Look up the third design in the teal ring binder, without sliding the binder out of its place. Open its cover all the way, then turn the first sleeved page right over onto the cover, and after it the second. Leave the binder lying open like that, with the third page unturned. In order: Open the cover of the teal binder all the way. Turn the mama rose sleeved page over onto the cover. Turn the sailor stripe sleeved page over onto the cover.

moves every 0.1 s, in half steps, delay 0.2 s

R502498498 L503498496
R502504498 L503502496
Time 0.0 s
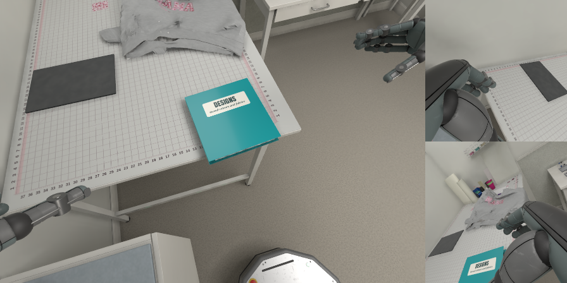C563 R591591355409539486486502599114t518487647i525624648m505625649r485625645l467623622e683617275 L436565267508569572599484505114t518513647i525376648m505376649r485375645l467377622e412537161

R502516498e496518501 L503516496e499530504
R502536498e496536501 L501534496e499548504
R502554498e496554499 L501554496e499570504
R502564498e496560497 L500562498e499580506
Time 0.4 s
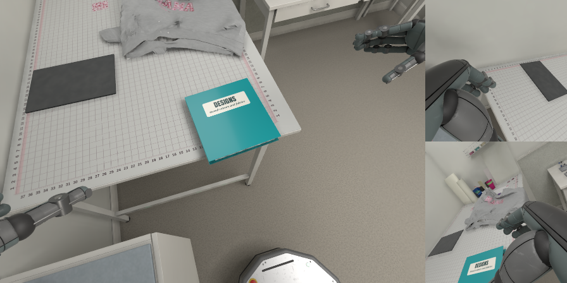C563 R591592355409539486485502599114t518487647i525624648m505625649r485625645l467623622e682618275 L436566267508570571599484505114t518513647i525376648m505376649r485375645l467377622e412539161

R502564498e496560497 L502562498e499580506
R503558496e496558499 L503556496e499574506
R503550496e497554504 L503548496e499562504
R503536496e501546508 L503534496e499542504
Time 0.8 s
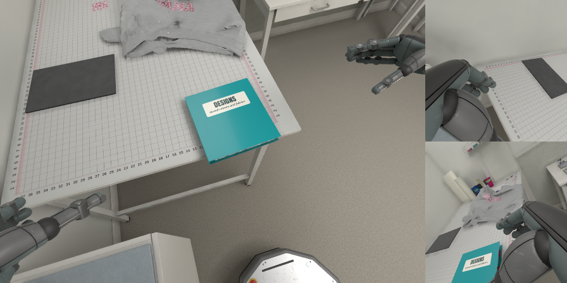C563 R591602355409540486485502599114t518487647i525624648m505625649r485625645l467623622e682626274 L436576267508569571599484505114t518513647i525376648m505376649r485375645l467377622e412548161

L503518496
hold
hold
hold
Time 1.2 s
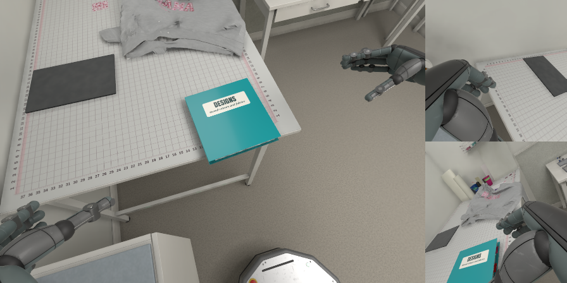C563 R591608355409539486486502599114t518487647i525624648m505625649r485625645l467623622e682634275 L436582267508569572599484505114t518513647i525376648m505376649r485375645l467377622e412555161

Rt513504501i501509496m500511499r499509497l498505497
Rt521511501i502508497m500518496r498517494l496505497
Rt520525502m501518495r497517493l495504497
Rt514538502i502507497m501518493r497517492l495504497
Rt509542498i501507497m500517492r497516491l497505497 L501498496
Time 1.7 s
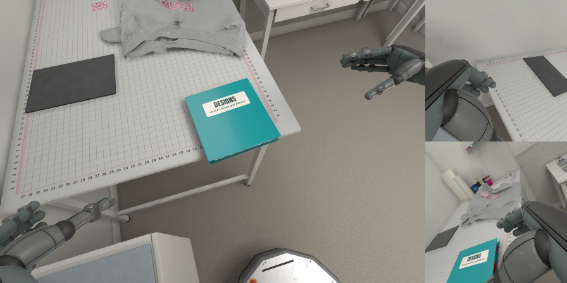C563 R591608355409539486486502599114t529492648i526628647m505634648r484633642l465626620e682634275 L436582267508569572599484505114t518513647i525376648m505376649r485375645l467377622e412555161

Rt506543491i501507496m500517491r498516490l498505497
Rt506542486i500507496m500516490r498515489l498505496
Rt503538482i500507496m500512492r499514488l498505496
Rt501534480m500509495r499511489
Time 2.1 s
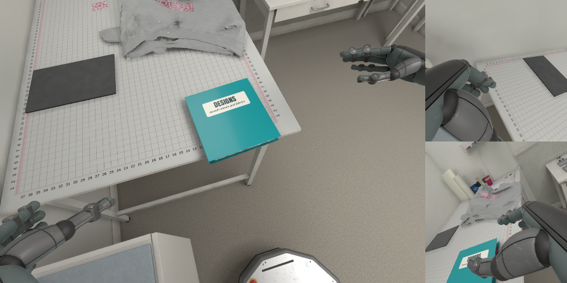C563 R591608355409539486485502599090t545538647i528635644m505657639r481655631l460630618e682634275 L436582267508569571599484505114t518513647i525376648m505376649r485375645l467377622e412555161

Rt498529478i501507496m500506497r499508492
Rt500520480i501507496m500505497l498505496
Rt509513481i501507496m500505496l498505496
Rt510508485i501507496m500505496l498505496
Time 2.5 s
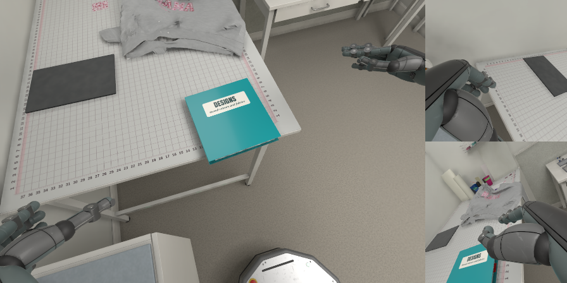C563 R591608355409539486485502599053t549584624i527638642m505671630r479670618l459635614e682634275 L436582267508569571599484505114t518513647i525376648m505376649r485375645l467377622e412555161

Rt508506486i501507496m500504497l499505495
Rt506506486i500507496m500503498l498505495
Rt504506487i500507496m500503498l498505495
R504498499t504505489i500506495m500503498
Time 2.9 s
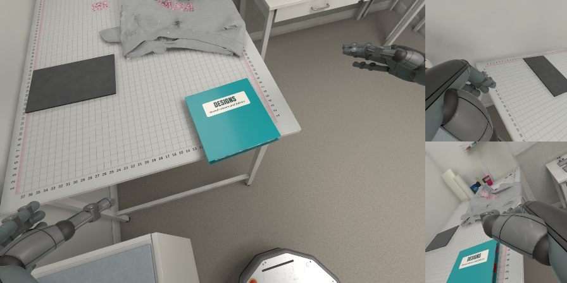C563 R591608355409539486485502599044t558598603i528644639m505677626r479672616l457640609e682634275 L436582267508569571599484505114t518513647i525376648m505376649r485375645l467377622e412555161

R505496497t502503493i501506495m500503497l499504495
Rt501502496i501508494m500503498l499504495
R505498497t500501497m500502498l499504495
Rt500501497l499504495
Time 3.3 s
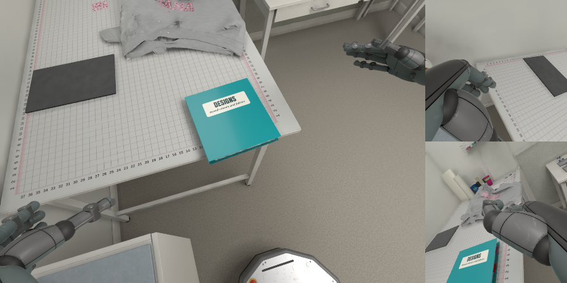C563 R591608355409539486486502599044t563604588i529651634m505681623r479672616l455644605e683634275 L436582267508569571599484505114t518513647i525376648m505376649r485375645l467377622e412555161

Rt501502496l498504495
Rt501502495l499503496
Rt500502496l499501498
Lt506497501i500497499m500499500
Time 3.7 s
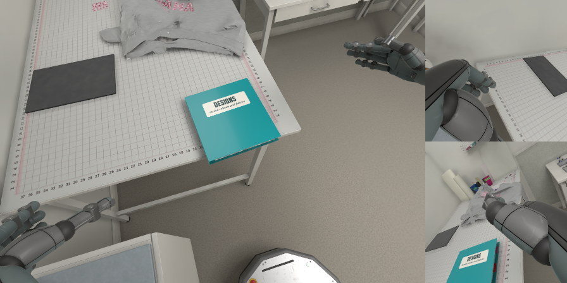C563 R591608355409539486486502599046t564606584i529658629m505682621r479672616l454648600e683634275 L436582267508569571599484505114t518513647i525376648m505376649r485375645l467377622e412555160

Rl501499501 Lt540472501i502485493m500490499r500496499
Rt499500500l501498503 Lt567436486i504468481m500473494r498484495l497495497
Lt563405462i506460472m500456483r496470486l493491494
Lt520396444i505466473m501460480r495462477l489484487
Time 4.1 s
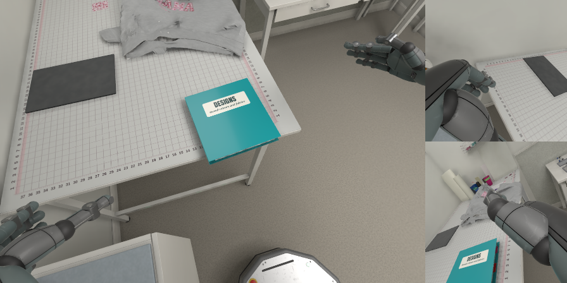C563 R591608355409539486485502599044t564608580i529658629m505683621r479672616l453649598e683634275 L436582267508569571599484505114t529507649i525372647m505373649r485374645l467377622e412555160

Rt499499500 Lt485422453m501472480r496475483l489483484
Rl500500499 Lt476457473m500486488r498488490
Rt499499499 Lt483485492i501495494m500492493r499492492
Rt499499499l500500499 Lt491496500i501496495m500496496l498495494
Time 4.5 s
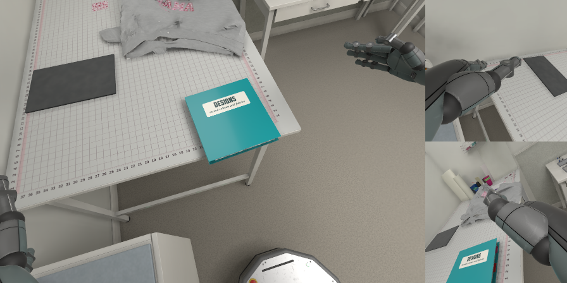C563 R591608355409539486485502599044t563608580i529658629m505683621r479672616l454647601e683634275 L436582267508569572599484505045t585392597i531334621m505325629r480335624l457364613e412555161

R503502494502500500500t498500499 L502502500503496492500t495498500i501496495
R502510488504498499500t498499499 L502510509510488479500i500498497
R501520482507496497500t501500500 L503520519517478462500i500498497
R502528476509494494500t505501501 L503528529524470449500i500498497l500496496
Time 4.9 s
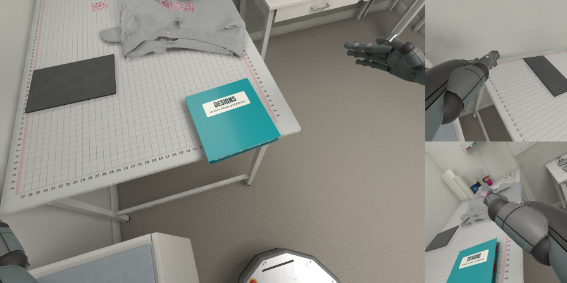C563 R591608355409539486485502599046t562606579i529658629m505683621r479672616l454647601e683634275 L436582267508569572599484505035t568377589i532331618m505318622r479328617l453359608e412555161

R501534472509494494500t505502502 L502534535527464440500
R502538470512494492500 L504538535526460434500
R502540470512494492500 L504538535525458431500l499497497
R502538470512494492500t501500500 L504538533523456431500l499497497
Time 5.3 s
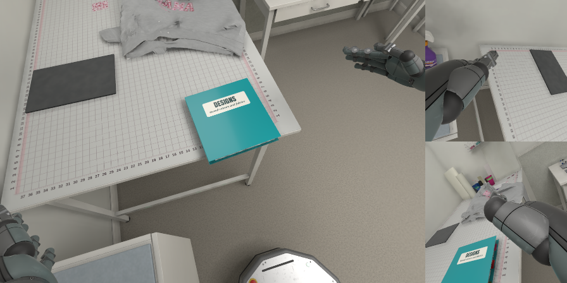C563 R591611352410542486483498599045t563607580i529658629m505683621r479672616l454647601e683637271 L436585271512560579592463514034t566376588i531332619m505317621r479327616l453357606e412563163

R503538470512494492500t502500501 L504538533521454431500l499497497
R503540470514492492500 L504540531519454430500
R502540470514492490500t499500500 L504540531517452432500
R501542472514492490500 L505542529515452432500l500501501
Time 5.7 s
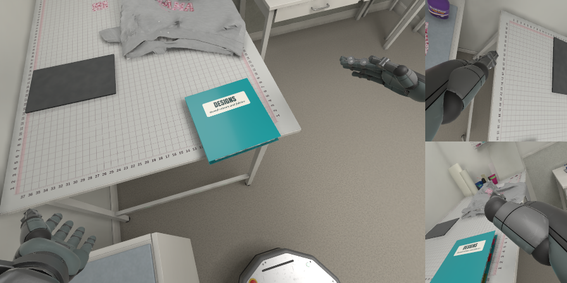C563 R591619347413547486480492598044t566608581i529658629m505683621r479672616l454647601e682641266 L436592278512542590563427526034t566376588i531332619m505317621r479327616l452353601e413575166

R501542472514492490500 L505542527513452431500
R503542474516492491500 L505542527511452431500
R500544476516492491500t501500500 L507542526508452432500
R500544478518492489500t503500501 L510542524504452432500
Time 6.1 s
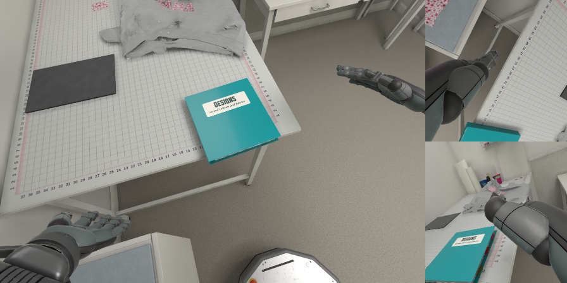C563 R591626343416553486475486596044t565608581i529658629m505683621r479672616l454647601e681644261 L436598284501531595523407530034t566376588i531332619m505317621r479327616l452353601e416585170

R500546480518492489500 L510542524503452431500
R499546482519492487500t499500500 L510542522501450431500
R497546485519492487500 L512542521499450431500
R496546487519492487500 L514542521496450432500
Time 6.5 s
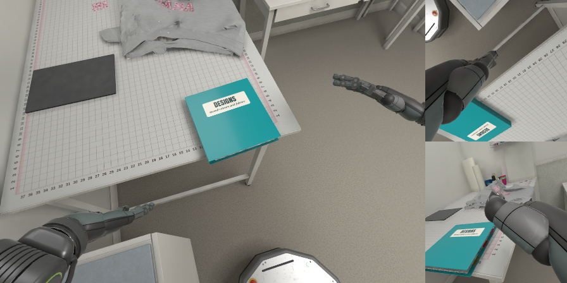C563 R591633339420559488470478593044t568608582i529658629m505683621r479672616l454647601e680647255 L436605288486530594478406527034t566376588i531332619m505317621r479327616l452354601e418594173

R496546491519492487500 L515542519494450432500
R495546495519492487500t501500500 L517540519494452432500
R494548499519492487500t503500500 L519538518492452431500
R491548502521492488500 L519536518490452431500
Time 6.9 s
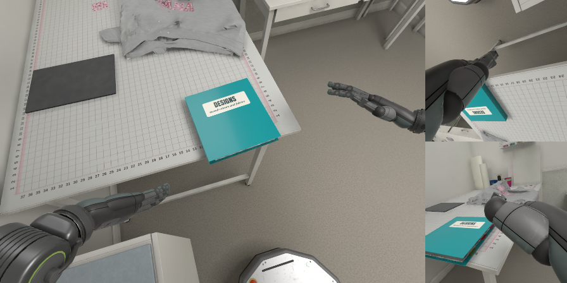C563 R591641337425565491464471589044t565608581i529658629m505683621r479672616l454647601e677650251 L437613291474539588439422516034t566376588i531332619m505317621r479327616l452354601e422601177

R489546504521492488500t499500499 L521534516488452433500
R488544508519492487500 L521532516486452432500
R488544512519492487500 L521530516484452432500
R485542514517492487500 L521528516482452432500
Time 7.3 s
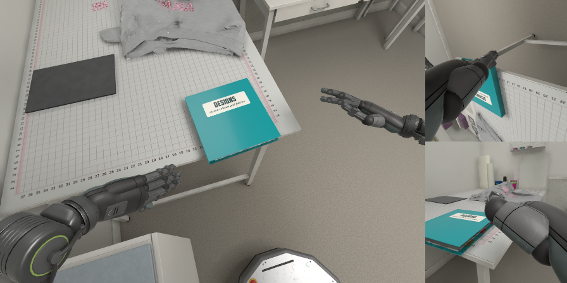C563 R589649338430571495458464583044t568608581i529658629m505683621r479672616l454647601e673652248 L440620294469554578413452498034t566376588i531332619m505317621r479327616l452354601e425607179

R485542517517492487500t501500501 L521526516482452432500
R483540517517492487500t502500501 L521522516480454431500
R480538519517490487500 L519518516480454433500
R480536521517490487500t499500500 L519516516478454433500
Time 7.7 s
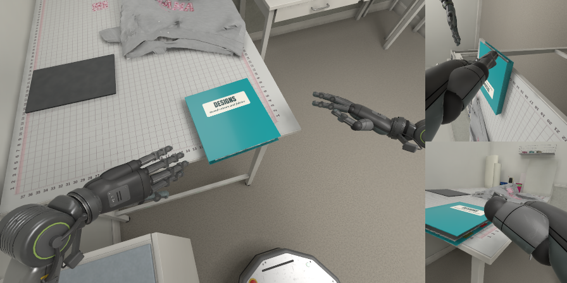C563 R587656340435576499452460578044t566608581i529658629m505683621r479672616l454647601e668654248 L443626296474572564404486476034t566376588i531332619m505317621r479327616l452354601e427612182

R478534522516490489500 L517512515478456433500
R478536522514492488500 L516510515476456432500
R475534524514492488500 L513504517476456432500
R473532524514492488500t501500500 L511502516474456432500
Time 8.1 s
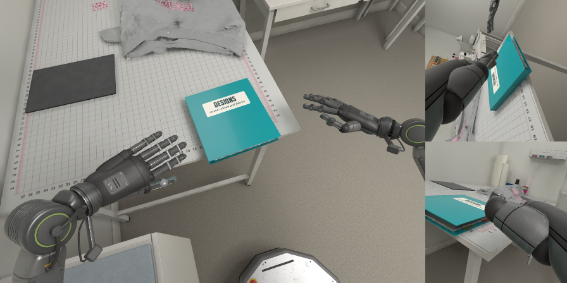C563 R584663344441580503445457571044t566609581i529658629m505683621r479672616l454647601e662654251 L446630298489586549414516452034t566376588i531332619m505317621r479327616l452354601e430615184

R473528524512490488500t503500500 L507498518476458434500
R476526522512490490500 L505496515476462441500
R478520518510492492500t499500500 L502494513481468450500
R483516513507494493500 L502494511485474461500
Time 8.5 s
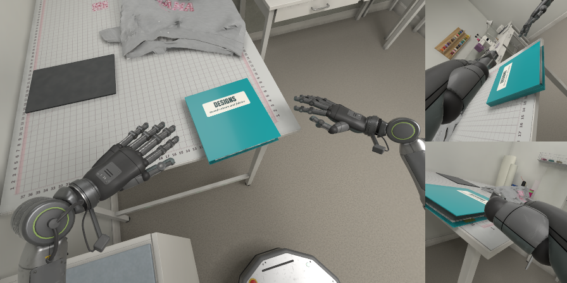C563 R579669348446584506438455565044t567608581i529658629m505683621r479672616l454647601e657653254 L449631301513592536438536430034t566376588i531332619m505317621r479327616l452354601e431617186

R490508508 L501494506491482474500
L502496502495490485500
R500500502t501500500
R502500500502500500500t502500500
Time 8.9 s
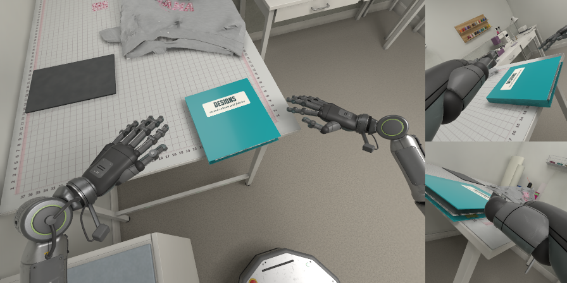C563 R576672351449586508434455560043t566609581i529658629m505683621r479672616l454647601e653653256 L450630303530590531460541418034t566376588i531332619m505317621r479327616l452354601e432617187

hold
Rt499500500
hold
hold
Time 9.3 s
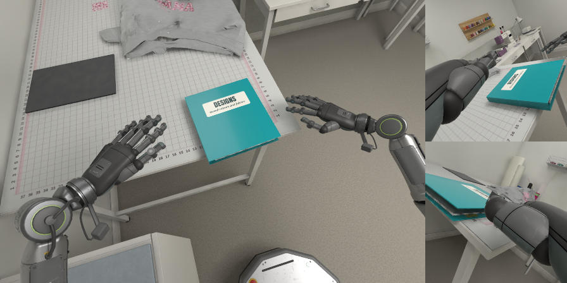C563 R576672352449586508434455560044t567609581i529658629m505683621r479672616l454647601e653652257 L450630303533590530463542417034t566376588i531332619m505317621r479327616l452354601e432618187

hold
Rt501500500 L505494497
Rt503500500
hold
Rt499500500
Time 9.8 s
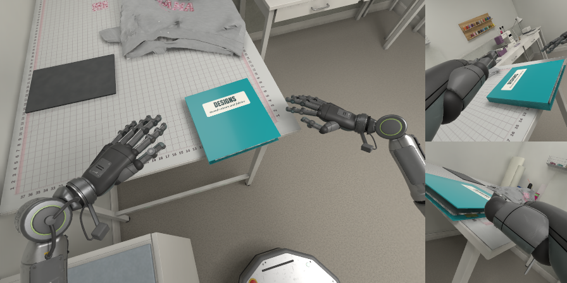C563 R576672352449586508434455560043t566609581i529658629m505683621r479672616l454647601e653653257 L450630303533590530463542417034t566376588i531332619m505317621r479327616l452354601e432618187

hold
hold
R474524499 L496498497
R445548502t501500500 L487498494
R423556500498500500500t502500500 L481500492
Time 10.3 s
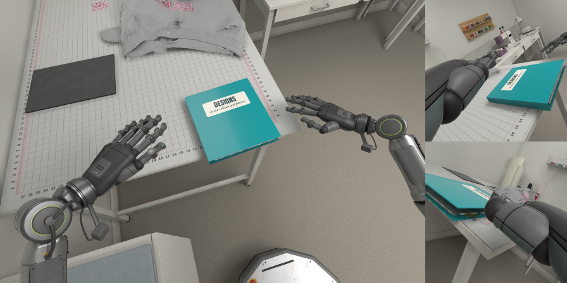C563 R576672352449586508434455560043t566609581i529658629m505683621r479672616l454647601e653653257 L450630302532590530463542417034t566376588i531332619m505317621r479327616l452354601e432617186

R421544500 L479502492
R434526496t499500500 L487500494
R446512494498502502500
R463494489491506506500
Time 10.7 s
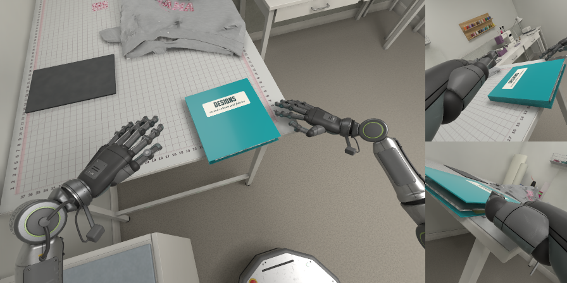C563 R566680352449586508434455560043t567609581i529658629m505683621r479672616l454647601e644653257 L447630302533590530463542417034t566376588i531332619m505317621r479327616l452354601e431616186

R472476485484510511500
R475454479475514516500t501500500
R473436473468516519500t503500500i500501499
R469420472466516520500i501504496
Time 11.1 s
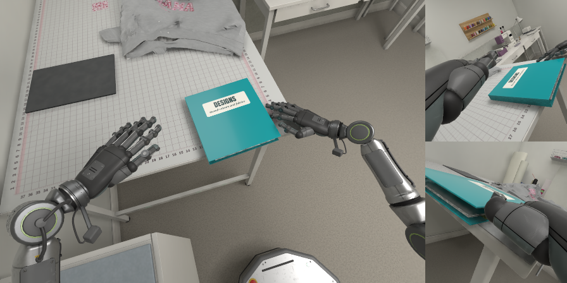C563 R558680351447585505436457564043t566609581i529657630m505683621r479672616l454647601e638653256 L446630301533590530463542417034t566376588i531332619m505317621r479327616l452354601e430616185

R467410471466514520500t499500499i502506494
R464404475470508519500
R464404477477502514500i502502498
R472428485486500510500t499500500i501497502
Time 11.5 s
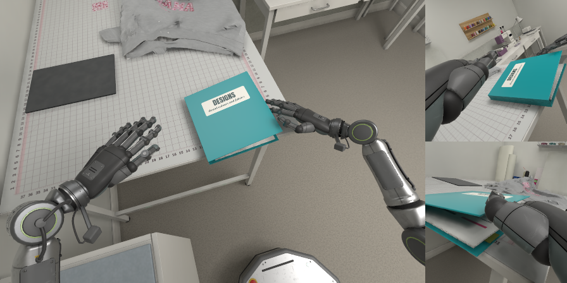C563 R554671347440580497445462575044t568609581i529659628m505683621r479672616l454647601e635653254 L446630301532590530463542417034t566376588i531332619m505317621r479327616l452354601e430616185

Rt501500501i501493507
Rt502500501i500494505
Ri499494505
Rt499499499i498495504
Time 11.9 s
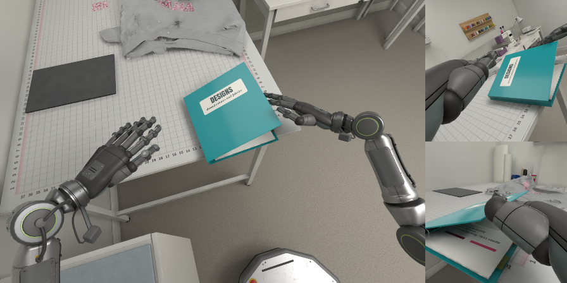C563 R548657343434574489450468580044t566609581i530659627m505683621r479672616l454647601e631652256 L446630301532590530463542417034t566376588i531332619m505317621r479327616l452354601e430616185

Rt498499499i499506494
R500492498500498500500i499506495
R485462495500492502500i500506495 L504496499
R467430494497484504500t501501501i502506495 L506496501
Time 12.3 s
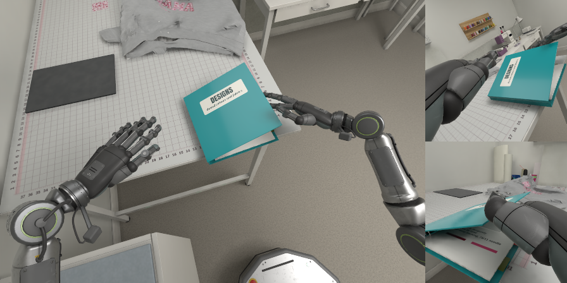C563 R548657343434574488450468580041t566608580i528652634m505683621r479672616l454647601e631652256 L446630301532590530463542417034t566376588i531332619m505317621r479327616l452354601e430616185

R447404492497474504500t502501501i504506495 L510494502
R432394492497468504500i505506495 L514492503
R424396492497464504500t499500500i504506495 L518490503
R420400491497464504500i503506494 L520490504
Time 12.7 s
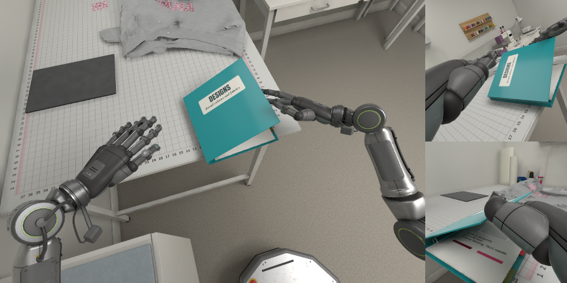C563 R543649342434573483445468577043t566609581i529656630m505683621r479672616l454647601e629649261 L447630302532590530463542417034t566376588i531332619m505317621r479327616l452354601e431616186

R414410490497462504500i500506494 L521488506
R409418487497462504500i497506494 L523488506
R403430486497464504500t501500500i495506494 L523488506
R397442483498468502500t503500501i495506494 L524490504
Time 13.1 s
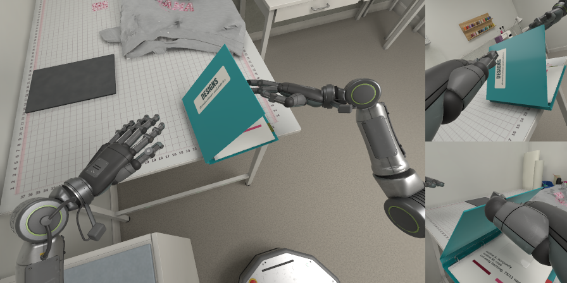C563 R531633341438572469431468565045t565609581i532660627m505683621r479672616l454647600e621639274 L449629302532590530463542417034t566376588i531332619m505317621r479327616l452354601e431617186

R386458479500472502500i497502497 L520490504
R377470473500474502500t499500499i501496503 L518492503
R377484471502476502500t497500499i503492508
R389496471502480502500i503493507 L506496499
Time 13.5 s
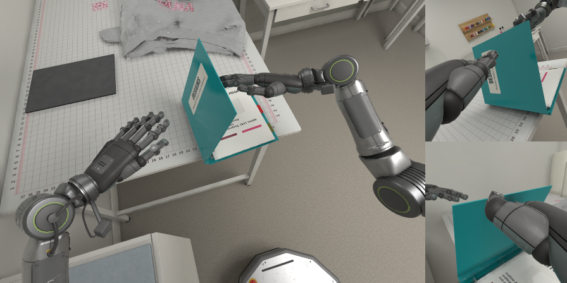C563 R514624338444571457420468552048t568609582i526666621m505683621r479672616l454647600e609627284 L452628304532590530463542417034t566376588i531332619m505317621r479327616l452354601e432618188

R422502480502488500500t500499500 L499498496
R461504489500494500500t502500500 L487502492500500502500
R506500501t503500501 L463510481499498506500
R540498514502500500500 L438522470497496508500
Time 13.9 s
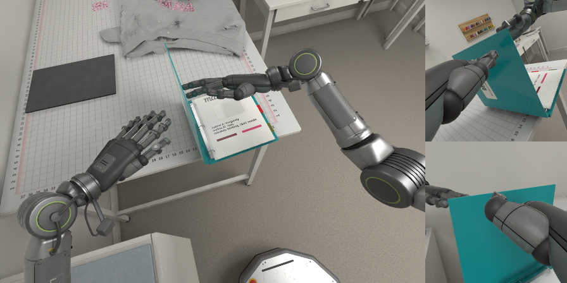C563 R496622334449570450415468541044t565609581i529658629m505683621r479672616l454647600e596615287 L453627304532590530463542417034t566376588i531332619m505317621r479327616l452354601e432618189

R566498530506504501500t498500500 L412536461494496511500
R579500545513508498500 L399550455492496513500
R589504567521516496500 L397558454489496514500
R595510583528522493500 L404564458489494516500i501497497
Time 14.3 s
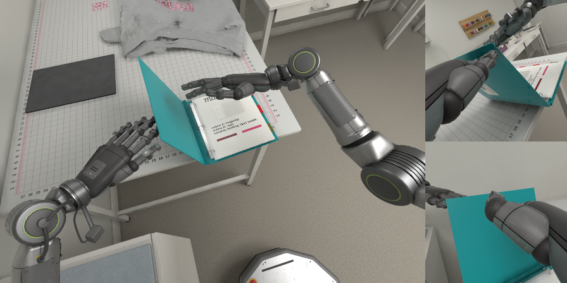C563 R499622335450571450414467540043t568609581i529658629m505683621r479672616l454647600e598616288 L445631301529591530462539416034t566376588i531332619m505317621r479327616l452354601e430615184

R601516594532526490500t502500500 L415566462489494516500i501497496
R600522598535528486500t503500501 L423572463487494518500i501497496
R600532596533528484500 L431578465487496518500i500498496
R596540595530528481500t498500500 L439582468487496518500i500499498
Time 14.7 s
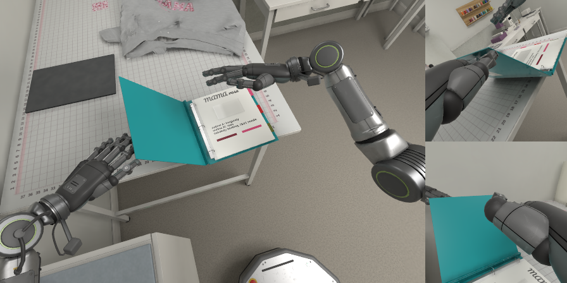C563 R513624348448578465418465545044t565609581i529658629m505683621r479672616l454647600e608619291 L428641294521594525462532413035t566376588i532330617m505317621r479327616l452354601e427612180

R594550595526528480500 L448584474487498518500i500501500
R588556594522528480500 L459582478489498516500i500501501
R587566591518530479500t500500499 L468582484489498514500
R584576585516528481500t502500500 L474582487492500513500t501500500
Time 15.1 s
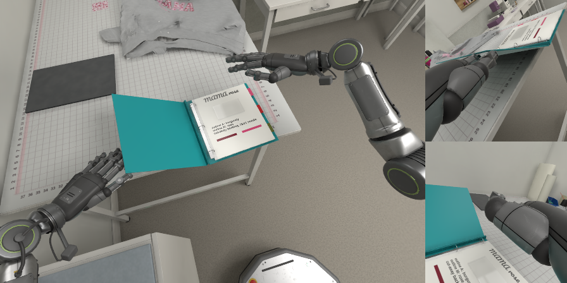C563 R528631365452587487422464551043t566609581i529658629m505683621r479672616l454647600e617622292 L417654289512597519462522410035t566376588i532329614m505317621r479327616l452354601e429614179

R581592570514526480500t503500500 L481580490492500513500i500501502
R577606555512520482500 L487572492492500511500
R570620537509516483500t499500500 L491554494494500509500i500500501
R562626526509512485500 L487534494t501500500i500499499
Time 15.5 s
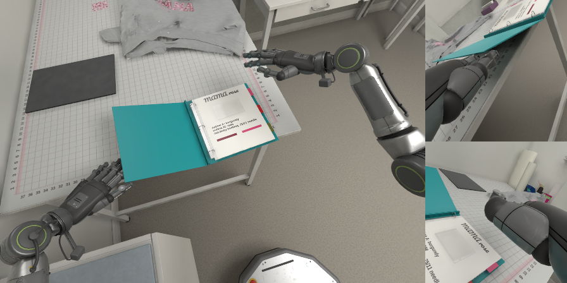C563 R540641378459591500426467559043t566609581i529658629m505683621r479672616l454647600e622623293 L412666286507599514461515409035t567376588i532330615m505317621r479327616l452354601e432618181

R550628513506508487500 L466516486
R537620507506506491500 L443504477t499500500i501498498
R520600502t501500500 L436496474500500502500t496499500
R509580498503502496500t502500501 L443490477500502502500t495498500i500500499
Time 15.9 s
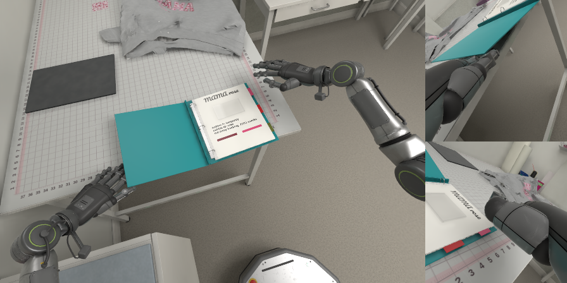C563 R552662385469595508429471564043t566609581i529658629m505683621r479672616l454647600e626627291 L409675285502599511460511409035t568377588i531330616m505317621r479327616l452354601e434620183

R501554496 L473476493499506508500t493498500i500503502
R499536496t499500500 L501466508495512515500t497499500i500501500
R499522496 L525468521494518519500t502501500
R499514496 L538480527494518521500
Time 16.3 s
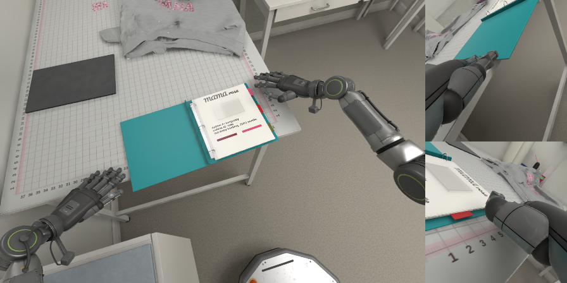C563 R554676386471595510429472564043t567609581i529658629m505683621r479672616l454647600e625628289 L400675282502599511460511409035t565376588i532329615m505317621r479327616l452354601e431616185

L542502526495516517500
Rt501500500 L536518523498512512500i500499500
R501500496t503500500 L528526513
Ri500499501 L517522507
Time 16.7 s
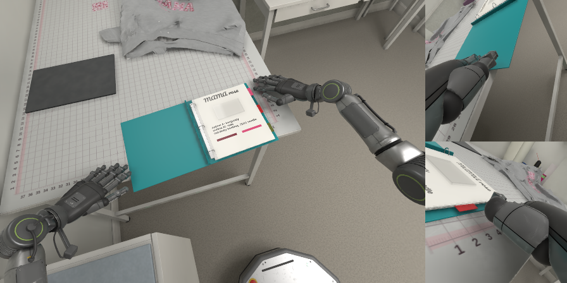C563 R553680386472595510429472564043t566609581i529658629m505683621r479672616l454647600e624628289 L403672286492599508450503413035t565376588i532330615m505317621r479327616l452354601e432617187

Rt499500499 L512514502
Ri501498502 L506506499
Ri501497502 Li500500499m500501501
Rt499500500i502496502 Li500501501
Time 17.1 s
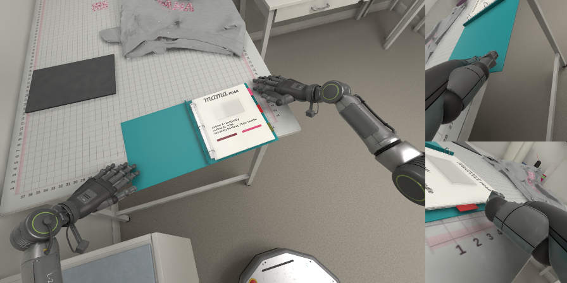C563 R553681386471595510429472564044t568609581i529658629m505683621r479672616l454647600e624628289 L406676288490599508447501415036t566376588i532329615m505317620r479327616l452354601e434620189

Rt501500501i502500500 L502500498498500502500i500501500m501502502
R502500498t502500501i501498501
Ri500499501 Lm501502503
Rt499499500i499498502
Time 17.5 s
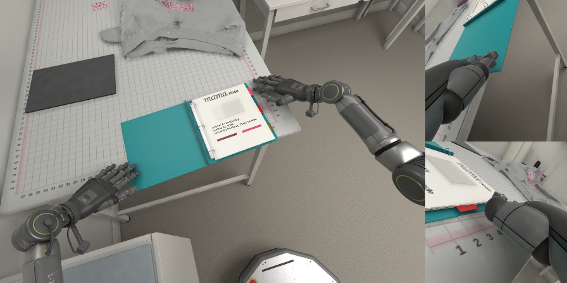C563 R553680386471595510429472564043t566609581i530657629m505683621r479672616l454647600e624628289 L406676288490599508448502415036t566376588i532329615m504316620r479327616l452354601e434620189

Ri498498502 Li500501502m502502504
R496496497i497497503 Li500500501
R491496496i496497503 Lm502502503
R485496491t501501500 Lm502504504
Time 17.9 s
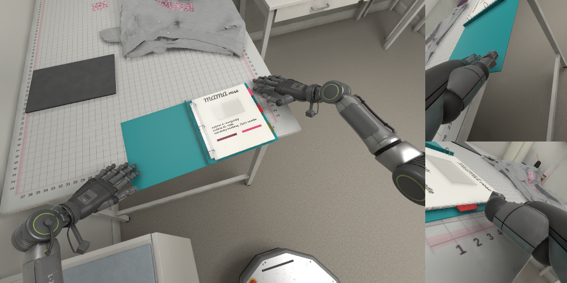C563 R553681385471595510429472564044t566608581i530658629m505683621r479672616l454647600e624628289 L406676288490599508448502415036t566376588i532330615m504316620r479327616l452354601e434620189

R484498487t502501500i499502498 Li500500499m502505505
R487496483496502501500i503506495
R489490482493504503500t499500500i507506495 Lm502502502
R491478480488510508500i509505495 Lm502503503
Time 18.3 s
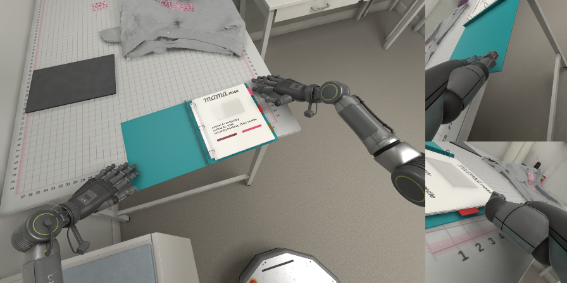C563 R551680385471595511429471564042t567609581i525655631m505683621r479672616l454647600e623628289 L406676288490599509448502415035t566376588i532330616m505317621r479327616l452354601e434620189

R490464478483516513500i504503497
R487454473480520519500i499500500 Li500500501
R483444470478520522500t501500500i496500500
R478434465477520524500t503500500
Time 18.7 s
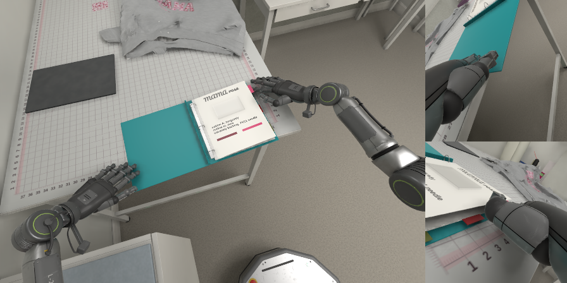C563 R549678382468595507433473569045t566609581i534660627m505683621r479672616l454647600e623630286 L406676288490599509448502415035t566376588i532329615m505317620r479327616l452354601e434620189

R472428464479520525500i499499500
R475440469484516519500t499500499i500501499 Lm502504504
R484458479490510512500 Li500500499
R492476490 Li500500499m502504505
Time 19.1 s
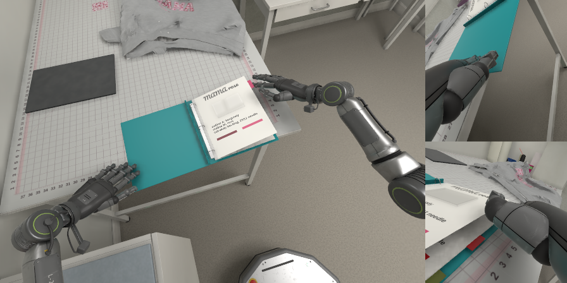C563 R545668377457590500445474579043t568609581i529658629m505683621r479672616l454647600e623634282 L406676288490599509448502415035t566376588i532329615m505317620r479327616l452354601e434620189

Rt499500500 Li500500499m502505506
Rt501500501 Li500500501
Rt502500501 Li500500501m502504505
hold
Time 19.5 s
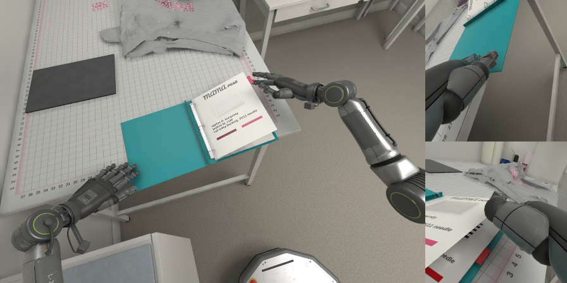C563 R542663374453588498450475583043t566609580i529657630m505683621r479672616l454647600e622635280 L406676288490599509448502415035t566376588i532329615m505317621r479327616l452354601e434620189

Rt499500500
R501494496 L502498498498500502500
R488474488497502506500 L509486498498498498500
R472450476494502509500 L517470497501494496500
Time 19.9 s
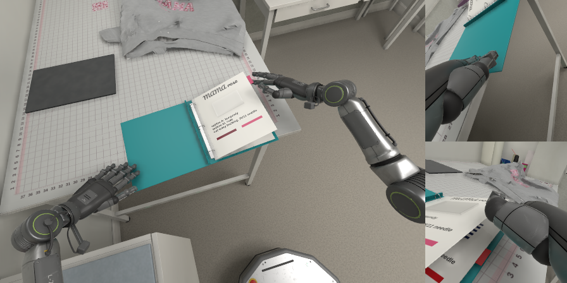C563 R542663374453588498450475583043t567609581i529657630m505683621r479672616l454647600e622635281 L406676288490599509448502415035t566376588i532329615m505317621r479327616l452354601e434620189

R455434469494498513500t501500500 L529450497504490491500m501503503
R448428464495492515500t503500500 L539430499506488487500m499500500
R450428454495480515500 L552414506509490483500m498497497
R455428445495470517500t499499499 L565404514512492482500m499497496
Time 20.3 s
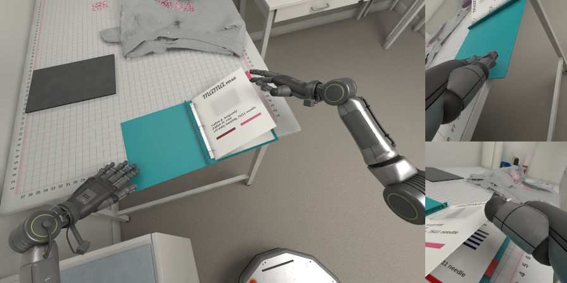C563 R537656371448586496451475583043t566609581i529657630m505683621r479672616l454647600e620635280 L409671288493599510451505413033t566376588i532329615m507321625r479327616l452354601e434620187

R459426437495460517500 L577398522514496480500
R459428434495454517500t497500500 L590402529516500479500
R454432432495452515500t499500500 L597410534517502477500
R448438431493452515500t501500501 L603422537517502475500
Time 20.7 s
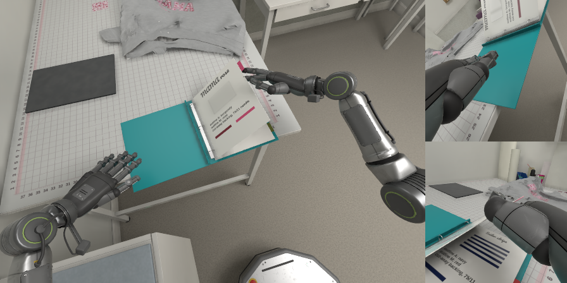C563 R529645362443581485441472576044t566608580i529657629m505683621r479672616l454647600e618633281 L419657290502599516456515412035t566376588i532329615m505318622r479327616l452354601e431617182

R437446433494454513500t502500501 L606434540515502472500
R428458436494458511500 L610444541515502472500
R414472435494462509500t499500499 L616454544515502472500
R404486434495464507500t498500499 L620464545515502472500
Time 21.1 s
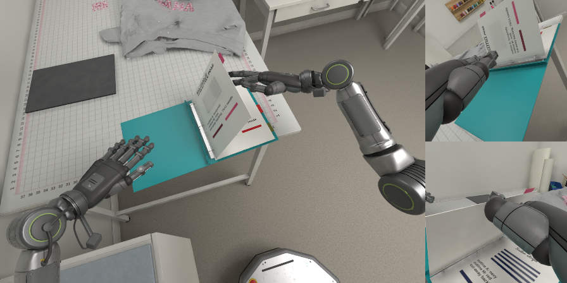C563 R520635351443576468426469559044t567608581i529658629m505683621r479672616l454647600e614629285 L436645297515596524458528414035t566376588i532329615m505318621r479327616l452354601e431617182

R402502435497468508500 L610474541513502474500
R407514440497472506500 L591484533510502477500
R427518454499480504500t501500501 L560492519507502485500
R453516469500488502500t503501501 L531496508
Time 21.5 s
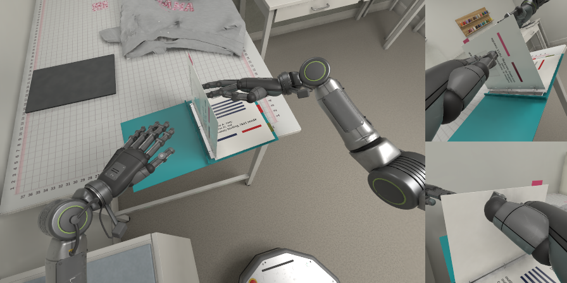C563 R505634341447573456417467544044t565608580i529658629m505683621r479672616l454647600e604621287 L454639304529591531462540417035t566376588i532329615m505318621r479327616l452354601e437624187

R488508486500494502500 L501502496
R520500500t499500500 L478506488500498502500
R545492512502502500500 L450516474494496509500
R560488519506506499500 L429526467491494515500
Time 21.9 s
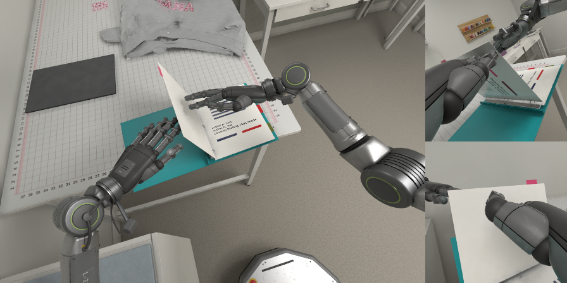C563 R498636336450572451414466538043t568609581i529658629m505683621r479672616l454647600e597617287 L459639306533588533463544418035t566376588i532329615m505318621r479327616l452354601e440627189

R578478531515514497500 L414540458487494518500
R596472540523520494500t501500500 L410550457486494520500
R615474548528526489500t503500500 L413560455484494521500
R626482554531530487500 L422566461484494521500
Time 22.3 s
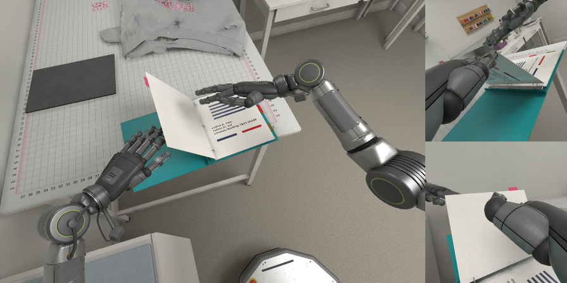C563 R507634340449574457415465540044t565609581i529658629m505683621r479672616l454647600e602620287 L447644301526592529463537415035t566376588i532329615m505318621r479327616l452354601e437624185

R632500555532532483500t499500500 L431572465484494521500
R632518557530532483500i500501499 L441578469484496519500
R626538554526532480500 L452582475484496519500
R618552552522532478500 L461584479485498517500
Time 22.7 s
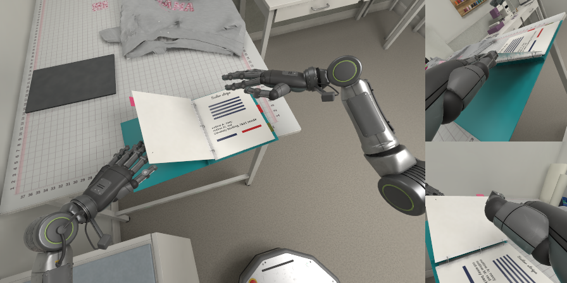C563 R526633350449583479420463548044t567609581i529658629m505683621r479672616l454647600e614629284 L434655295515596522462526411035t566376588i532329615m505318621r479327616l452354601e435622181

R609568547519532475500t501500500i500502498 L472580485487498516500
R600580543517530475500t503500500 L480574488489500514500
R589594535514524478500 L485556491492500511500
R580604527512518480500t499500500i500504497 L483534493494502509500
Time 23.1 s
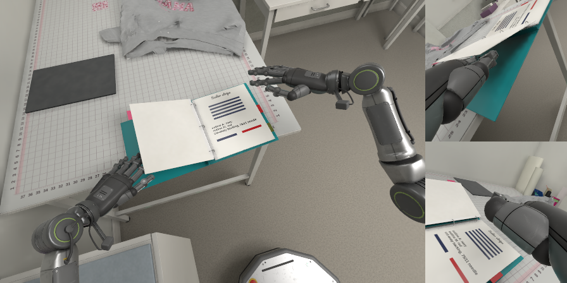C563 R543640358456590496425465556043t566609581i529656630m505683621r479672616l454647600e625636280 L427667292507599515462516409035t566376588i532329615m505318621r479327616l452354601e437625182

R569616521509514483500 L464514487497502508500
R558622515507510485500i500503498 L439500479497504506500
R543616510504508489500i500499501 L425494474499504506500
R530604505t501500500 L425492474499506508500
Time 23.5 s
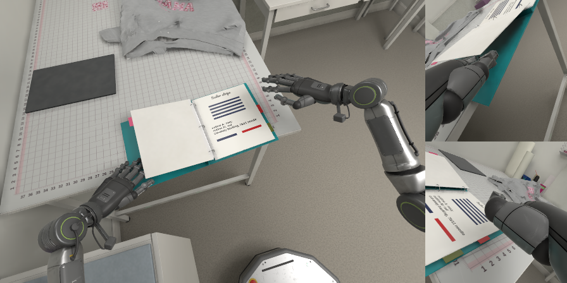C563 R557659364467594507428470563044t566609581i529659628m505683621r479672616l454647600e631641275 L422675290502599511460510409035t566376588i532329615m505318621r479327616l452354601e439627184

R514584501503504494500t502500500i501500500 L440496485498510512500
R505564497i500500499 L454502494495516517500
R499542496t499500499 L469506502494518519500
R497528495i500501499 L481506505495516517500
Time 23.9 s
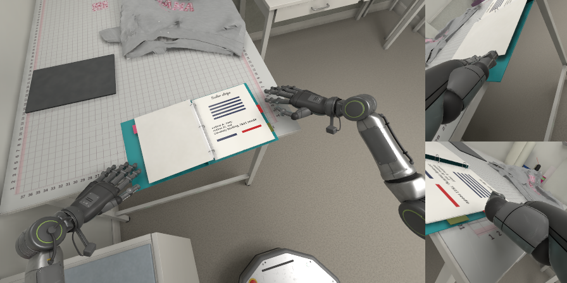C563 R562675365471595509429472565044t567609581i530658629m505683621r479672616l454647600e633644270 L411675286498599510456508411035t566376588i532329616m505318621r479327616l452354601e435622184

R496516497i500504496 L491504504496510511500
R499510496
R501506496t501500501i501506495 Lm500501502
Rt502500501 Li500500499
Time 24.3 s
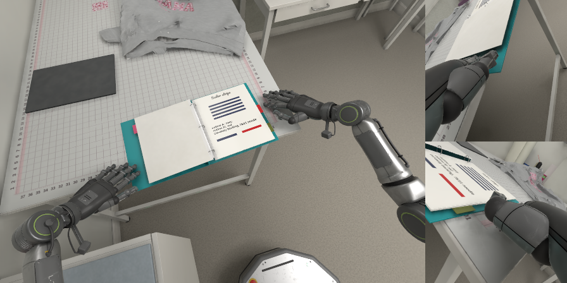C563 R561680365472595510429472565043t566609580i529656631m505683621r479672616l454647600e632645269 L407676287490599508448502414036t566376588i532329615m505317620r479327616l452354601e434621188

Rt502500501i502506494
Rt499499500i501503497
Ri500499500 Li500500501
Li500500501
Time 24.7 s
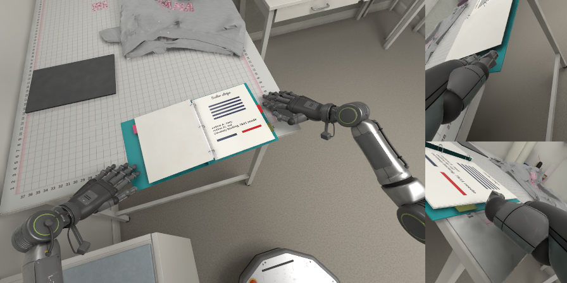C563 R561681365472595510429472565045t567609581i530661626m505683621r479672616l454647600e632646268 L407676287490599508448502415036t566376588i532329614m505316620r479327616l452354601e434621189

Ri499500500
Rt501501500i500506494
R498500498t502501500i499506494 Li500499499
R492498497i500506494 Lm499503503
R487498494t499500499i500502498 Li500501500
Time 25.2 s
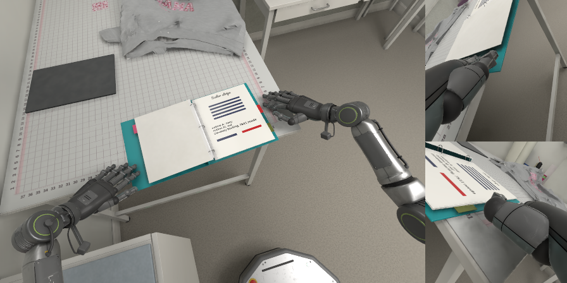C563 R561681365472595510429472565045t566608581i530659628m505683621r479672616l454647600e632646268 L407676287490599508448502415036t566376588i532329615m505316620r479327616l452354601e434621189

R484496489t498499500i501500500 Li500501500
R486494485498500502500i500498502 L502498498498500502500i500501501m500504504
R491490482495504503500
R493484480491508506500t501500500i500499500
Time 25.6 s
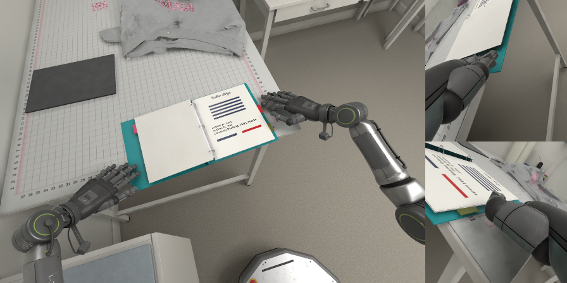C563 R559681364472595510429472565045t566609580i529661627m505683621r479672616l454647600e630646268 L407676287490599508448502415036t566376588i532329615m505316620r479327616l452354601e434621189

R490474478488514512500t502501501i501501499 Lm500504505
R486462475483516517500i502502498 Lm500504505
R483452472480520521500t499500500i501499501
R481440470480520523500
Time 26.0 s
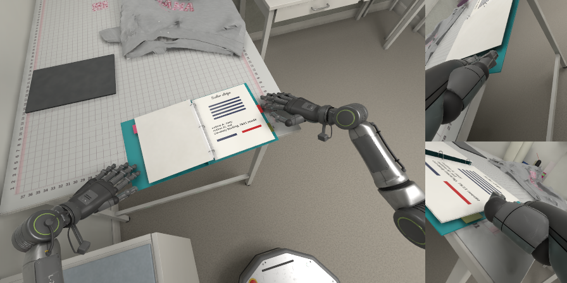C563 R558679362470595508431473568045t566608581i529659628m505683621r479672616l454647600e629647266 L407676287490599508448502415035t566376588i532329615m505317620r479327616l452354601e434621189

R476430467477522524500i499497502
R475432469482518521500
R478448476487514516500t501500500
R487468483492508509500t503501500 Lm501504505
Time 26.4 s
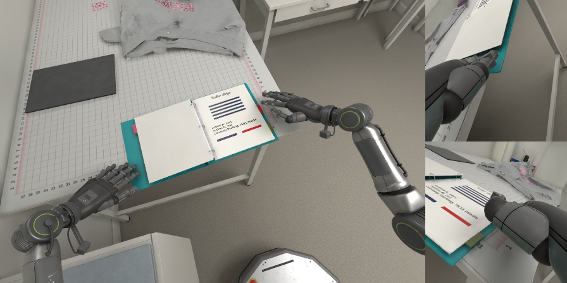C563 R554670357459591501444474578044t565608581i530658629m505683621r479672616l454647600e628648263 L407676287490599508448502415035t566376588i532329615m505317621r479327616l452354601e434621189

hold
Rt499500499
hold
Rt498499500 Lm500503504
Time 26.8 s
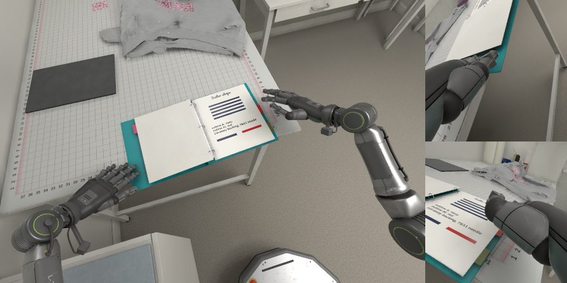C563 R550664353453588498451475583043t568609581i529657629m505683621r479672616l454647600e626649261 L407676287490599508448502415035t566376588i532329615m505317621r479327616l452354601e434621189

hold
Rt501500501 Lm500505504
R513498505t502501501 Lm501508508
R536498513 Lm501507506
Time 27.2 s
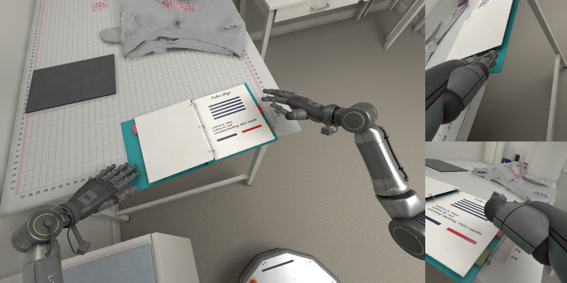C563 R550663353453588498451475583044t566608581i529657629m505683621r479672616l454647600e626649261 L407676287490599508448502415035t566376588i532329615m505317621r479327616l452354601e434620188

R549506521505496497500t499500499 Lm501503503
R546520529512488490500 Lm500503503
R532536534520480481500t498499499
R522544537523476476500
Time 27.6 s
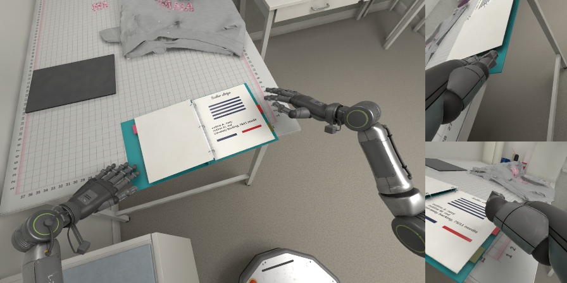C563 R554663355453588498450475583043t567609581i529657629m505683621r479672616l454647600e629649262 L407676288490599509448502415035t566376588i532329615m505318622r479327616l452354601e434620189

R519548538525474474500t501500501 L500502498
R520548536525474474500t503501501
R519546530522478480500
R513538519515486486500t499500499
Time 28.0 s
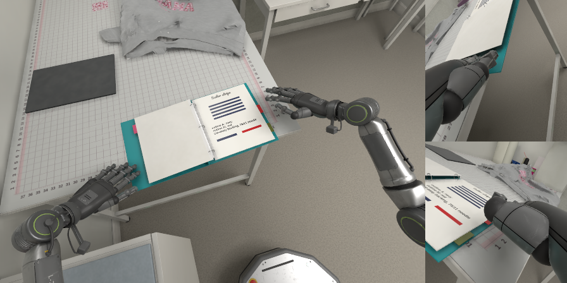C563 R558669360462592503440473575044t565608580i529657629m505683621r479672616l454647600e632646267 L407676287490599508448502415035t566376588i532329615m505318621r479327616l452354601e434621189

R507534507t497499499
R504532501
R502526498t500499500
R502516498t501500501
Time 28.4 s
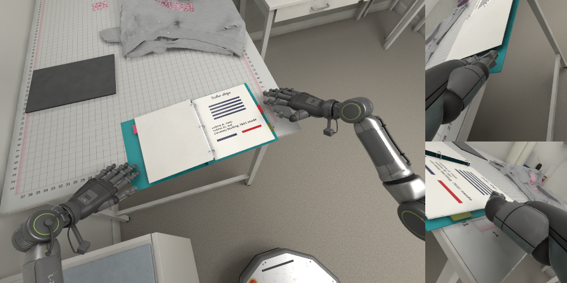C563 R561677365471595509429472564043t566609581i529657629m505683621r479672616l454647600e632645270 L407676287490599508448502415035t566376588i532329615m505317621r479327616l452354601e434621189

Rt503501501
Ri500499502
Rt499500499i500495504
Ri500494505 Lm500504505
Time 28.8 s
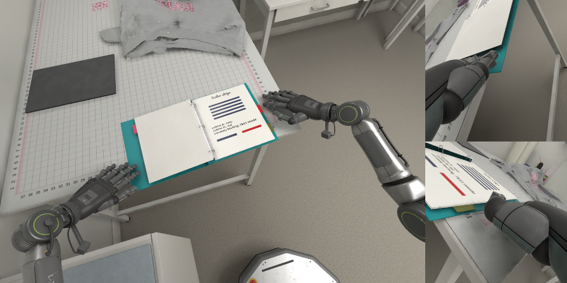C563 R561680365472595510429472564044t566608581i529658629m505683621r479672616l454647600e632645269 L407676287490599508448502415035t566376588i532329615m505317621r479327616l452354601e434621189

hold
R496500497i499495504
R489500494t501500501i499497503
R482500488t502501501i499498502
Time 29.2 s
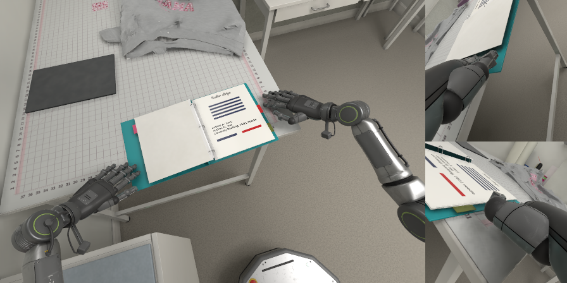C563 R561680365471595510429472564043t565608580i529656630m505683621r479672616l454647600e632645269 L407676287490599509448502415035t566376588i532329615m505317621r479327616l452354601e434621189

R479500484i501500500
R481498482498502500500t499500500i503502499
R487492483496504501500i504506495
R491484482491508506500i506506495
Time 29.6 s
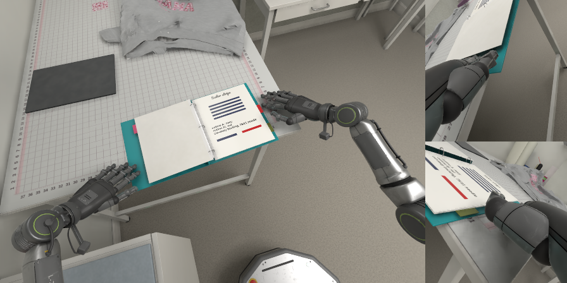C563 R559680364471595510429471564042t567609581i528656631m505683621r479672616l454647600e630645268 L407676287490599509448502415035t566376588i532329615m505317621r479327616l452354601e434621189

R488472477486512512500i508505495 Lm501504504
R482460474483514517500t501500500i510505494
R479450470480518519500t503500500i510505494 Lm502503503
R476440467480518521500i510505494
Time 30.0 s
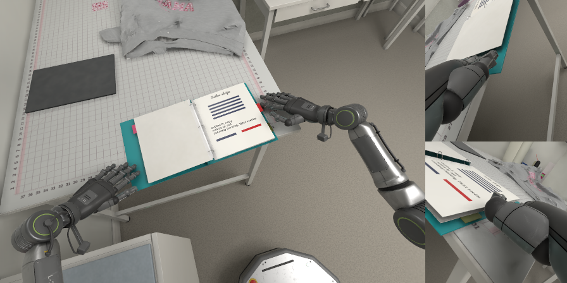C563 R557679362469595508433472569045t565609581i529661626m505683621r479672616l454647600e629647266 L407676287490599509448502415035t566376588i532329615m504318622r479327616l452354601e434620189

R470430464478518522500t499500499i508505494
R472432466480516521500t497500500i507504495 Lm503502502
R476446473487510516500 Lm503501502
R485466483492504509500t500500501i506503496 Lm504501502
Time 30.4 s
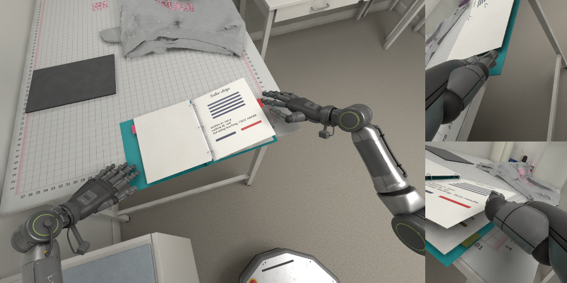C563 R553670357458591502445473579046t568609581i533664624m505683621r479672616l454647600e627648262 L407676287490599509448503414034t566376588i532329615m504319622r479327616l452354601e434620188

Rt502500500
Rt503500501 Lm504502502
R502496498 L506500499m503501501
Rt498500499
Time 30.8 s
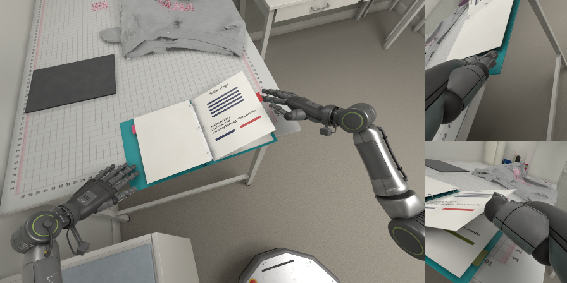C563 R549664353452588498450475583047t566609581i539665622m505683621r479672616l454647600e625649261 L406676287490599509448502414035t566376588i532329615m505317621r479327616l452354601e434620188

Lm503503503
Lm503503503
R493484493500500502500t500499500 L507492497498500500500
R477462482497502508500t502500501 L511478498500496498500m502503504
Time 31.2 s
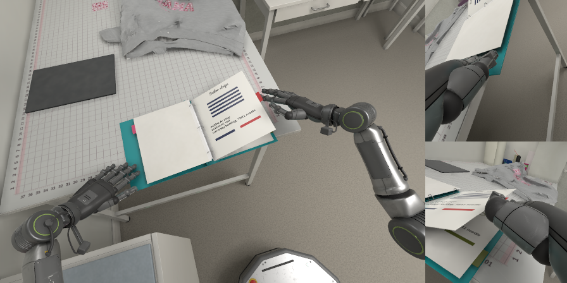C563 R549663353452588498450475583047t566609581i540665622m505683621r479672616l454647600e625648261 L407676287490599508448502414035t566376588i532329615m505317620r479327616l452354601e434621188

R461440470494500511500t503500501 L517460497503494492500
R450430464495496513500 L525440498506490489500
R445426465495486515500t498500500 L538422503509490485500m498499498
R442426471495476517500 L551408509512492482500m498498497
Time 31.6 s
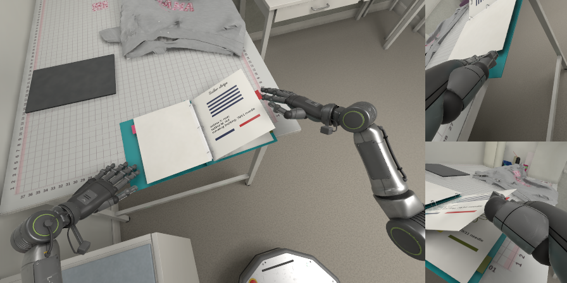C563 R546659351450586497451475584047t567609581i540665622m505683621r479672616l454647600e623648260 L408674287491599509450503414034t566376588i532329615m507319624r479327616l452354601e434620187

R439426477495466517500 L565400520512496480500
R438428482495458517500t500499500 L580400529514500478500
R435430486495454515500t502500500 L591406533515500476500
R431434489495452515500t503500500 L599416535517502477500
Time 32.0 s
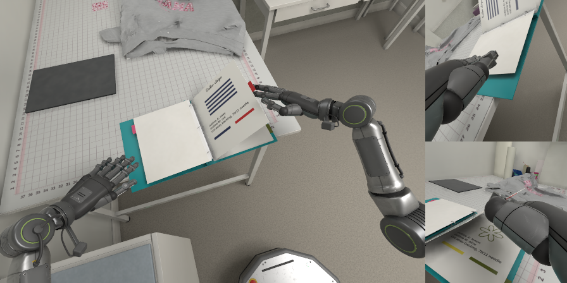C563 R536648346444582489445473579047t565609581i540665622m505683621r479672616l454647600e619645264 L415661289499599514454512412035t566376588i532329615m506318622r479327616l452354601e431617182

R425442488494452513500 L605428536517502475500
R417452485494456511500t498500500 L609440538515502474500
R408464479494460509500 L614450541515502472500
R395478472496464509500 L620458545516502470500
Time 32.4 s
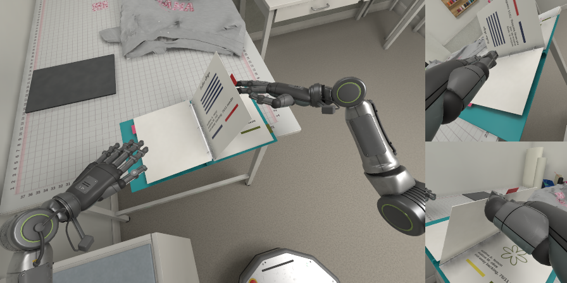C563 R525637343442577472429470563047t568608581i540665622m505683621r479672616l454647600e615637276 L430647295511597522456525414035t566376588i532329615m506318621r479327616l452354601e430616182

R390494467497468508500t500500499 L616470542515502472500
R390510466497472508500t502500500 L603478537513502476500
R406520468499478506500t503500500 L576488526510502481500
R431520475499484504500
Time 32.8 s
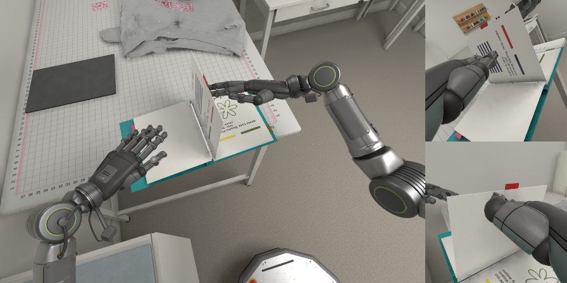C563 R509633339446573458418468548047t565609581i540665622m505683621r479672616l454647600e605625284 L448640302526592530460538416035t566376588i532329615m506318621r479327616l452354601e435622186

R468514486t499500500 L514498503
R502506498 L489502492500500500500
R531496506 L465512479495498505500
R553490512504502501500 L439522468492496511500
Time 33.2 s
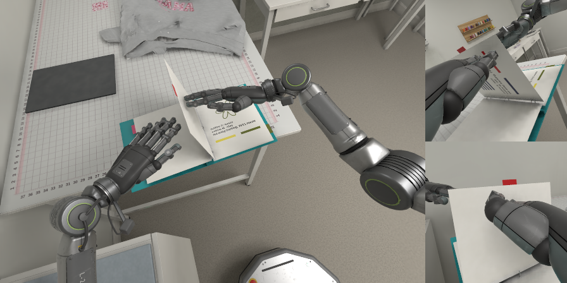C563 R497636335450572452414466539047t567609581i540665622m505683621r479672616l454647600e597617286 L458639306533588533463544418035t566376588i532329615m506318621r479327616l452354601e440627189

R567480510506506499500t501500500 L423532463489494514500
R580470507513512498500t502500501 L421538463489494516500
R589462502517516497500 L427540464489494516500
R604460501521522494500t499500500 L431546465487496518500
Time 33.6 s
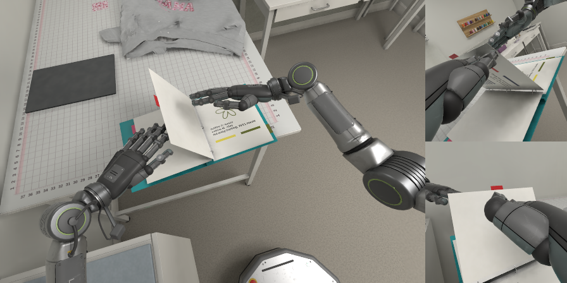C563 R503635337449572453415465539047t566609581i540665621m505683621r479672616l454647600e601620286 L450642302529591530463540416035t566376588i532329615m506318621r479327616l452354601e436624185

R620460500524524492500 L431556465486496520500
R633466496522528490500 L435566468484496519500
R638472491521528488500 L440574471484496521500
R637480485519530485500t501500500 L450576474484496519500
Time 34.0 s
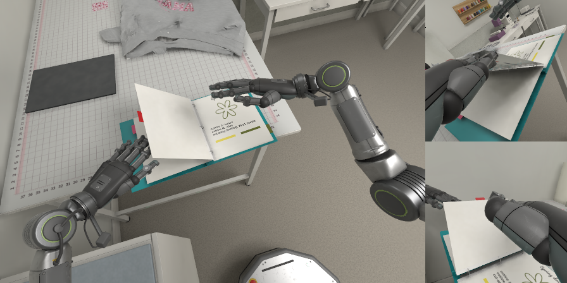C563 R515630338447577465418463544047t567609581i540665621m505683621r479672616l454647600e610630281 L439649297521594526462532413035t566376588i532329615m506318621r479327616l452354601e434621182

R633486476517532485500t503500500 L459576478487496518500
R626494468513532486500 L471572482487498516500
R619498463511532486500t499500500 L478566488489498514500
R607504463509528485500 L485550491492500513500
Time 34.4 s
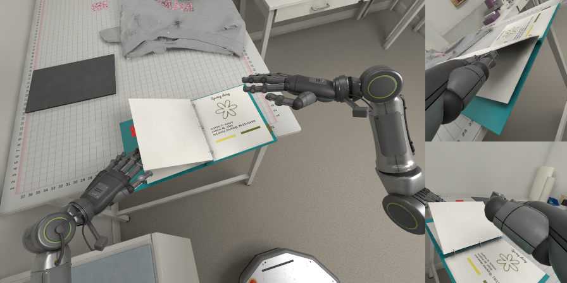C563 R539626337448584486424463554047t567609581i540665621m505683621r479672616l454647600e622640274 L428662292510598517461520410035t566376588i532329615m506318621r479327616l452354601e435623182

R595506469507524485500 L487532494492502511500
R578508476505520487500 L469512490494504509500
R564508483502516488500t501500500 L444498482497504508500
R547506490501512492500t502500500 L427490476499504506500
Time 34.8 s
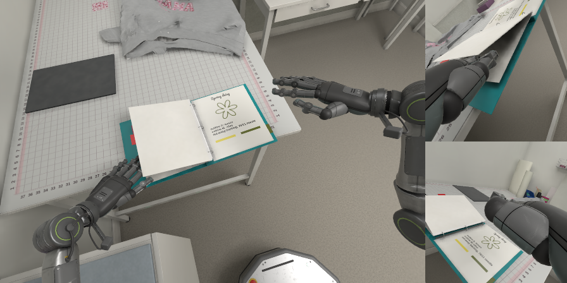C563 R556627333453588499432464564047t566609581i540665621m505683621r479672616l454647600e630647265 L424672290503599512460512409035t566376588i532329615m506318621r479327616l452354601e438625183

L424488472
R515500497t499500499 L444476473502500500500
L471458472503496496500
R504498499500500498500 L497438473505494493500
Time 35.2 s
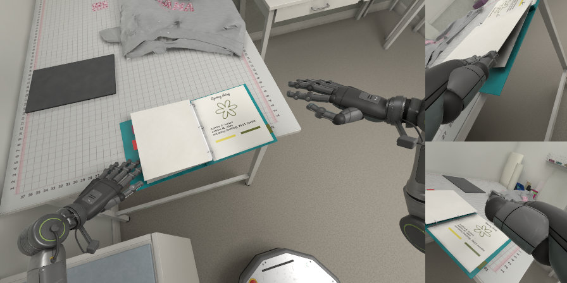C563 R564628331458590504435467569047t567609581i540665621m505683621r479672616l454647600e634649262 L414672288500599510458509410035t566376588i532329615m506318621r479327616l452354601e434621184

L516422470508492489500
Rt501500501 L526414470508490487500
Rt502500501 L531414473509490485500
L533418476507490483500
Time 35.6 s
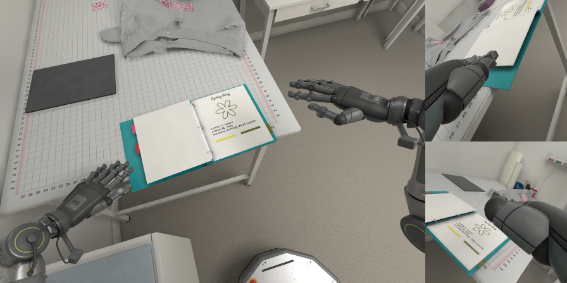C563 R565628331458591504435467569047t566609580i540665621m505683621r479672616l454647600e635649262 L410666284502599512460512409035t566376588i532329615m506318621r479327616l452354601e430616178

R502500498t499500500 L534422480507490483500
L529440485505492487500
L522462490
L513482494
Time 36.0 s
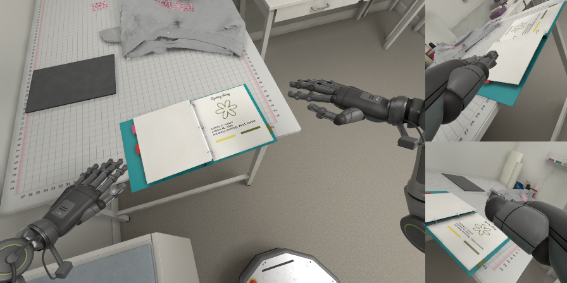C563 R565628331459591504435468569047t567609581i540665621m505683621r479672616l454647600e634649262 L416651280510598518467520408035t566376588i532329615m506318621r479327616l452354601e426608168

Rt501500500
Rt503500500
hold
Rt499500500
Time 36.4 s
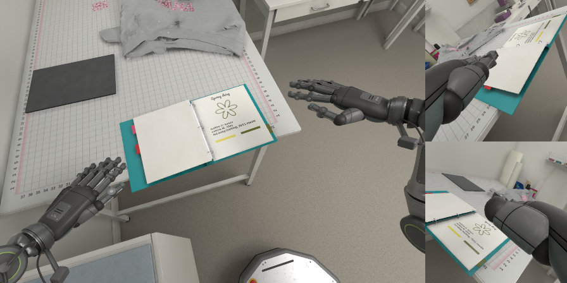C563 R565628331459591504435468569047t566609581i540665621m505683621r479672616l454647600e634649262 L418646279513597519470522407035t566376588i532329615m506318621r479327616l452354601e424606166

hold
hold
hold
Rt501500500
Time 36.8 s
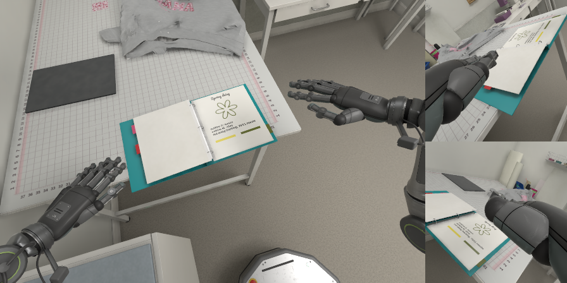C563 R565628331459591504435468569047t566609581i540666621m505683621r479672616l454647600e634649262 L418646279513597519470522407035t566376588i532329615m506318621r479327616l452354601e424606166

Rt502500500
hold
Rt499499500
hold
hold
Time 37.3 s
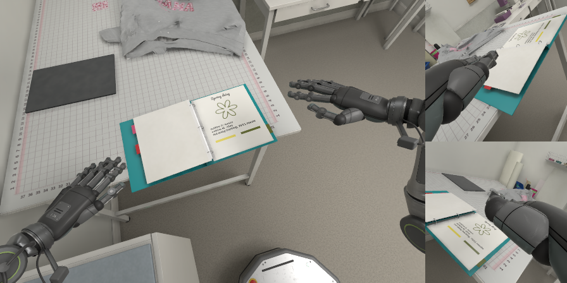C563 R565628331459591504435468569047t567609581i540666621m505683621r479672616l454647600e634649262 L418646279513597519470522407035t566376588i532329615m506318621r479327616l452354601e424606166

hold
Rt501501500
Rt502501500
hold
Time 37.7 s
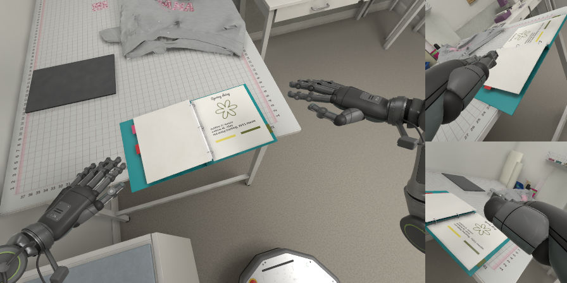C563 R565628331459591504435468569048t566608581i540666621m505683621r479672616l454647600e634649262 L418646279513597519470522407035t566376588i532329615m506318621r479327616l452354601e424606166

Rt499500499
hold
Rt498499500
hold
Rt501500501
Rt503501501
hold
Rt499500499
hold
hold
hold
Rt501500501
Rt502500501
hold
Rt499500500
hold
hold
hold
Rt501500500
Rt502500501
hold
Rt499500500
hold
hold
hold
Rt501500500
Rt503500500
hold
Rt499500499
hold
hold
hold
Rt501500501
Rt502500501
hold
Rt499500500
hold
hold
hold
Rt501500500
Rt503500500
hold
Rt499500500
hold
hold
hold
Rt501500500
Rt503500500
hold
Rt498499499
hold
hold
hold
Rt501501501
Rt503501501
hold
Rt499500500
hold
hold
hold
Rt502500500
Rt503500501
hold
Rt498500500
hold
hold
Rt500499500
Rt502500500
Rt503500500
hold
Rt498500499
hold
hold
Rt500500501
Rt502500501
Rt503500501
hold
Rt499500499
hold
hold
hold
Rt501500501
Rt502500501
hold
Rt499500500
hold
hold
hold
Rt501500500
Rt503500500
hold
Rt499500500
hold
hold
hold
Rt501500500
Rt502500500
hold
Rt499500499
hold
Rt498499500
hold
Rt501500501
Rt503501501
hold
Rt499500499
hold
hold
hold
Rt501500501
Rt502500501
hold
Rt499500499
Rt498500499
hold
hold
Rt501500501
Rt503500501
Rt502500501
Rt499500500
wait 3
Rt501500500
Rt503500500
hold
Rt499500499
hold
hold
Rt499500500
Rt501500501
Rt502500501
hold
Rt499500500
done
